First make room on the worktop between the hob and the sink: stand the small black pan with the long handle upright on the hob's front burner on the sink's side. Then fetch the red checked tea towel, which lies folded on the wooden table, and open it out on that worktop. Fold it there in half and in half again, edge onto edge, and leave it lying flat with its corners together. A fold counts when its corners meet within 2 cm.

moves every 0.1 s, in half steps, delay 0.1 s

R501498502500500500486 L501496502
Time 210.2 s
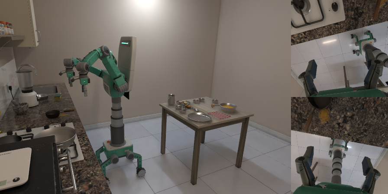C516 R324602716500600500458500591116e322559800 L383600631500600500458500591116e407522710

R492512491494508500500
R479536473484518499473
R469556459478526497500
R464562453474528496460
R465562452474528496469
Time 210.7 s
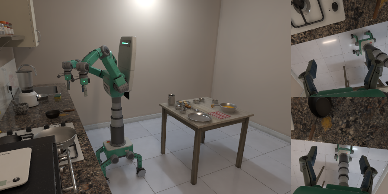C516 R319610709501599489471510595094e320563800 L383600631500600500458500591116e407522710

R467560452473528498480
R468560455473530498500
R466560454473530498485
R466558454473530498500
R464558453473528498485
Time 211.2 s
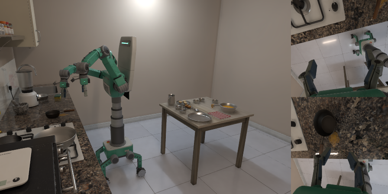C516 R310626696497595468496532595047e315573799 L383600631500600500458500591116e407522710

R467560452473528498500
R464560453473528498500
R475544465480522498500
R488520484
R499500498496504501500
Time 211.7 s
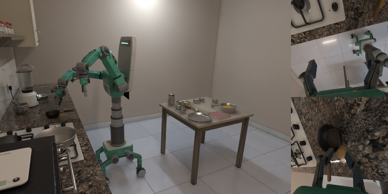C516 R302641685491587452517549585033e313583796 L382600631500600500458500591116e407522710

L503496505
hold
hold
hold
R503496505
R502494507
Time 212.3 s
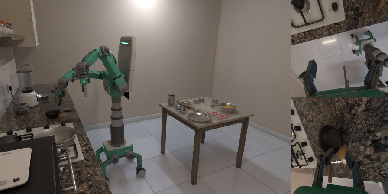C516 R302641685490587451517550585033e313583796 L383600631500600500458500591116e407522710

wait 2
R503496503
hold
R502500501
R498522493
R493546483
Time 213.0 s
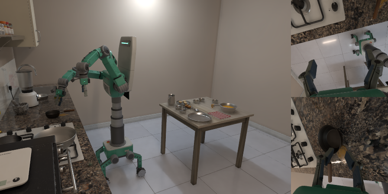C516 R302641685490587451517550585033e313583797 L383600631500600500458500591116e407522710

R491556481
R495550482
R496542484
R500534487
R500522494
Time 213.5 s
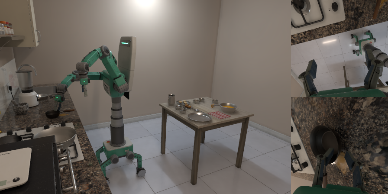C516 R300654680490587451517550585033e315592791 L383600631500600500458500591116e407522710

hold
hold
R501496504500500500466
hold
hold
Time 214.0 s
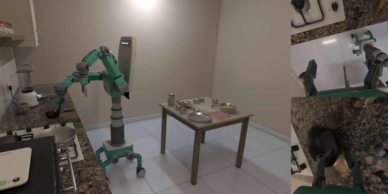C516 R300656679490587451517550585028e316594789 L383600631500600500458500591116e407522710

R503496503
hold
hold
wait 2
R501490504
R503484505
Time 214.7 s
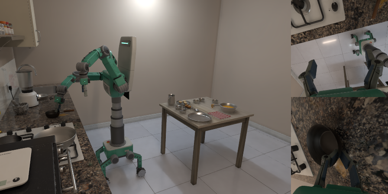C516 R300656679490587452517549585004e316594789 L383600631500600500458500591116e407522710

R501478504
R503474505
R501454509498500501500
R503434511
R502424515
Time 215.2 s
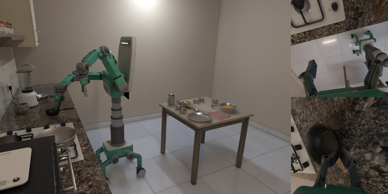C516 R300649680490587451517550585004e316592790 L383600631500600501458500591116e407522710

R500430521
R500440534498496499500
R500450548498494499500
R499468571498492499500
R500480588498490499500e463478579
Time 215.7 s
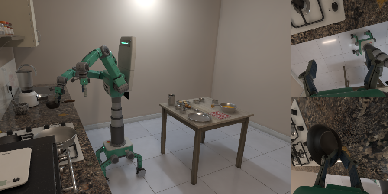C516 R300635687491587451515550585004e313582798 L383600631500600501458500591116e407522710

R500490602500486500500e463482593
R498494608500486500500
R500498611501486498500
R500498609501486498500
R500496609500484500500
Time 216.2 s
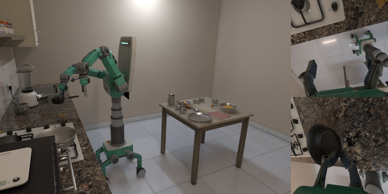C516 R300634713497586450505550586004e304578822 L383600631500600501458500591116e407522710

R501498601500486500500
R500498567
R502498528
hold
hold
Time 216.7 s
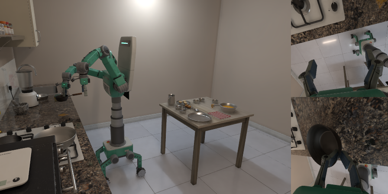C516 R299634730501587450499550587004e301578841 L382600631500600500458500591116e407522709

hold
hold
B500502500
R501496502498498499500 B501507500
B502514501
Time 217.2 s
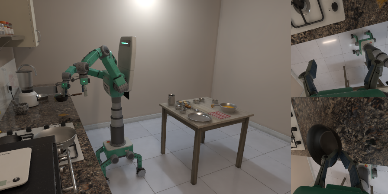C516 R300634729501587450498550587004e301578840 L383600631500600500458500591116e407522708

B503523501
R507496492 B504531501
B506539501
B507546502
B507551502
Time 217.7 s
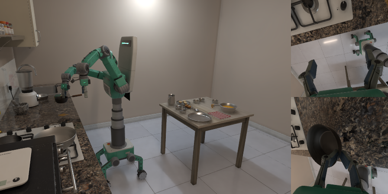C516 R305634712502586450498550586004e306578822 L388600615500600500458500591116e412522691

B507557502
B508561502
B509566502
B510569503
B510573503
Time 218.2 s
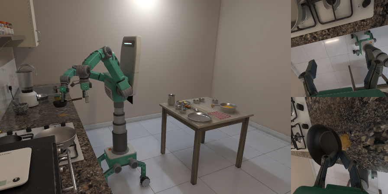C516 R313634684502586450497550586004e313578798 L398600587500600500457500590116e420522668

B510575503
B510576502
B510575503
B510575503
B510573503
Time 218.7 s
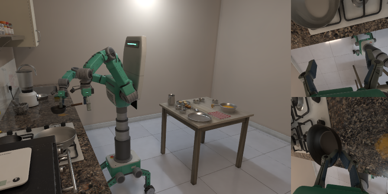C516 R327634642502587450496550587004e326579754 L412600546500600500456500590116e435522624

B510571502
B510567502
B509563502
B508558503
B507553502
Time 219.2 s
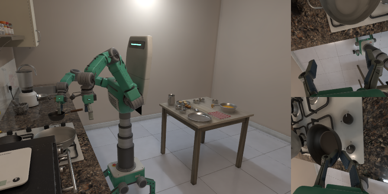C516 R337634611503587450495550587004e334579726 L423601515500600501456499590116e444522597

B506547502
B505540501
B504532501
B503524501
B502517501
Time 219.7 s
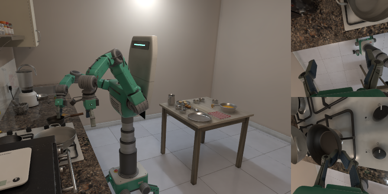C516 R345634590503587450495550587004e341579704 L431601494500600501455499589116e452522576

B501509501
hold
hold
hold
hold
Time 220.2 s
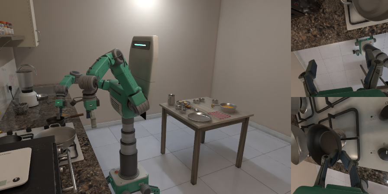C516 R345634588503587450495550586004e343579700 L432600493500600500455500589116e454522572

hold
R504498495
R505510483500502500500
R507526471 L501496502
R506536475
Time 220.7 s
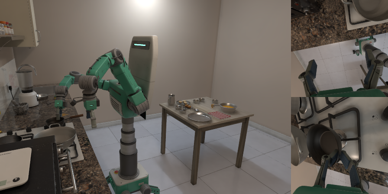C516 R346637584503587451496549587004e343580695 L432600492500600500455500589116e454522571

R504536489498502501500
R502522501
hold
hold
hold
R501496502
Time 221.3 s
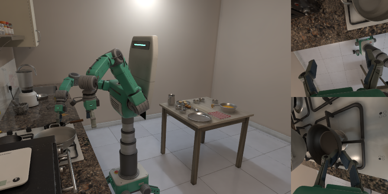C516 R346643582502587450496550587004e343582693 L432600492500600500455500589116e454522571

R502498501
R505500497
R504502499
R504504501
R501506502
R501506502
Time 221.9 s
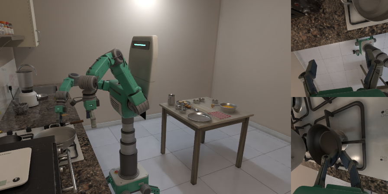C516 R347644581502587450496550587004e343582692 L432600492500600500455500589116e454522571

R501510502
R501496502
hold
hold
hold
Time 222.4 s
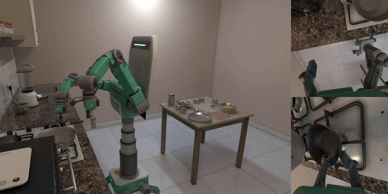C516 R347644581502587450496550586004e343583692 L432600492500600500455500589116e454522571

hold
hold
R501498502500500500523
hold
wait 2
R501496504
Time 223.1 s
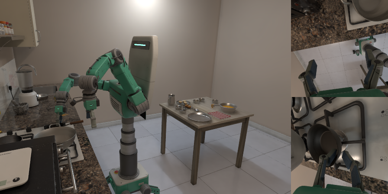C516 R347644581502587450496550587028e343583692 L432600492500600500455500589116e454522571

R502476515
R501452530
R501436544502498501500
R502436555506494502503
R506442571511486504500
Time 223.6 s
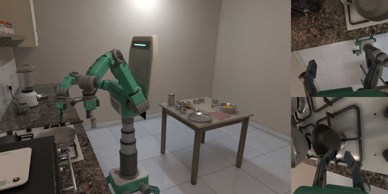C516 R347637586502587450496550587029e343579698 L432600492500600501455500589116e454522571

R510450591517476507500
R514456607520472508500
R515458609522470509500
R515458609525470508500
R514458611525468508500
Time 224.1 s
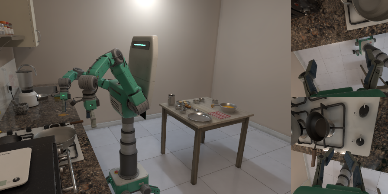C516 R349625609505593463476537590032e345572714 L432600492500600501455500589116e454522571

R515458609524468509500
R515458609524468509500
R515456609524470509503
R514456611527470508500
R513458608527470508500
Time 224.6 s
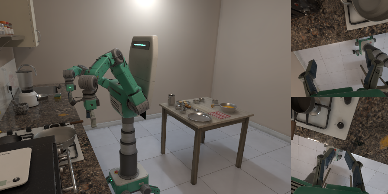C516 R353613639503599486448514584032e352567733 L432600492500600500455500589116e454522571

R514458607525470508500
R511470574517478505500
R507484533
hold
R501498498502500501500
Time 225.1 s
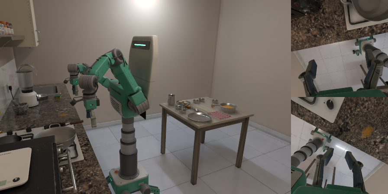C516 R355606657500600499433501575035e355566740 L432600493500600500455500589116e454522571

hold
hold
hold
hold
R503496497
hold
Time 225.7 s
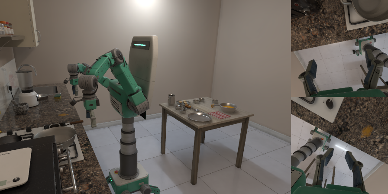C516 R355607657500600500433500575035e355566740 L432600492500600500455500589116e454522571

R503496497
hold
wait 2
L502498501
L499502504502500499500
L493510510505502497500e499502489
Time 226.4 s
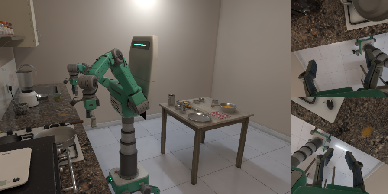C516 R355606656500600500433500575035e355566740 L432600493501600501455499589116e453523571

L487516517507504496500e502500486
L482520524508506494500e503500482
L476524530511506491500e502500480
L471528539514508490500e504500474
L465530546514510490500e504500472
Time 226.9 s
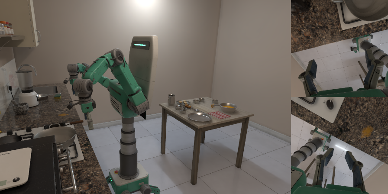C516 R355606656500600500433500575035e355566740 L427605498507599508459495591116e454522568

L463530552514512490500e507500469
L459526559512512489500e508500467
L457522564512514489500e511502464
L456514570509516490500e512502462
L454508576507518492500e514502462
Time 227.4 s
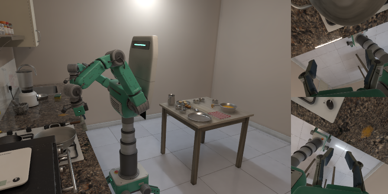C516 R355607656500600500433500575035e355566740 L416613513519597517468490594116e457522561

L453500580504518493500e514502460
L458496581504516495500e516504453
L472494579502508494500e520508441
R504498499 L490500572499498491500e524514428
L509504561495486488500e525520420
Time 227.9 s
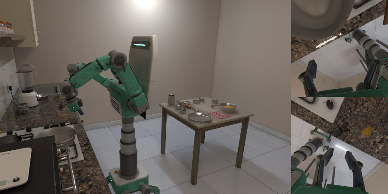C516 R354607657500600500433500575035e355566740 L406613533527595516479490597116e462522551

L519504548493478489500e526526416
L522500538490476493500e528528416
L520494529486476498500e528532421
L516486524485474502500e529534425
L511482518484472505500e529536432
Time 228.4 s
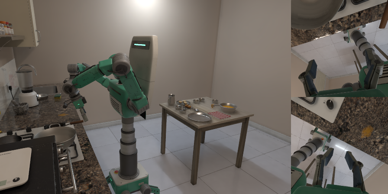C516 R355607656500600500433500575035e355566740 L410613545530595511459502591116e472529528

L509480511484472512500e530536436
L508476507485472514500e530536442
L506474502487472517500e528536448
L504474499488472517500e526534456
L503474497490472518500e524532461
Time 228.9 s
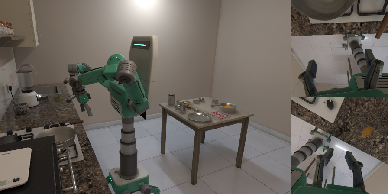C516 R355607656500600500433500575035e355566740 L411608546517598505440507579116e479536516

L501476496493474517500e521528467
L501478496493478515500e517526472
L501480496496482513500e513522477
L503482497496484511500e512516483
L503486497498488508500e508510488
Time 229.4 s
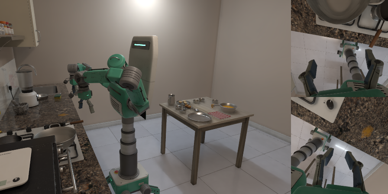C516 R355607656500600500433500575035e355566740 L410603545503600501424502565116e485543508

L502492499499494504500e502508494
L502496501499498502500
hold
hold
hold
hold
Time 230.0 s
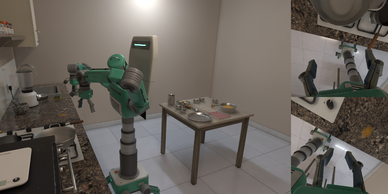C516 R355607656500600500433500575035e355566740 L411602545500600500422500562116e487544507

hold
L504496501
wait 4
B497501496
B492503490
L503496503 B484506482
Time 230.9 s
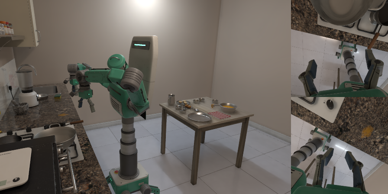C516 R355607657500600500434500575035e356566740 L411602545500600500422500562116e487544507

B478508474
B472510467
B466513460
B460516453
B455518446
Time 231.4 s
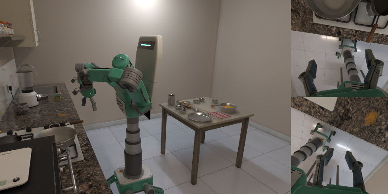C516 R369607669500600500441500581035e379566752 L414601553500600500428500570116e486544507

B450520440
B446522435
B441524430
B438525426
B435527422
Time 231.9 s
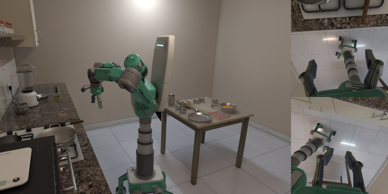C516 R405607690500600500460500592035e432566769 L424601567500600500445501583116e484544507

B433529419
B431530416
B430530414
B429530413
B429531414
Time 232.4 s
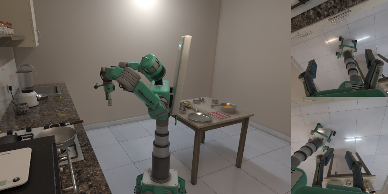C516 R459607706500600500488500599035e507566773 L441601583500600499471501596116e482544507

L501498496 B429531414
B430530415
B431529417
B433528420
B437527423
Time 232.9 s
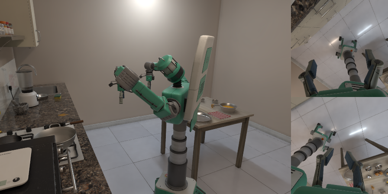C516 R523607704500600500521500598035e597566749 L466601593500600499504501600116e480544509

B439525426
B443524431
B447522436
B452520442
B457517448
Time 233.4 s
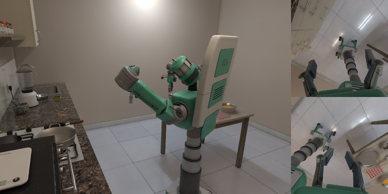C516 R565607690500600500543500590035e642566722 L484601595500600500527500596116e478544510

B462514455
B468512461
B473510468
B480508476
B486505484
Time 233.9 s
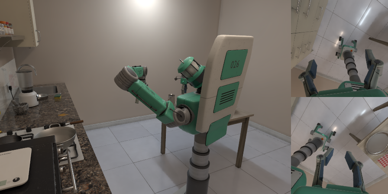C516 R591607675500600500556500583035e672566695 L497601594500600500541500591116e478544512

B493502491
B498499497
B501494499
B500487498
B500480497
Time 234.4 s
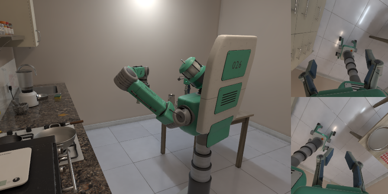C516 R596606673500600500559499581035e680566690 L499602595500600500544500590116e479544514

B500473496
B500467494
B499461493
B499455492
B499450491
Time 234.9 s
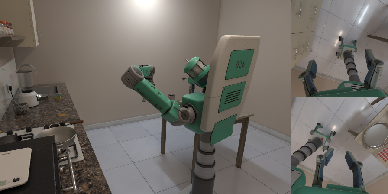C516 R612607683500600500561500579035e698566699 L513602607500600500546500589116e493544528

B499445490
B499441489
B499436488
B499433488
B499429487
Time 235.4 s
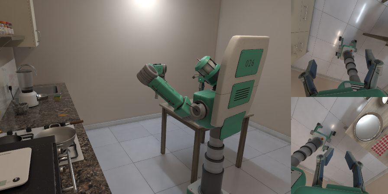C516 R640607701500600500564500577035e727566714 L538602628500600500549500587116e516544551

B499427487
B499424486
B499423486
B499422486
B498422486
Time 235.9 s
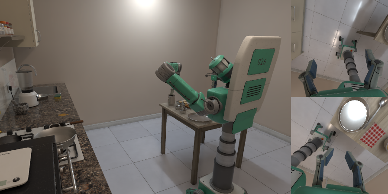C516 R678607722500600500567500574035e765566732 L573602655500600500554500584116e546544579

B498423486
B499423486
B499424486
B499427486
B498430487
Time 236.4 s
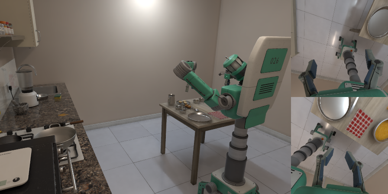C516 R713607740500600500571500571035e797566745 L605602678500600500557500582116e572544600

B499432487
B499436488
B499440489
B499445490
B499449491
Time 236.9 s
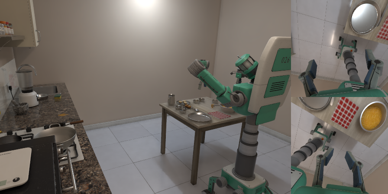C516 R749607756500600500574500568035e832566757 L638601699500600500561501579116e601544622

B500455492
B500461493
B500468494
B499474495
B500480496
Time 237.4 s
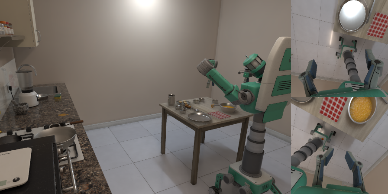C516 R772607766500600500575500566035e854566764 L660601712500600500563501578116e620544635

B500486497
hold
hold
hold
hold
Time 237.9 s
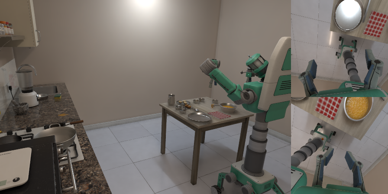C516 R778607768500600500576500565035e860565766 L665601715500600500564500577116e625545639

hold
hold
R471528491500494500500 L499520502500496500490
R436558483500486500500 L493542504500490500481
R412578479500482500500 L486556506500488500500
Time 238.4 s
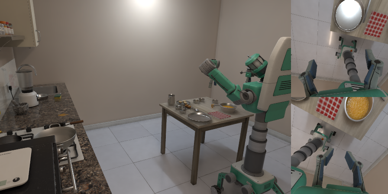C516 R776608767500600500575500566035e859566766 L665603715500600500563500578116e625544640

R412576479500482500500 L483556507500488500471
R415574478500482500500 L486554506500488500500e488518517
R417574477501482502500 L488554505502488501491e487520517
R417576479501482502500 L490556505502488501500e488520519
R417576479499482502500 L489554507500488500490
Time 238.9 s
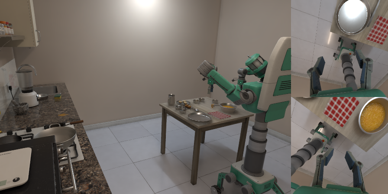C516 R754628763501600500564499577035e837569774 L661618717500600500554501584078e623548643

R417576479499482502500 L489554507500488500500
R418576481501482502500 L489554507500490500490
R418574481501482502500 L492552506502490501500
R417574479501482502500 L492552506502488501491e491522522
R418576479499482502500 L489552507500488500500
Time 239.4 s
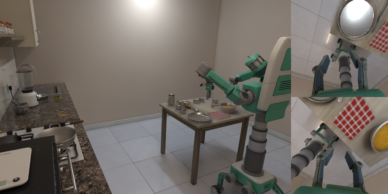C516 R733648758501600500551500586035e813577778 L658632719500600499546501589058e621551648

R418576481499482502500 L489554507500488500492
R422576482501484502500 L493554508500490500500
R428578482501486502500 L498556506502490501496
R440580484501488502500 L505560506502492501500e496524534
R450582487501490502500 L511566505500494500500e498528541
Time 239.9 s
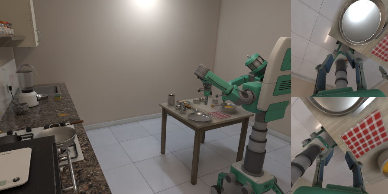C516 R712668753501600500538500593035e790590775 L655647721500600500536500593036e620556654

R464586489 L519572506500496500500e502530549
R474590490499498502500 L526576504e506530554
R484592491 L531578501e509532559
R486586492 L530574503e510532557
R493560496 L520546502e507524538
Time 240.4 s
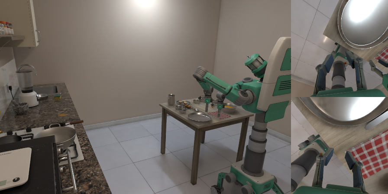C516 R702691750501600499534500594035e779605770 L660667722500600499533501594036e621563666

R499530498
R502512499 L505496497
R503510497
R502506501
hold
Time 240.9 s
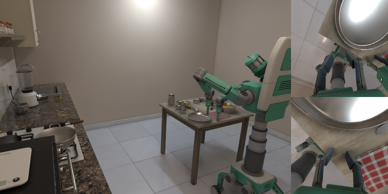C516 R701701750500600500534500594035e776611768 L663673723500600500533500594036e622565671

hold
hold
hold
L499498502
hold
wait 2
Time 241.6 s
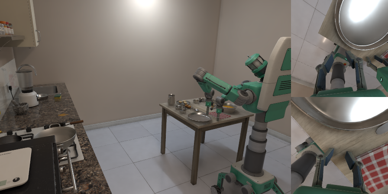C516 R701701750500600500534500594035e776611768 L662673723500600500533500594036e622565671

R506484502
R510466507
R522464525
R534480540
R542492553
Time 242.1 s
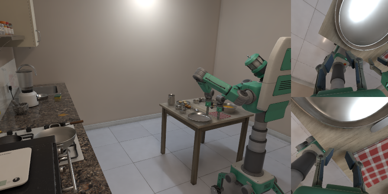C516 R703696752500600500534500594035e779608770 L662673723500600500533500594036e622565671

R541498552
R532502539 L502496499
R520508523
R510514509
R505516504
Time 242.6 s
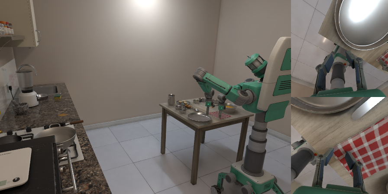C516 R711697763500600499534501594035e788607775 L662673723500600500533500594036e622565671

R504510499
hold
R502498499
hold
hold
hold
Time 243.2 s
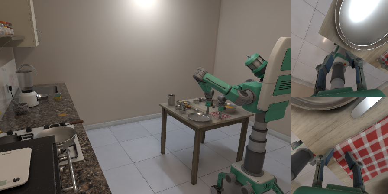C516 R711700763500600500534500594035e787608775 L662673723500600500533500594036e622565671

hold
R504496499
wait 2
R502498501
hold
R502498501500500500491
R505496504
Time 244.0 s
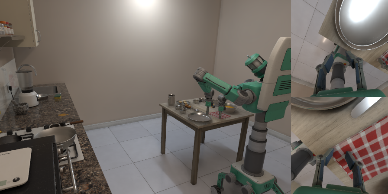C516 R712700763500600500534500594035e788608775 L662673723500600500533500594036e622565671

R506496508502500501490
R505496510
R506498508500500500484
R506498508
R506498508500500500494
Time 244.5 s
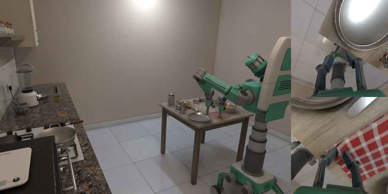C516 R712699765500600500534500594012e788608775 L662673723500600500533500594036e622565671

R506496508
R505496506
hold
hold
R502498499
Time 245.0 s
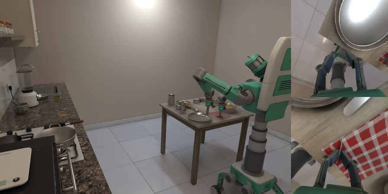C516 R713699767500600500534500594004e789608775 L662673723500600500533500594036e622565671

hold
R505488504
R509468511
R514454521498502501500 L511500505
R518454529496506501500 L526504516
R524464537493512502500 L545512530
R528472544489518503500 L561520541e538520568
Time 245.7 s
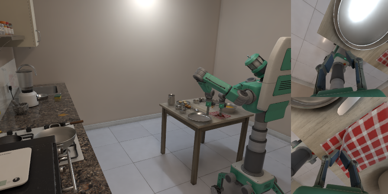C516 R715692772500600498536502593004e795604778 L665674725500600500534500594036e626565676

R533476548487522502500 L569524548e542526574
R533476548487522502500 L573524549e547528573
R533476548487520502500 L573522549e550526568
R533476548487520502500 L573524549e552530564
R530478545489520501500 L569526548e551536559
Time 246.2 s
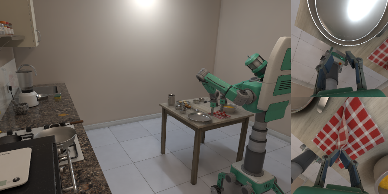C516 R723686783497599488551512585004e804604780 L680680736500600499533501594036e636570691

R526478539491518501500 L566530543e550538555
R522484530491514501500 L558536536e547542550
R515486519494510500500 L551542530e543546544
R508492509498506499500 L543550524
R501494502 L535556517
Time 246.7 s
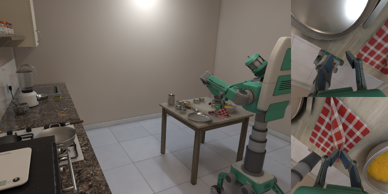C516 R729682792493598480562520576004e811604781 L696689747500600499533501594036e649579705

L524548509
R501496498500500500500 L514530502
L502514499
L499510498
L499506498
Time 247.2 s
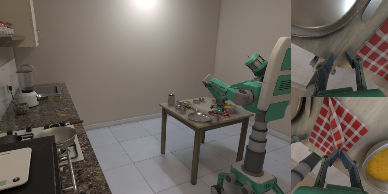C516 R729682793493598480563520575004e811604781 L702700750500600499533501594036e655587710

L499502498
L499500498500500500497
hold
hold
L499500498500500500508
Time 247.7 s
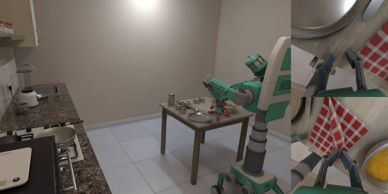C516 R729682793493598480563520575004e811604781 L702701750500600500533500594036e655588710

hold
hold
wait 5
R497496495
hold
hold
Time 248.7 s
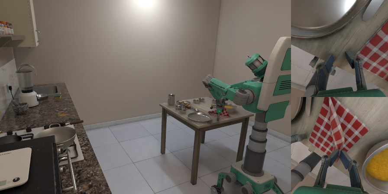C516 R729682793493598480563520575004e811604781 L702701750500600500533500594034e655588710

hold
L504482501500500500503e498502499
L510464507e499492498
L525464520e513498506
L537480530e527510514
R501498498 L543496536498500501500e541526523
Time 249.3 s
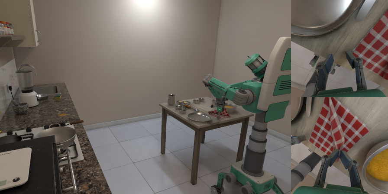C516 R729682793493598480563519575004e811604781 L705696753500600500533500594037e658587711

L539500537e538528520
L528504525e527526514
L515510511500500500500
L506514502
L498516499
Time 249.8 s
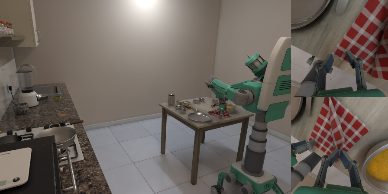C516 R729682793493598480563520575004e811604781 L713698760499600498533502594037e664592715

L497510497
L499502498
hold
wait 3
L497496497
L497496495
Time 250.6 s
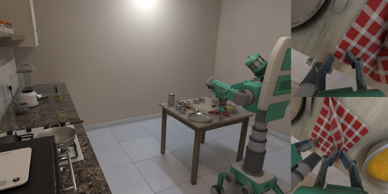C516 R729682793493598480563520575004e811604781 L713700760499600498533502594037e665592715

hold
hold
L499498498
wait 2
L499498498502500499500
hold
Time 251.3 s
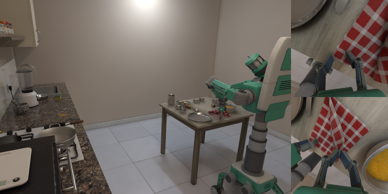C516 R729682793493598480563520575004e811604781 L712700760499600498533502594037e664592715

hold
hold
L501498498498500501500
hold
L501498496498500501500
hold
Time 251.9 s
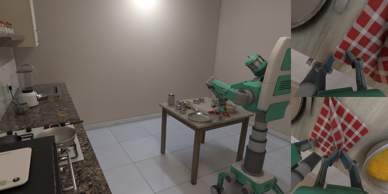C516 R729682793493598480563520575004e811604781 L712700760499600498533502594037e665593715

hold
hold
L499498502500500500490
L502498507500500500481
L504498507
L504498507
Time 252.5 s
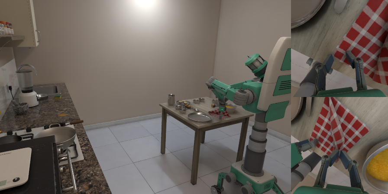C516 R729682793493598480563520575004e811604781 L712700761499600497533503594037e665593715

hold
hold
hold
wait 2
L499496502500500500491
L503496505500500500491
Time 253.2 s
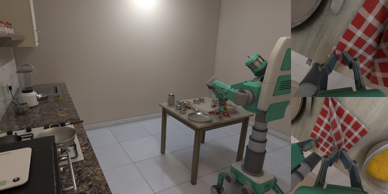C516 R729682793493598480563520575004e811604781 L713700762499600497533503594018e666594716

L504496507500500500491
L504498507
hold
L501498498500500500495
L499496498
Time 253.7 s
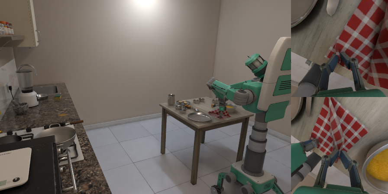C516 R729682793493598480563520575004e811604781 L714700764499600497533503594008e667595716

L499496498
hold
hold
hold
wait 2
R515486498507500498500 L494474500e489498496
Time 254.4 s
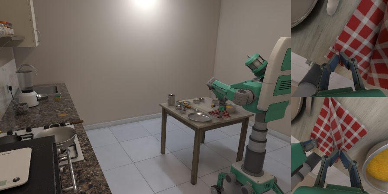C516 R729682793493598480563520575004e811604781 L714700764499600497533503594003e667595716

R530474499514502494500 L486454504
R540466500519502493500 L483440507
R540468500519502493500 L483442507
R539468502519502493500 L483440509
R535470500517502493500e523474499 L483446507
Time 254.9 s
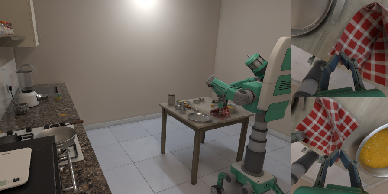C516 R737676793497600493564507576004e817597782 L710689766499600497533503594003e664589714

R524480497e513490500 L491464503
R507490496505500497500e500500500
hold
hold
hold
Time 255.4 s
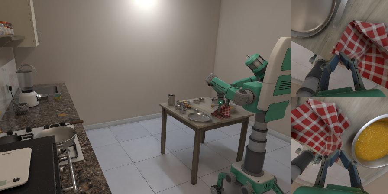C516 R741673794500600500565500576004e821593782 L709683767499600497533503594003e663585713

hold
hold
hold
R502460494503508503500 L493454496506504502500e488476490
R503422490508516507500 L487412494511508505500e482444478
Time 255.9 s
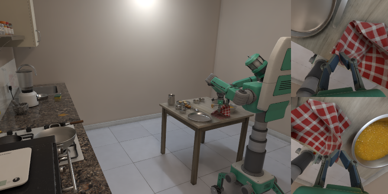C516 R741672793499600500566500575004e821591781 L709681767498600498534503594003e662583712

R504398489512520510500 L483384495515510507500e480424469
R505402485512520510500 L486388492512512508500e487428467
R504406489512522510500 L484390497512512508500e490434465
R503406490510522509500 L484392497512510508500e488440463
R503404490510520507500 L485390495512510508500e488442463
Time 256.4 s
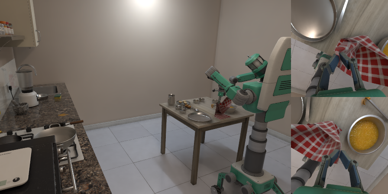C516 R742650791492599511578499563004e828580779 L705656767493599510542494590003e658567705

R504402489510520507500 L483390495512510508500e489444461
R502404488512520510500 L485392495512512508500e491448460
R504406489512520510500 L485392495512512508500e492452458
R504404489512520510500 L485390493513510506500e492454458
R504404487510522509500 L483390493513510506500e491458455
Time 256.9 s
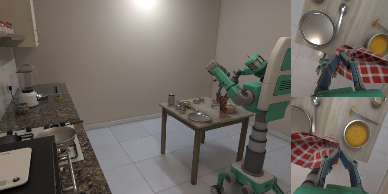C516 R743623789486596523589501547004e835566773 L701625766488597523552487584003e655549691

R503404484510522509500 L481392488512508508500e491460455
R502406480510520509500 L479396479512506508500e489462453
R502404473509520511500 L480398471514504508500e485462445
R502406467509520513500 L478402462515504507500
R498404464510522516500 L474402454513502506500
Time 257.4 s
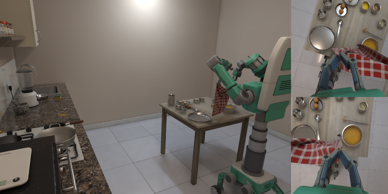C516 R744599784482592534595508529004e838554767 L696599761483592535558481579003e651538676

R500406460508522515500 L473406450511500505500e482470434
R500404460508520515500 L472406448513500506500e482474434
R500406460508520515500 L473406446512500508500e482478434
R500404460508522515500 L473404446512500508500e484480435
R502404461508522515500 L475406446513500506500e488484438
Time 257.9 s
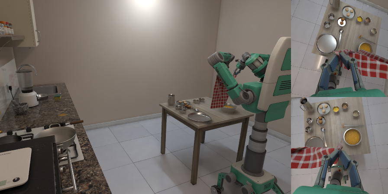C516 R744576774477587544597519512004e839543758 L689576748478587545560475576003e647531658

R502404461507520517500 L474406448513500506500e490486438
R501414463508520515500 L475412451511500505500e492490445
R501442475505514510500 L485442468507500504500e495494467
L495476488e499498491
hold
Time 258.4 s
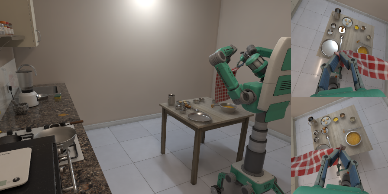C516 R744559767475582552596529500004e839535750 L684559738475582552561471574003e645528646

hold
hold
L504498495
R504496495
R503496497
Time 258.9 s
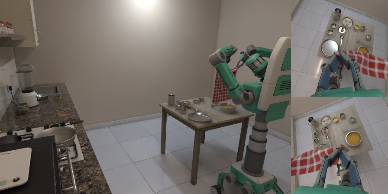C516 R744559767475582552596529500004e839535750 L685559739475582551561472574003e645528646

hold
hold
hold
hold
hold
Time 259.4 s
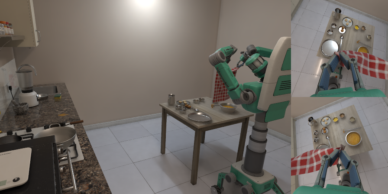C516 R744559767475582552596529500004e839535750 L684559739475582551561472574003e645528646

hold
R503498497
hold
hold
hold
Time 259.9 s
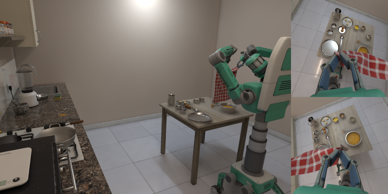C516 R745559767475582552596529500004e839536750 L684559739475582551561472574003e645528646

hold
hold
hold
hold
hold
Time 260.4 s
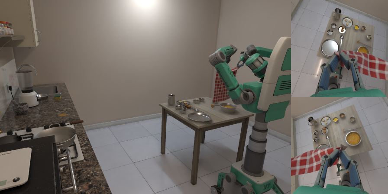C516 R745559767475582552596529500004e839536750 L684559739475582551561472574003e645528646

hold
hold
hold
hold
hold
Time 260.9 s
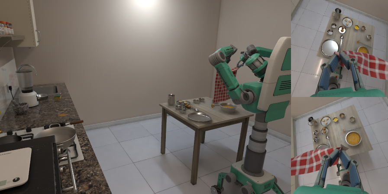C516 R745559767475582552596529500004e839536750 L684559739475582551561472574003e645528646

hold
hold
hold
hold
hold
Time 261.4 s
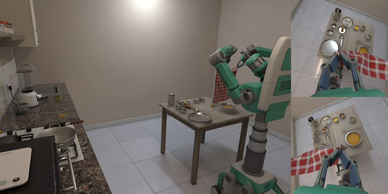C516 R745559767475582552596529500004e839536750 L684559739475582551561472574003e645528646

hold
hold
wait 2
B500501500
B500504500
B500509500
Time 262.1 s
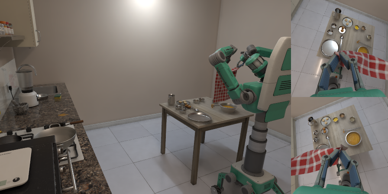C516 R745559767475582552596529500004e839536750 L684559739475582551561472574003e645528646

B501514500
B501519500
R490496493 B501524499
B501529499
B501533500
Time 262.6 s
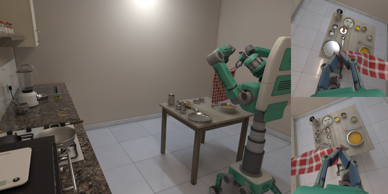C516 R738560765475582552596529500004e832535747 L678559737475582551561472574003e637529643

B501537500
B501542499
B502547499
B502550499
B502554500
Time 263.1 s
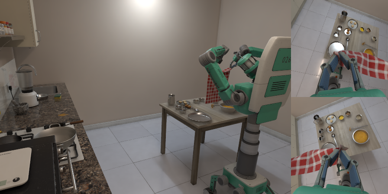C516 R720559757475582552596529500004e813535739 L660559729475582551561472574003e619529635

B501558500
B502562499
R497496495 B502565499
B503568499
B502570499
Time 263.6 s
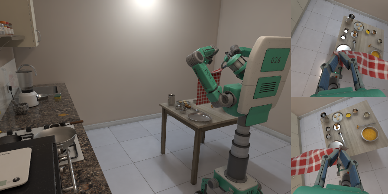C516 R689559743475582552596529500004e780535724 L629559715475582551561472574003e585529621

B502572499
B502575499
B503576499
B503578499
B503578499
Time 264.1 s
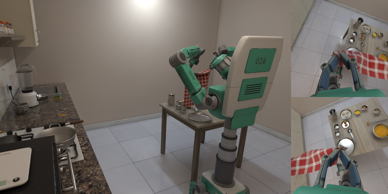C516 R655559728476582552596529499004e745535709 L595559701476582552561472574003e550529607

B503580499
B503580499
B502580499
B502579499
B502579499
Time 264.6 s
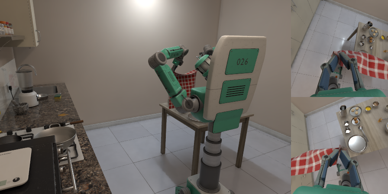C516 R621559714476582552596529499004e716535696 L561559687476582552561472574003e520528594

B503578499
B503577499
B503576499
B502574499
B502572499
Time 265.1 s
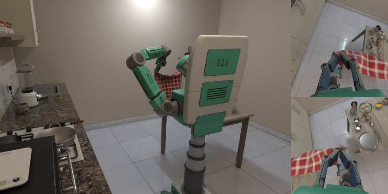C516 R585559699476582552596529499004e679535680 L524559672476582552562472573003e484528579

L501496496 B502569499
B502566500
B502563500
B502559499
B502556499
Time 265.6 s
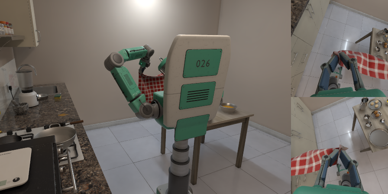C516 R552559685476582552596528499004e647535666 L492559658476582552562472573003e451528566

B502552499
B502549500
B502544500
B501540500
B501535499
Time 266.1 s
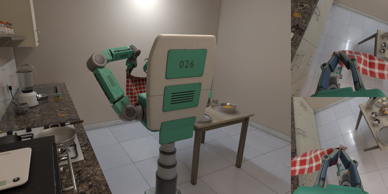C516 R528559675477582552596528498004e623536656 L467559648476582552562472573003e427528557

B501531499
B501525499
B501521500
B500516500
B500511500
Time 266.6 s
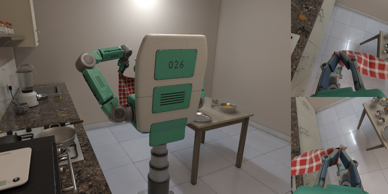C516 R514559669477582552596528498004e608536650 L453559642476582552562472573003e412528551

hold
B501500502
B504496506
B508492511
B512487518
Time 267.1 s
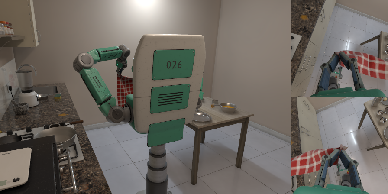C516 R512559669476582552596529499004e607536650 L451559641476582552562472573003e411528550

B516483524
B520479530
B524476535
B528472541
B531468546
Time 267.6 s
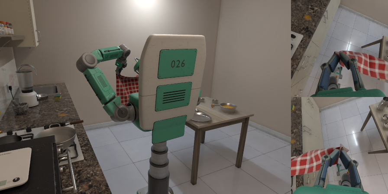C516 R505559680471582549595528509004e601536675 L448559647471582549554472579003e418528552

B535465552
B538462557
B542460560
B544457564
B547454568
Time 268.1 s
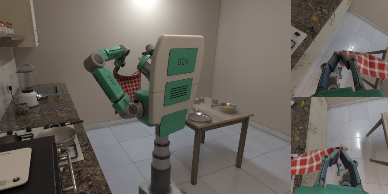C516 R492559697463582544593528525004e588536706 L441559654463582543539472587003e427528555

B549452572
B552450575
B554449577
B555448579
B556447580
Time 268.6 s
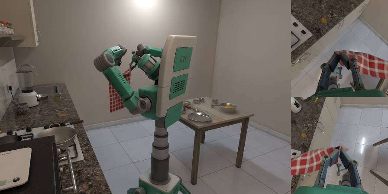C516 R467559718453582533583529548004e558535750 L429559663453582533516472595003e441528564

B557447581
B558446582
B558446583
B557446582
B557446582
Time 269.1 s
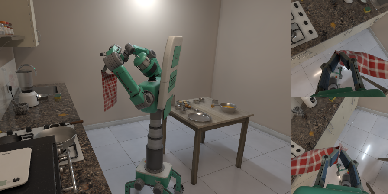C516 R430559734445582516564529571004e500535795 L411559670445582516485472595003e454528580

B556447580
B555448579
B553449577
B551451575
B549453571
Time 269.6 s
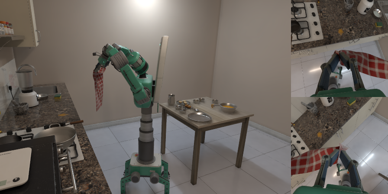C516 R395559737443582500541529586004e446535816 L394559671443582500459472587003e461529596

B547455567
B544457564
B541460560
B537463555
B534465551
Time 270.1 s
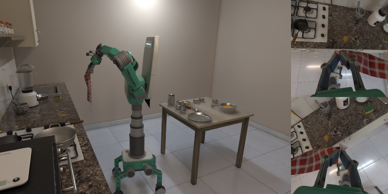C516 R366559733444582487521529594004e400535820 L380559668444582487441472575003e463529610

B531469546
B527473541
B523476535
B519479529
B516484523
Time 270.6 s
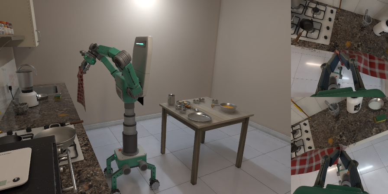C516 R348559726447582479506529596004e370535818 L372559664447582479430472566003e463529618

B512488517
B507492511
B503497505
B508500501
B522500500
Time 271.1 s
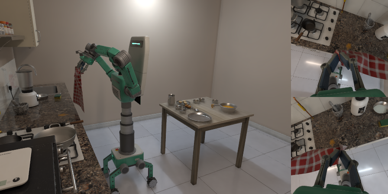C516 R343559724448582476502529596004e362535817 L370559663448582476427472562003e462529620

B538500500
B550500500
B556500500
B555499500
B548500500
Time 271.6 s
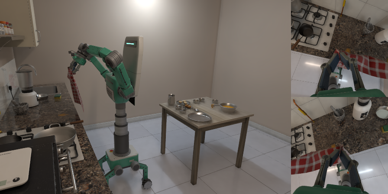C516 R325560715448582477502528596004e345536809 L352560654448582477427472562003e444528613

B534500500
B517500500
hold
hold
hold
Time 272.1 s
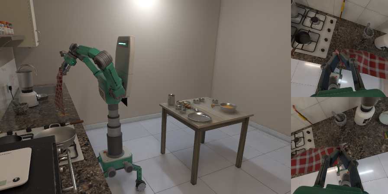C516 R312560709448582477502528596004e332535804 L338559648448582477427472562003e431528607

hold
hold
hold
hold
hold
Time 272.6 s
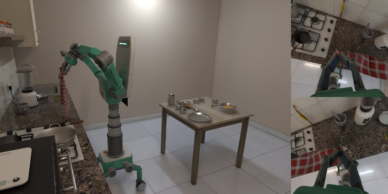C516 R312559709448582477502529596004e332535804 L339559649448582476427472562003e431528607

hold
hold
hold
hold
hold
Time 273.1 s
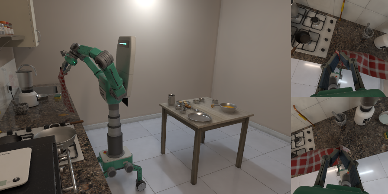C516 R313559709448582477502529596004e332535804 L339559649448582476427472562003e431528607

hold
hold
hold
hold
hold
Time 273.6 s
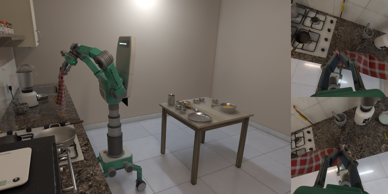C516 R313559709448582477502529596004e332535804 L339559649448582476427472562003e431528607

hold
hold
hold
hold
hold
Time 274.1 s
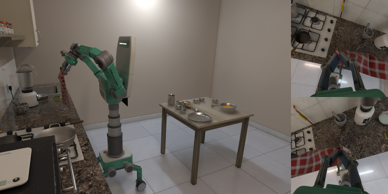C516 R313559709448582477502529596004e332535804 L339559649448582476427472562003e431528607

hold
hold
hold
hold
hold
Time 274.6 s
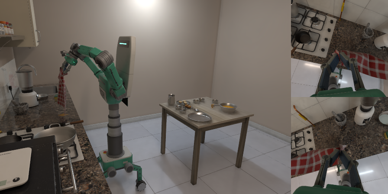C516 R313559709448582477502529596004e332535804 L339559649448582476427472562003e431528607

hold
hold
hold
hold
hold
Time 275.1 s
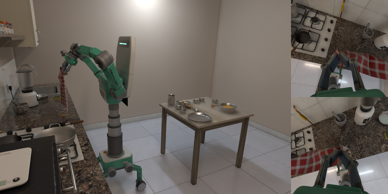C516 R313559709448582477502529596004e332535804 L339559649448582476427472562003e431528607

hold
hold
hold
hold
hold
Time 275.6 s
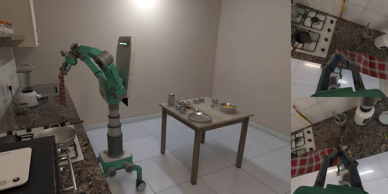C516 R313559710448582477502529596004e332535804 L339559649448582476427472562003e431528607

hold
hold
hold
hold
hold
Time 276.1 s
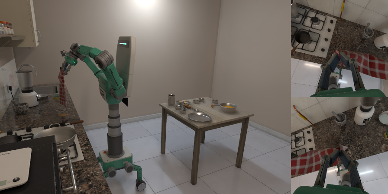C516 R313559709448582477502529596004e332535804 L339559649448582476427472562003e431528607

hold
hold
hold
hold
hold
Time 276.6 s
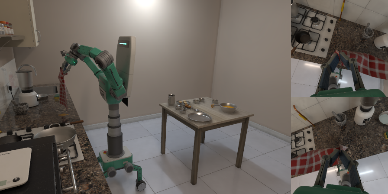C516 R313559709448582477502529596004e332535804 L339559649448582476427472562003e431528607

hold
hold
hold
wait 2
B502501501
B511504505
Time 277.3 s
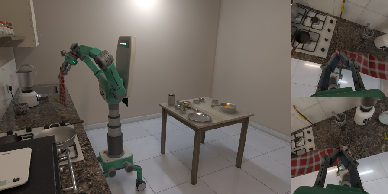C516 R313559709448582477502529596004e332535804 L339559649448582476427472562003e431528607

B523508510
B529510512
B522507510
hold
hold
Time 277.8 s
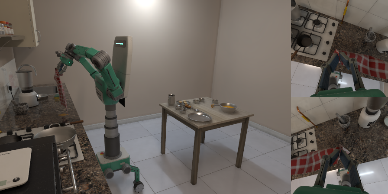C516 R304560699449582475499528596004e322535794 L333560639449582475425472560003e427529600

hold
hold
hold
hold
hold
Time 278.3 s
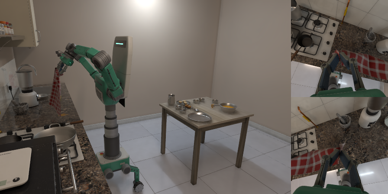C516 R305560699449582475499529596004e322536794 L334559640449582475425472560003e427528601

hold
hold
hold
hold
hold
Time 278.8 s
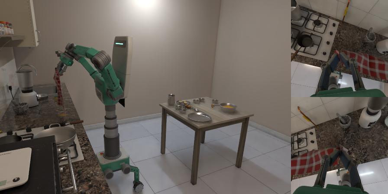C516 R305559699448582475499529596004e322535794 L334559639449582475425472560003e427528600

hold
hold
hold
hold
hold
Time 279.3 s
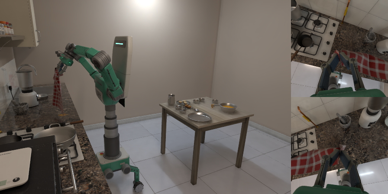C516 R306559699448582475499529596004e322535794 L334559639449582475425472560003e427528601

hold
hold
hold
hold
hold
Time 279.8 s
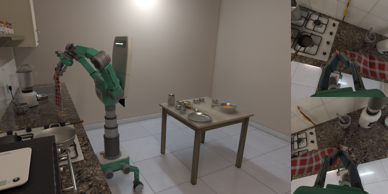C516 R306559699448582475499529596004e322535794 L334559639449582475425472560003e427528601

hold
hold
hold
hold
hold
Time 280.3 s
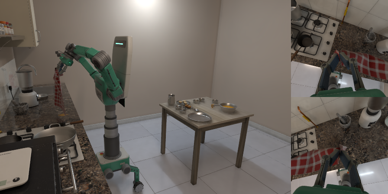C516 R306559699448582475499529596004e322535794 L334559639449582475425472560003e427528601

hold
hold
hold
hold
hold
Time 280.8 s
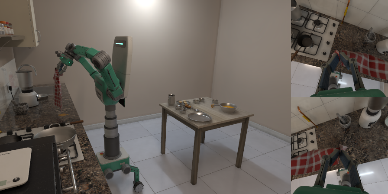C516 R306559699448582475499529596004e322535794 L334559639449582475425472560003e427528601

hold
hold
hold
hold
hold
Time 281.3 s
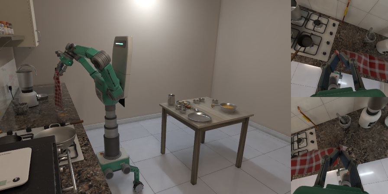C516 R306559699448582475499529596004e322535794 L334559639449582475425472560003e427528601

hold
hold
hold
hold
hold
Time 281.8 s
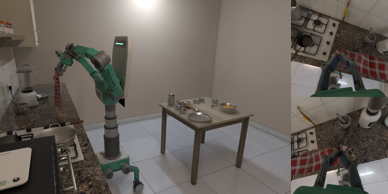C516 R306559699448582475499529596004e322535794 L334559639449582475425472560003e427528601

hold
R463502483498500506500 L463502483498500506500
R424508462495500509500 L424506462495500509500
R396514450495500511500 L397512448495500511500e442518497
R394514449495500511500 L395510447495500511500e440522496
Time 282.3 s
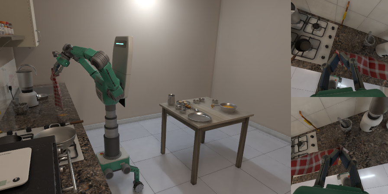C516 R296560694445579473498530595004e320537791 L325560634446580473426470560003e424529601

R402510451494500513500 L402508451494500513500e442522499
R406508452494500513500 L406506452493500515500e443522503
R406508452494500513500 L405506454493500515500e443524503
R399510453494500513500 L402508451494500513500e439528507
R400510451492500512500 L400508451494500513500e436530510
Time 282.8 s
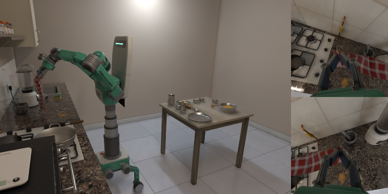C516 R270564682438573471495534594004e314542781 L299563622439573470429466562003e409534601

R401510453492500512500 L402508451493502515500e434534511
R404508452493500515500 L404506452493502515500e433538513
R402508451493498515500 L404506452493500515500e430542518
R402510451494498513500 L402506451494500513500e423548525
R401510453492500512500 L399506453494500513500e420554530
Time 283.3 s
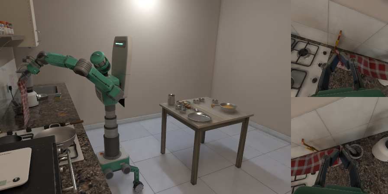C516 R244568669432565467491538592004e308550767 L273566609432565467433462564003e393543604

R402510451492500514500 L401508453493500515500e416560537
R413510457494500513500 L413508457494500513500e423564541
R466516481498500506500 L466516481498500506500
R522522509501500498500 L522522511501500498500
R558522528502500492500 L560524529504500495500
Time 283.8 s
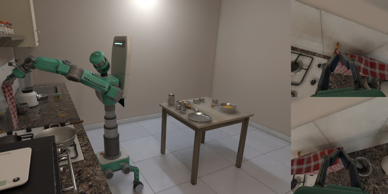C516 R226574660428560465489540591004e306559753 L255572600428560465435460565003e379553610

R567526535505500491500 L569524534505500491500
R562538531505500489500 L563538532507500485500
R560548531507500485500 L562548531507500483500e525496474
R565550532507500483500 L567554533509500484500e526500470
R571552534508500481500 L573554535509500484500e527500473
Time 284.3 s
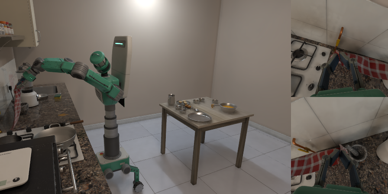C516 R242584668434568468493536593004e304556766 L272583608434569468431464563003e390548602

R576556533508500481500 L577558536510500482500e523498478
R575560535508502480500 L574562537510498480500e518500481
R574566537511504478500 L574568537513496479500e514504481
R576570538511506476500 L576570538513494477500e510508482
R578574538510506474500 L580574539514494475500e507510483
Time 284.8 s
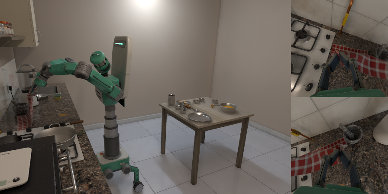C516 R259598676445579474500531595004e303556774 L289598616446579473426469559003e396547597

R578576538511508472500 L580576541516492476500e503512484
R578578538511508472500 L581578542516492476500e500514485
R580578539511508472500 L580580539516492476500e498516485
R580578539509508471500 L580578539516492476500e496520486
R580578539511508472500 L580578539516492474500e492522485
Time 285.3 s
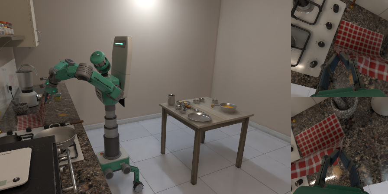C516 R279618686463592484512521597004e301560779 L309618626465592481416478551003e399548593

R580578539511508472500 L582578540514492473500e490526484
R579576537511508472500 L580578539514492475500
R579578537511510472500 L582578540516492476500
R580576539510508474500 L580576539516492476500e486532485
R578572538509508476500 L578574538515492477500e484536485
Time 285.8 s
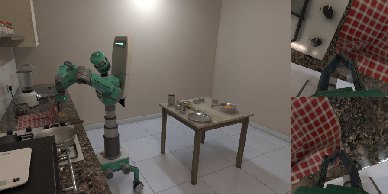C516 R299639695485599495523509597004e298566781 L329639636487599492410491542003e398553589

R575568535507506477500 L574572537513494479500e483534488
R568558531505504483500 L569560534508496486500e485526493
R560550531503502490500 L562550531505498491500e487520496
R554542527501502496500 L556542528503498497500e490512499
R551538524 L549538523e489510503
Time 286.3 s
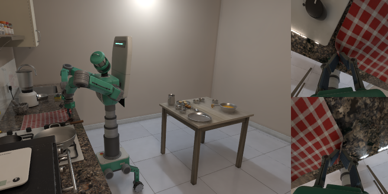C516 R317656704500600500528500596004e295574781 L348656645500600500407500538003e394560587

R533526516 L531524516e491508501
R513514506 L513514506
R502510501 L502510501
R500508500 L500510500
R502504501
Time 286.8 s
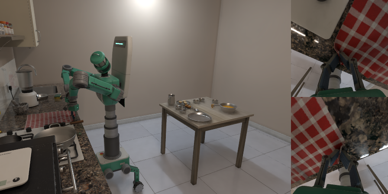C516 R321661706500600500528500596004e294576780 L352661647500600500407500538003e392561587

hold
hold
R501502502501500498505 L504502499500500500510
R501500502501500498513 L509502497500500500514
R501498502 L512500495
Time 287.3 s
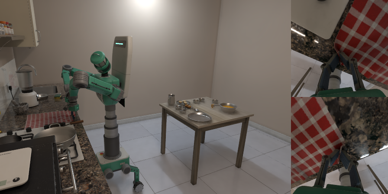C516 R321661706500600499528501596004e294576781 L352661647499600500407499538003e392561587

R503496503502500501521 L514500496499500498523
R503496503 L511500497
R501494502500500500509 L511498497500500500520
R501494502 L511498497
R501492502 L511498497
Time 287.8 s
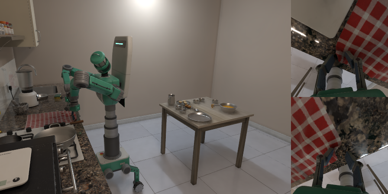C516 R321660707500600500528500596035e294576781 L355661646500600500407500538034e395561586

hold
hold
L502500499
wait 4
R501498498
hold
hold
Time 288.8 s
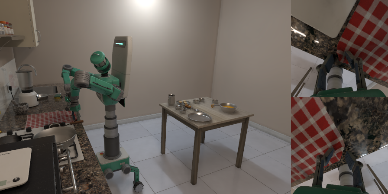C516 R321660707500600500528500596035e294576781 L356661645500600500407500538035e395560586

hold
L502488501
L502480499
L510478495
L521486487e522502484
L529492482e528506477
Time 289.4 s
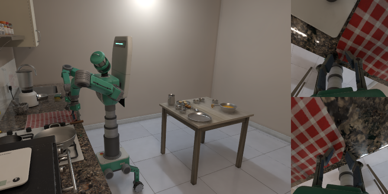C516 R321660707500600500528500596035e294576781 L357658644500600500407500538034e399559584

R502498501 L531496480
L521502487
L507506498
L497508503
R499500502 L494506505
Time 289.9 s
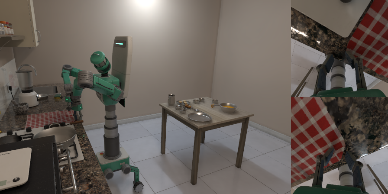C516 R321660707500600500528500596035e294576782 L361658641500600500407500538034e402559582

R501502502 L494504505
R502502501 L496502505
L497502503
L499500502
R501498502
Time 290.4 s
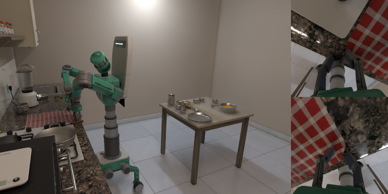C516 R321660707500600500528500596035e294576781 L360660642500600500407500538035e400560583

hold
hold
hold
L501496502
L501496504
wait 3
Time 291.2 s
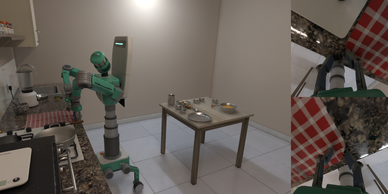C516 R321660707500600500528500596035e294576781 L360660642500600500407500538034e400560583

L497500503
L494502505
L494502505
L495500503
L497500503
hold
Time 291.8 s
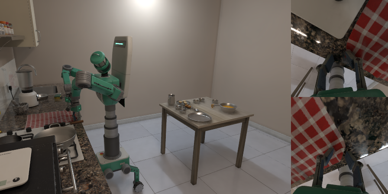C516 R321660707500600500528500596035e294576781 L358660643500600500407500538034e398560584

L499500502
hold
hold
hold
L506500500
L511500497
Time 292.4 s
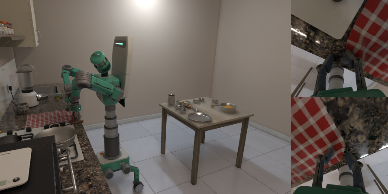C516 R321660707500600500528500596035e294576781 L358661643500600500407500538034e398560584

L516500496
L516498496
L511488497e509502492
L506480500e510496495
L493482510e494498506
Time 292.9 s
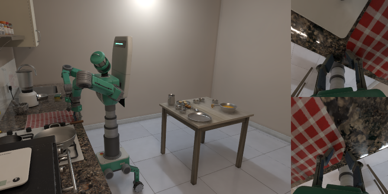C516 R321660707500600500528500596035e294576781 L360659642500600500407500538034e401560582

L483494522e474504515
L486506519e473508513
L493514508
L501514502
R503498503 L502510501
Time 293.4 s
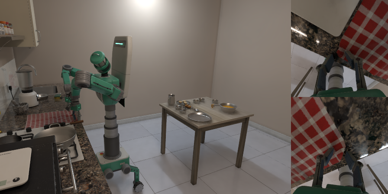C516 R321660707500600500528500596035e294576781 L357660645500600500407500538034e397560585

R505498510 L502504501
R508498521
R509496526
R509496526
R505498516
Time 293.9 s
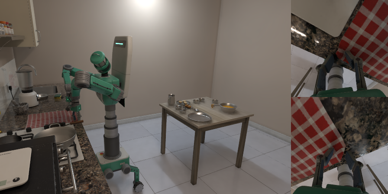C516 R322660710500600500528500596035e294576784 L357661645499600500407499538034e396561585

hold
hold
hold
R502494501
R503494503
R505494512
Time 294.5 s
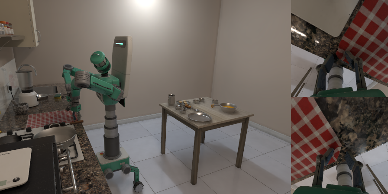C516 R323660712500600500528500596035e294576786 L357661645499600500407499538034e396561585

R509496519
R508496523 L504502499
R509498524
R508498523
R508498521
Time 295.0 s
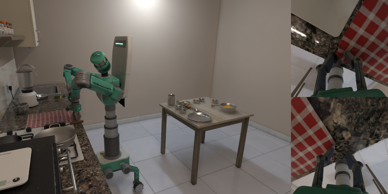C516 R324660717500600500528500596035e295575790 L357661645499600500407499538034e396561585

R506496514
hold
hold
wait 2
R503498503
R504500507
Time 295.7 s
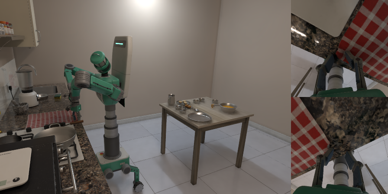C516 R325660720500600500528500596035e295575793 L357661645499600500407499538034e396561585

R505500516
R508498521
R508498515
R505498506
hold
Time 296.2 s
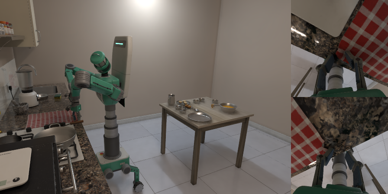C516 R326660723500600500528500596035e296575796 L357661645499600500407499538034e396561585

hold
R501478498
R498462493500500500491e505490504
R492466472
R489486453500500500483
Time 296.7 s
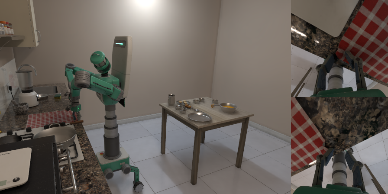C516 R325656722500600500528500596035e296573796 L357661645499600500407499538034e396561585

R485496439
R487500440
R493512460
R500526485
R502528501
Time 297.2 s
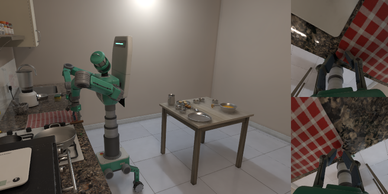C516 R322656710501600500528500596018e295573785 L357661645499600500407499538034e396561585

R501520502
R502510501
R502502501
hold
hold
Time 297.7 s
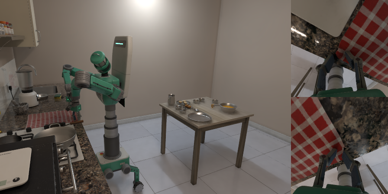C516 R322661710500600500528500596018e294576784 L357661645499600500407499538034e396561585

R503500505500500500508
R503500509500500500517
R505500512
R505500512
hold
hold
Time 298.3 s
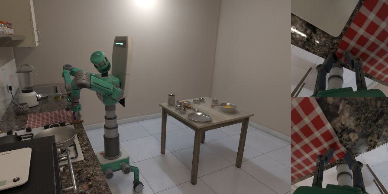C516 R323660712500600499528500596034e294575786 L357661645499600500407499538034e396561585

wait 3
R499496502
R499492504
R500492521
R503496537
R503504532
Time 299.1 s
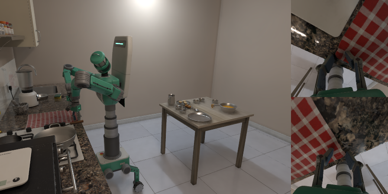C516 R322660714500600500528500596035e295575788 L357661645499600500407499538034e396561585

R502508513
R500508500
R502506501502500501500
hold
R501504502
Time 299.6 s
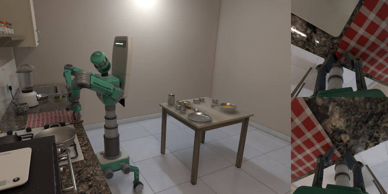C516 R322661717500600499528501596034e295575791 L357661645499600500407499538034e396561585

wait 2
R501488502 L502488501
R501474502 L502472501
R502462501 L499460502
R501460498500502500500e504492507 L498460501500504500500
R486470490500510500500e502496501 L483470495500528500500e507506492
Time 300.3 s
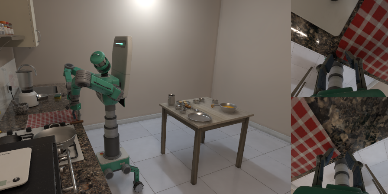C516 R322656717500600500528500596035e296573793 L357656645500600500407500538034e399557585

R468484480500520500500 L467482486500554500500e498522487
R461490471500524500500 L458490481500570500500e491530487
R461488471500526500500 L456490478500572500500e490526491
R463488472500526500500 L458490481500572500500e488526492
R462488474500526500500 L458490481499572502500e487524494
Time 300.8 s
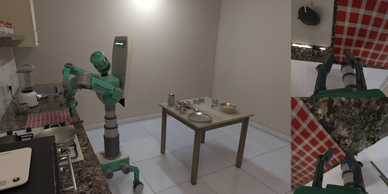C516 R314652712500600500545500589035e296572790 L348652641500600500437500578034e398563582

R460490473499526502500 L458490481499574502500e487526494
R460490473499526502500 L458490481499574502500e486524498
R462490474500526500500 L458490481498572499500e487524496
R460490473500526500500 L458488481498572501500e483522501
R460490473500526500500 L458490481499572502500e485522500
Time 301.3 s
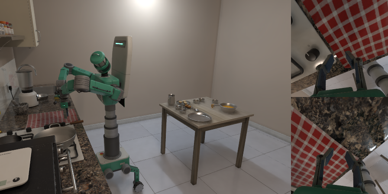C516 R303650704501600500565500576035e296572785 L336650636501600500496500600034e395569581

R461490471499526502500 L458490481500572500500e483522501
R463488472499526502500 L458490481500574500500e483524501
R460488473499526502500 L458488481499574502500e482522503
R460490475500526500500 L460490481499572502500e482520505
R460488473500526500500 L458488481499572502500e479520508
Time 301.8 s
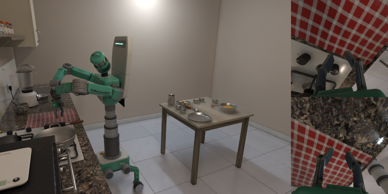C516 R294648698500600500579500561035e296572780 L326648631500600500552500586034e392573581

R462490474499526502500 L458490481500572500500e478520510
R464490474499524502500 L460490481500568500500e478520510
R477492485499516502500 L476492489499544502500
L492494498499518502500
hold
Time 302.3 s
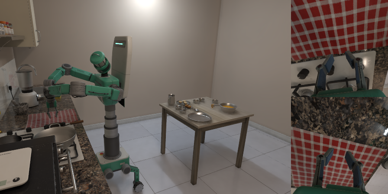C516 R284646691500600500590500543035e296572773 L316646626500600501590500544034e388577583

hold
hold
hold
R500522500 L500522500
R498546501500498500500 L500546500
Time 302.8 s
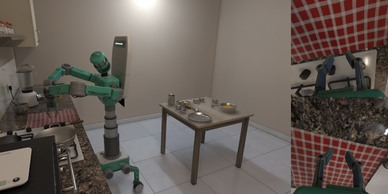C516 R284646691500600500590500543035e296572774 L316646626500600500590500543034e388576583

R493562502 L498562499500498500500e485536500
R493558502 L499558498e485536500
R498540501 L500540500e490530499
R502520501 L502520501e494518500
R502510501 L502510501e493508504
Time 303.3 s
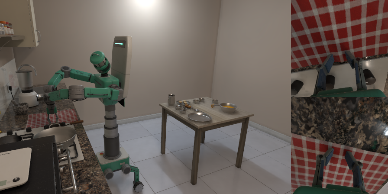C516 R282660691500600500590500544035e294578772 L315660626500600500590500544035e385583583

R503510503 L502508501e495506503
L502506501
L502506501
hold
hold
R505508504501500498490 L505506504500500500490
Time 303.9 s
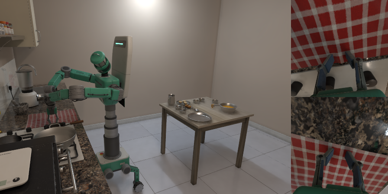C516 R283660691499600500590501544035e293579771 L315661626500600500590500544034e385583583

R509506505501500498490 L509506505500500500490
R510506507501500498490 L511506505500500500490
R512506508 L513506506501500498490
R512506508500500500490 L513504506501500498490
R512506508500500500490 L513504506501500498490
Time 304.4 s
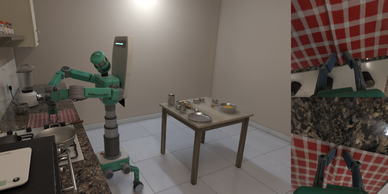C516 R284661692499600499590501544022e294579773 L317661627499600500590501544024e386583583

R512506508501500498490 L513504504501500498490
R510504507501500498492 L513504506501500498490
R509504505502500499493 L510504503500500500493
L508504502500500500492
L504504501501500498494
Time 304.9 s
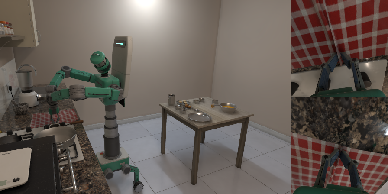C516 R286661693500600500590500544004e294578773 L319661628499600500590501544004e387582582

hold
hold
hold
R503480503 L502480501
R505456504501498498500 L503454503e504486501
R516426509502500494500 L514424508504500495500e510472501
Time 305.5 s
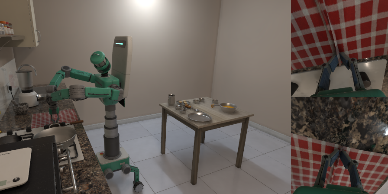C516 R286659693500600500590500544004e294576774 L319659628500600500590500544003e387581582

R530410518505500489500 L530408518505500489500e512468502
R541398523507500485500 L541398523507500485500e514464502
R546396527507500483500 L544398526507500483500e513464504
R552400528509502484500 L548400527507502483500e513464506
R557408532510502482500 L555406531510502482500
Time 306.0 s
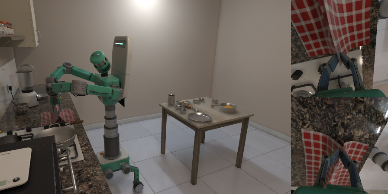C516 R293638697509600504589490544004e297568778 L326638632509599505589490544003e391573582

R566418537510500480500 L564418536510502480500
R573430541510500480500 L573432541508500480500
R583444548510500480500 L584444547508500480500e518484497
R591454553510500480500 L593454551510500480500e519490493
R598460555511500478500 L597462553511500478500e519492491
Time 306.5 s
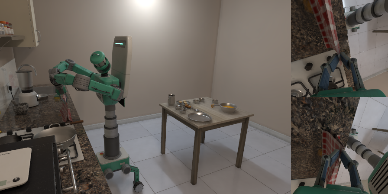C516 R310619707524596512587473542004e301561785 L342619641524596512587473542003e396565582

R591466551510500480500 L592466549508500480500e516490495
R560478535508500486500 L561478533507500485500
R524490516
L503498503
hold
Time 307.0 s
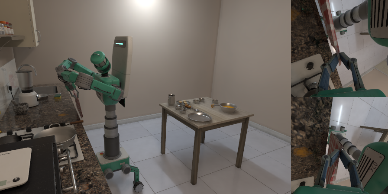C516 R327613717536592518582460540004e303558791 L360612650536592517583460540003e400562581

hold
hold
R504498501
hold
R504498501 L504498501
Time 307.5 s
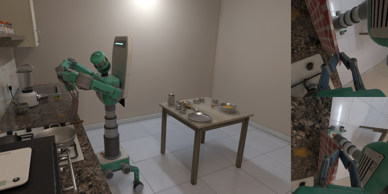C516 R327613717537591518582459540004e303558791 L359613650537591518582459540003e400562581

L504498501
hold
hold
hold
hold
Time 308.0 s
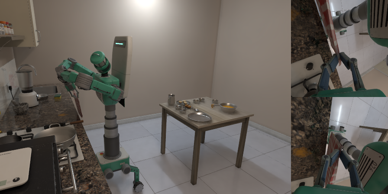C516 R327613717537591518582459540004e303558791 L360613650537591518582459540003e400562581

hold
hold
hold
hold
hold
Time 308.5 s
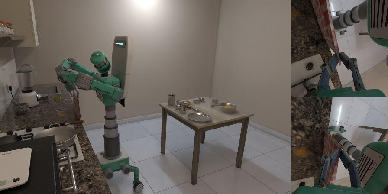C516 R327613717537591518582459540004e303558791 L360613650537591518582459540003e400562581

hold
hold
hold
hold
hold
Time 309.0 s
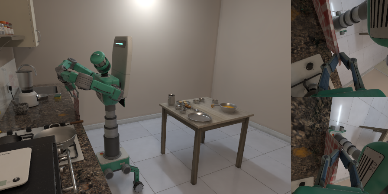C516 R327613717537591518582459540004e303558791 L360613650537591518582459540003e400562581

hold
hold
hold
hold
hold
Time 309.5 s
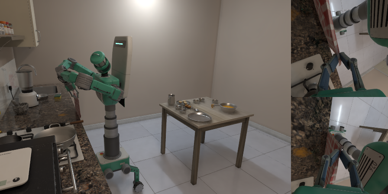C516 R327613717537591518582459540004e303558791 L360613650537591518582459540003e400562581

hold
hold
hold
hold
hold
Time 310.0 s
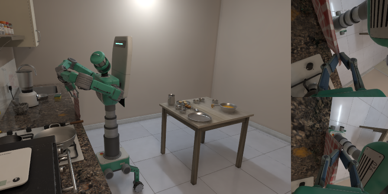C516 R327613717537591518582459540004e303558791 L360613650537591518582459540003e400562581

hold
hold
hold
R482506490497500503500 L482506490499500504500
R460516480496500507500 L460516481496500507500
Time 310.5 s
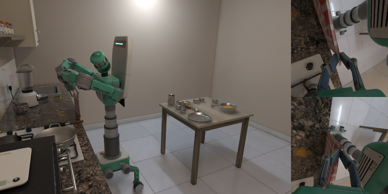C516 R327613717537591518582459540004e303558791 L359613650537591518582459540003e400562581

R447524475495500509500 L447524475495500509500
R445528475495500509500 L446530473495500509500
R445534475495500511500 L446534473495500511500e479522502
R446542473494500513500 L446542473494500513500e477526501
R442550472493500515500 L442550472493500515500e476526503
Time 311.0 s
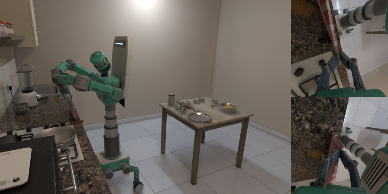C516 R313621710529595514585467541004e300561787 L345620643529595514585468541003e396565582

R440554471493500515500 L440554469493500515500e478524504
R440554471493500517500 L440554469493500517500e477524506
R440556471493500517500 L442554472491500516500e477526506
R442554470491500516500 L442554472491500516500e475528507
R442554472492500514500 L440554471493500515500e475530507
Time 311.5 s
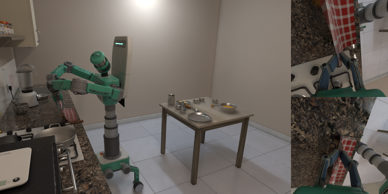C516 R296637701516598508588482543004e297569780 L328637635516598507589482543003e389573583

R440554471492500514500 L440556471493500515500e474530509
R438556471493500517500 L440556471493500517500e474530511
R440554471493502517500 L440554471493500517500e474532511
R442552470492500514500 L442552472493500515500e473532513
R446546473492500512500 L446546473494500513500e473532515
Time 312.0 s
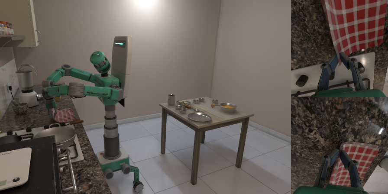C516 R282650694505600503590494543004e295574775 L314650628505600503590494543003e384579585

R451542477495500509500 L451540475495500509500e474532515
R456532478 L456532480
R462526482499500502505 L463526483499498504506
R474514488499500502500 L474514488
R485502493499500502515 L486502492499500502516
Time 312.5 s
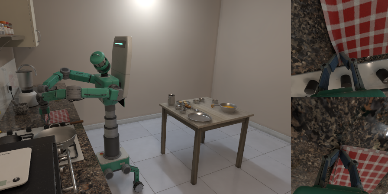C516 R269660689501600501590499544004e293582768 L302660622500600500590500544003e378585589

R493496496 L491494495
R493494496499500502510 L492494498500500500519
R491496495 L490496497
R491496495 L491496495
R489496495 L489496495
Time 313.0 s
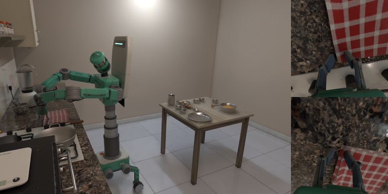C516 R266660687500600500590500544029e293583765 L298660621500600500590500544030e376586591

R487494494 L487496494
R485494493 L485496493
R487496494 L488496492
R493496496 L493496496
hold
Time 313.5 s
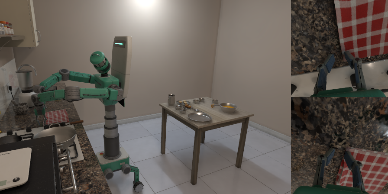C516 R263660685500600500590500544029e293584763 L295660619500600500590499544030e374587593

hold
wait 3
R500498500 L502496499
hold
hold
hold
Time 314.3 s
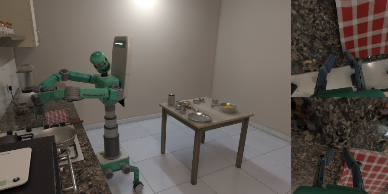C516 R262660685500600500590500544029e294585762 L295659619500600500590500544030e374587593

R503496503
R503494503 L502496501
R503478503 L503478503
R508456502500500500503 L507456504e502490501
R528446511500500500503 L526446516e511482491
R555450519500500500504 L549452530500500500503
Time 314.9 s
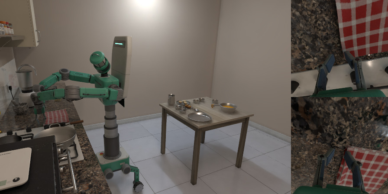C516 R263654685500600500590500544029e294581764 L295654619500600500590500544030e376584592

R578458526 L568458544
R587460531500500500504 L577460551500500500505
R591462532 L582462554e534470479
R589464531 L580464552e531474482
R563474521 L558476536e517484491
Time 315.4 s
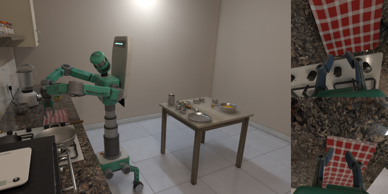C516 R283644692499600500590501544035e296570775 L313644630499600500590501544035e385575586

R530488511 L526488516e505494497
R506498502
hold
hold
hold
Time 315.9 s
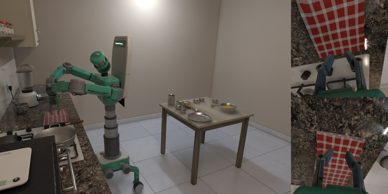C516 R288643694500600500590500544035e297569777 L318643633500600500590500544035e387573585

L503496503
R504496501
hold
hold
R502496501
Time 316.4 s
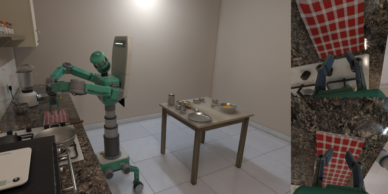C516 R289642694500600500590500544035e297569777 L318642634500600500590500544035e386573585

hold
R496498493500510500500 L507498511499492502500
R485502474502532499500 L518502529501468504500
R473506458507552498500 L528506546502446507500e500488506
R467508450509562499500 L532508554504438507500e497486510
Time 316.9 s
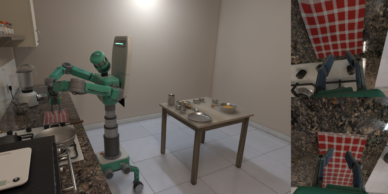C516 R285643690501600502597498525035e297569770 L321643639497600500580502561035e387571586

R470510449507562498500 L531508556504436507500e493486515
R473508450507562498500 L527506554502436507500e490482520
R480510450507562498500 L521508555502436507500
R487510448506562500500 L514510557504436507500
R495514446506562500500 L505512558504436507500e471486539
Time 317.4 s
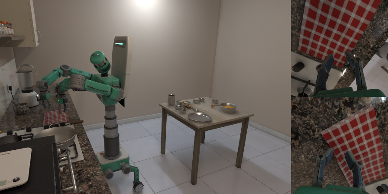C516 R279646676507599508595496470035e299574752 L326646653491600499535504594035e384565592

R506514445506562500500 L497514558504436507500e465490546
R514516446507562498500 L489516557504436507500e461492553
R519518445507562498500 L484518558502436507500e459492561
R523518444506562500500 L479518561502436507500e459496565
R525518445506562500500 L479518561504436507500e461500567
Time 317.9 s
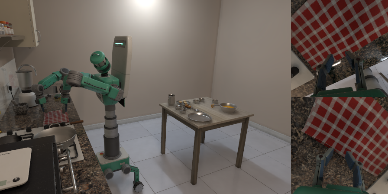C516 R282651661513599509565498424035e305580735 L323651667486599495479502598035e375562607

R522514455504554499500 L483514549504446507500e468502557
R514506475502530499500 L491506529501470504500e482502532
L499500510499490502500
hold
hold
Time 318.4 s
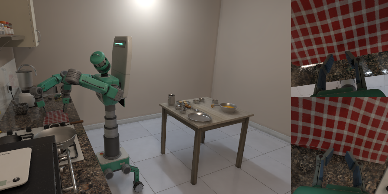C516 R284654655516598508545500411035e308584728 L321654674485598492455500589035e371562615

hold
hold
R499498502 L500498500
hold
R501498502
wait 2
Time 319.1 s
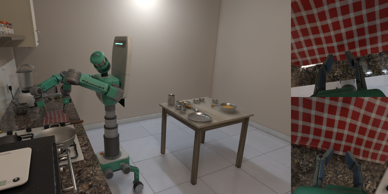C516 R284654655516598508545500411035e308584728 L321654674485598492456500590035e371562615

R507514504 L502514501
R511530505 L502530501
R508530507 L501532502
R503518505 L501518502
R503510503 L502510501
R504510501 L504510501
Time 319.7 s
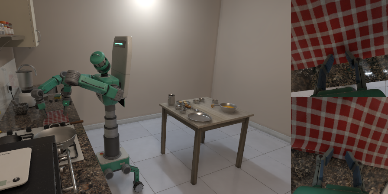C516 R285659656516598508545500411035e307586729 L320659674485599492456500590035e369564616

L502506501
hold
hold
R500504506500500500490 L501504504500500500490
R499504510500500500490 L498504508500500500490e492516500
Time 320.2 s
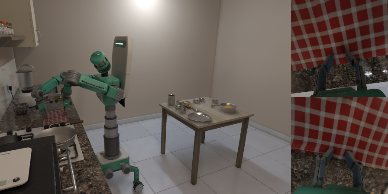C516 R285660656516598508545500411035e307587728 L321660674484598492456500590035e369564616

R496504511500500500490 L497504510500500500490e491516501
R496504511 L497504510500500500490
R496504513 L496504511500500500490
R496504513500500500490 L496504513500500500490
R496506513500500500490 L496504513500500500490
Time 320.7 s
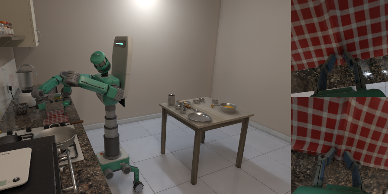C516 R284660657515599507545500411023e306586730 L320660676484598492456500590023e368566617

R496504511500500500491 L496504511500500500492
R499504510502500499492 L498504508502500501492
L499504504502500501492
L501504502500500500492
R501504502500500500500
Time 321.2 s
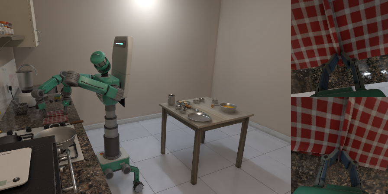C516 R284660659516598508545500411005e305585732 L319660677484598492456500590006e367566619

hold
hold
R499482502 L501480502
R498456506502500501500 L498456506502500501500
R496428520507502504495 L495428517508500502500e517478486
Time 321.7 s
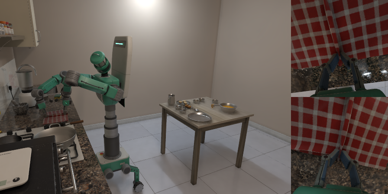C516 R283658659516598508545500411005e305585732 L319658677484598492456500590006e367565619

R496412534513502506500 L496414532513500506500e517478484
R492404546518500510500 L493404544518500510500e519476487
R488404553520500510500 L491404551520502510500e517478493
R485410562522502511500 L486410559522502511500e510484501
R483418570522502509500 L485420569522502511500e501490509
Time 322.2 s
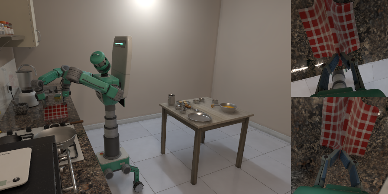C516 R280635671508597522543516411004e308569737 L316634688477597507457483589006e373557617

R481434582524500509500 L481434582522500511500e493496523
R478446592524500511500 L481446590522500511500e486502531
R475456601526500512500 L478458600524500511500e480508540
R476460599524500511500 L478464598524500511500e480510540
R485476564517500507500 L488478565
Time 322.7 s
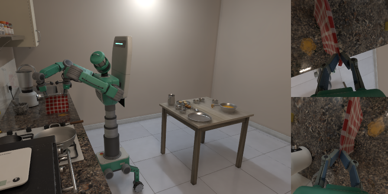C516 R275622691500592539540536416004e309559746 L311622709469592524459464584006e371556623

R494490525 L498490527507500504500
hold
L504498493
hold
hold
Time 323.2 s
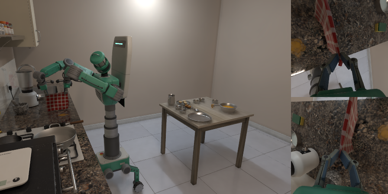C516 R274620696498590544540541418004e309556749 L309620714467590529460459582006e369556627

hold
hold
hold
hold
hold
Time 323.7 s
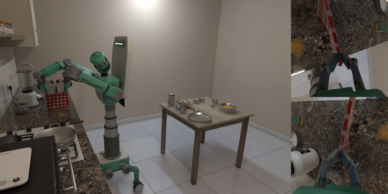C516 R273621696498590544540541418004e309556749 L309621714467590529460459582006e369556627

hold
hold
hold
hold
hold
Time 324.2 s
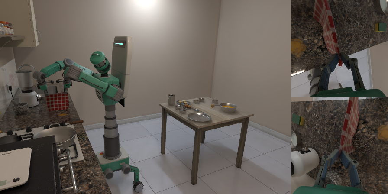C516 R273621696498590544540541418004e309556749 L309621714467590529460459582006e369556627

hold
hold
hold
hold
hold
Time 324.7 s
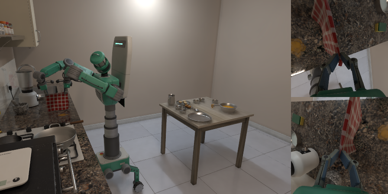C516 R273621696498590544540541418004e309556749 L309621714467590529460459582006e369556627

hold
hold
hold
hold
hold
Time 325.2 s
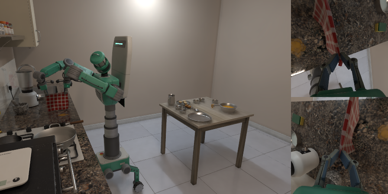C516 R273621696498590544540541418004e309556749 L309621714467590529460459582006e369556627

hold
hold
hold
hold
hold
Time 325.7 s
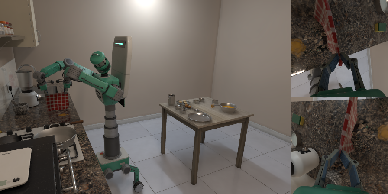C516 R273621696498590544540541418004e309556749 L309621714467590529460459582006e369556627

hold
hold
hold
hold
hold
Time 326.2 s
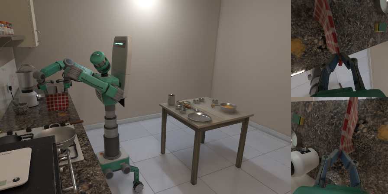C516 R273621696498590544540541418004e309556749 L309621714467590529460459582006e369556627

hold
hold
hold
hold
hold
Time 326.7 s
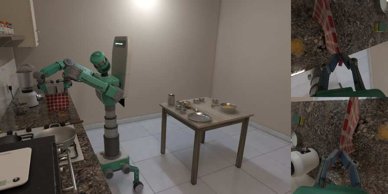C516 R273621696498590544540541418004e309556749 L309621714467590529460459582006e369556627

hold
hold
hold
hold
hold
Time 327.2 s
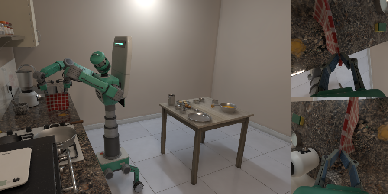C516 R273621696498590544540541418004e309556749 L309621714467590529460459582006e369556627

hold
R513506477496500499500 L515506477496500499500
R524518455492500498500 L527518454493500496500
R533528439491500495500 L533526439489500495500e512504460
R534530435489500495500 L534530435489500495500
R534540435485500493500 L534540435486500492500
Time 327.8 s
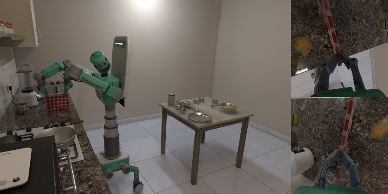C516 R278625688501592539541536416004e309560743 L314625706469592524459465584006e372556620

R534546435483500493500 L535548433484500491500e507508471
R534554435481500492500 L535554433482500490500e504512474
R534558431480500492500 L535558433480500492500e503512476
R536558431480500492500 L536560431480500490500
R537558432480500492500 L537558432480500490500
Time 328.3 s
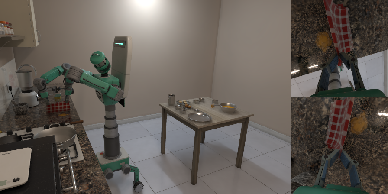C516 R285637672507596527542521412004e309568737 L321637690475596511457479588006e374557614

R536558431480500492500 L537558432480500490500
R535558433480500492500 L535556433480500492500e501512484
R531552438483500493500 L534552437483500493500e500518479
R530546442487500494500 L533546441487500494500
R528536448492500498500 L528536448
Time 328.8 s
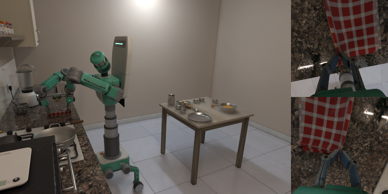C516 R294654653515598510543503410004e310582726 L330654671483598495456498590006e376559609

R526528456496500499510 L524528455497500497504
R518514470498500501506 L518514470
R510504482498500501516 L512504483500500500514
R505496491 L507498492
R506496494500500500522 L506496494500500500524e504508487
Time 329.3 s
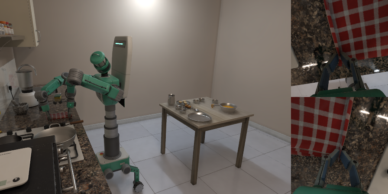C516 R299659644515598508543500410008e314587720 L335659662484599493457500590006e378560604

R508496494 L504494493e504508487
R509496492 L507496492e506506487
R507496490 L507496490e507502490
R508496488 L508496488e508502486
R510496488 L508496486e510502486
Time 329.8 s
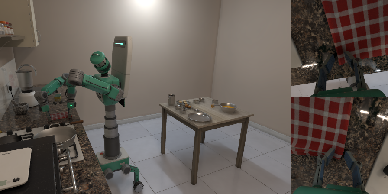C516 R300659641516598508543500410030e317589716 L336659659484599493457500590030e381560601

R510496488 L508496486e510504486
R508496494 L507496492e505504491
Le501502496
hold
hold
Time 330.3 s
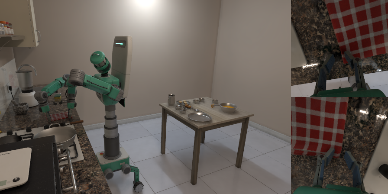C516 R302659638516598508543501410030e318590714 L338658656484599493457500590030e382559599

hold
hold
hold
L501496504
hold
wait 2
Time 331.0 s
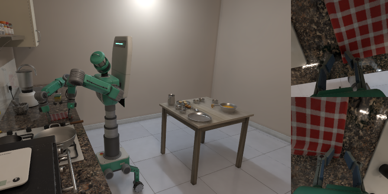C516 R301659638516598508543500410030e318590715 L337658657485599493457500590030e382559599

R498470506 L500472506
R494444513 L498446514e513482500
R479426533 L492428539e505474518
R464430558 L486430567e487476542
R446430574 L479430588e478476558
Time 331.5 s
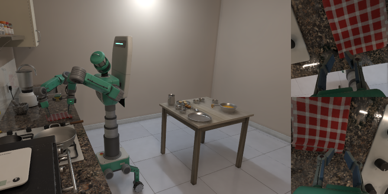C516 R297646644515599508543501410030e315581721 L336646663484599493457499590030e383554604

R443430579 L478430594e474480563
R445430577 L480430594e476480566
R449434570 L482436587e479484563
R470458545 L489458555e488492540
R490482518 L495484522e493502515
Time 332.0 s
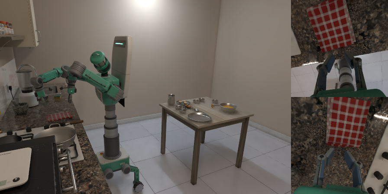C516 R284631661515599507543500410030e308571736 L331631684485599492456500590030e378548619

Le496504499
L504498495
hold
hold
R504498501 L502498499
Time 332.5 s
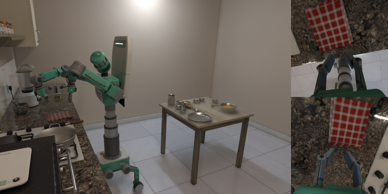C516 R284631661516598508543500410030e308571735 L331631684485599493457500590030e378548619

L502498499
hold
R502498501
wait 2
R507540519
R512582535
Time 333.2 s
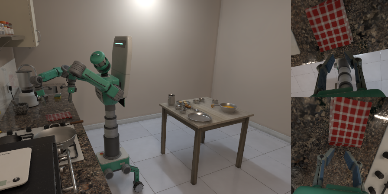C516 R284634662515599508543500410030e307571736 L331631684484599493457500590030e378548619

R512604541
R507594533
R502578520
R498560508
R498538499
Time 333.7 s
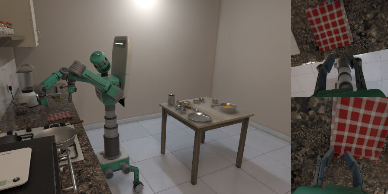C516 R285655668516598508543500410030e302577742 L331631684485599493457500590030e378548619

R499520498
R498508499
R498506499
hold
R500506500
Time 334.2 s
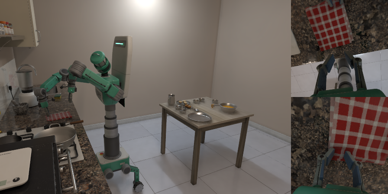C516 R285659668515599508543500410029e301581741 L331631684484599493457500590030e378548619

hold
R502506501
hold
hold
R502484501
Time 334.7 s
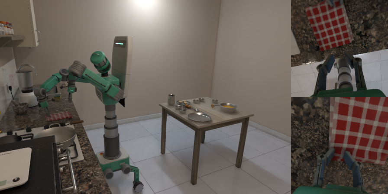C516 R284660668515599508543501410029e301581741 L331631684485599493457500590030e378548619

R500460500
R501438496
R502424492
R505416485
R503408478
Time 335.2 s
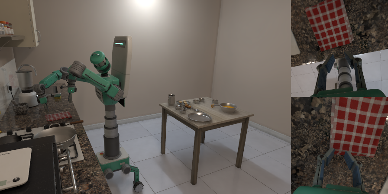C516 R284648667515599508543500410030e303577741 L331631684485599493457500590030e378548619

R502406473
R501410475
R503442484
R504476495
hold
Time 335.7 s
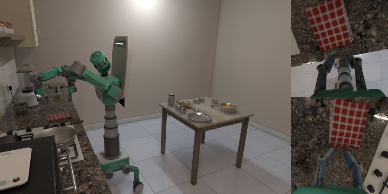C516 R284628661515598508543500410030e308570736 L331631684485599493457500590030e378548619

hold
hold
hold
hold
hold
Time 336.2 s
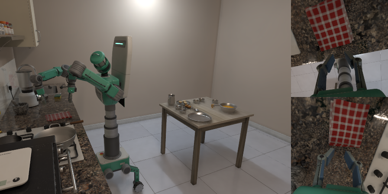C516 R284629661516598508543500410030e308570736 L331631684485599493457500590030e378548619

hold
hold
hold
hold
hold
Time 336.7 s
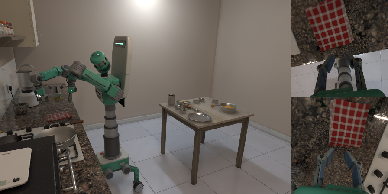C516 R284629661516598508543500410030e308570736 L331631684485599493457500590030e378548619

done
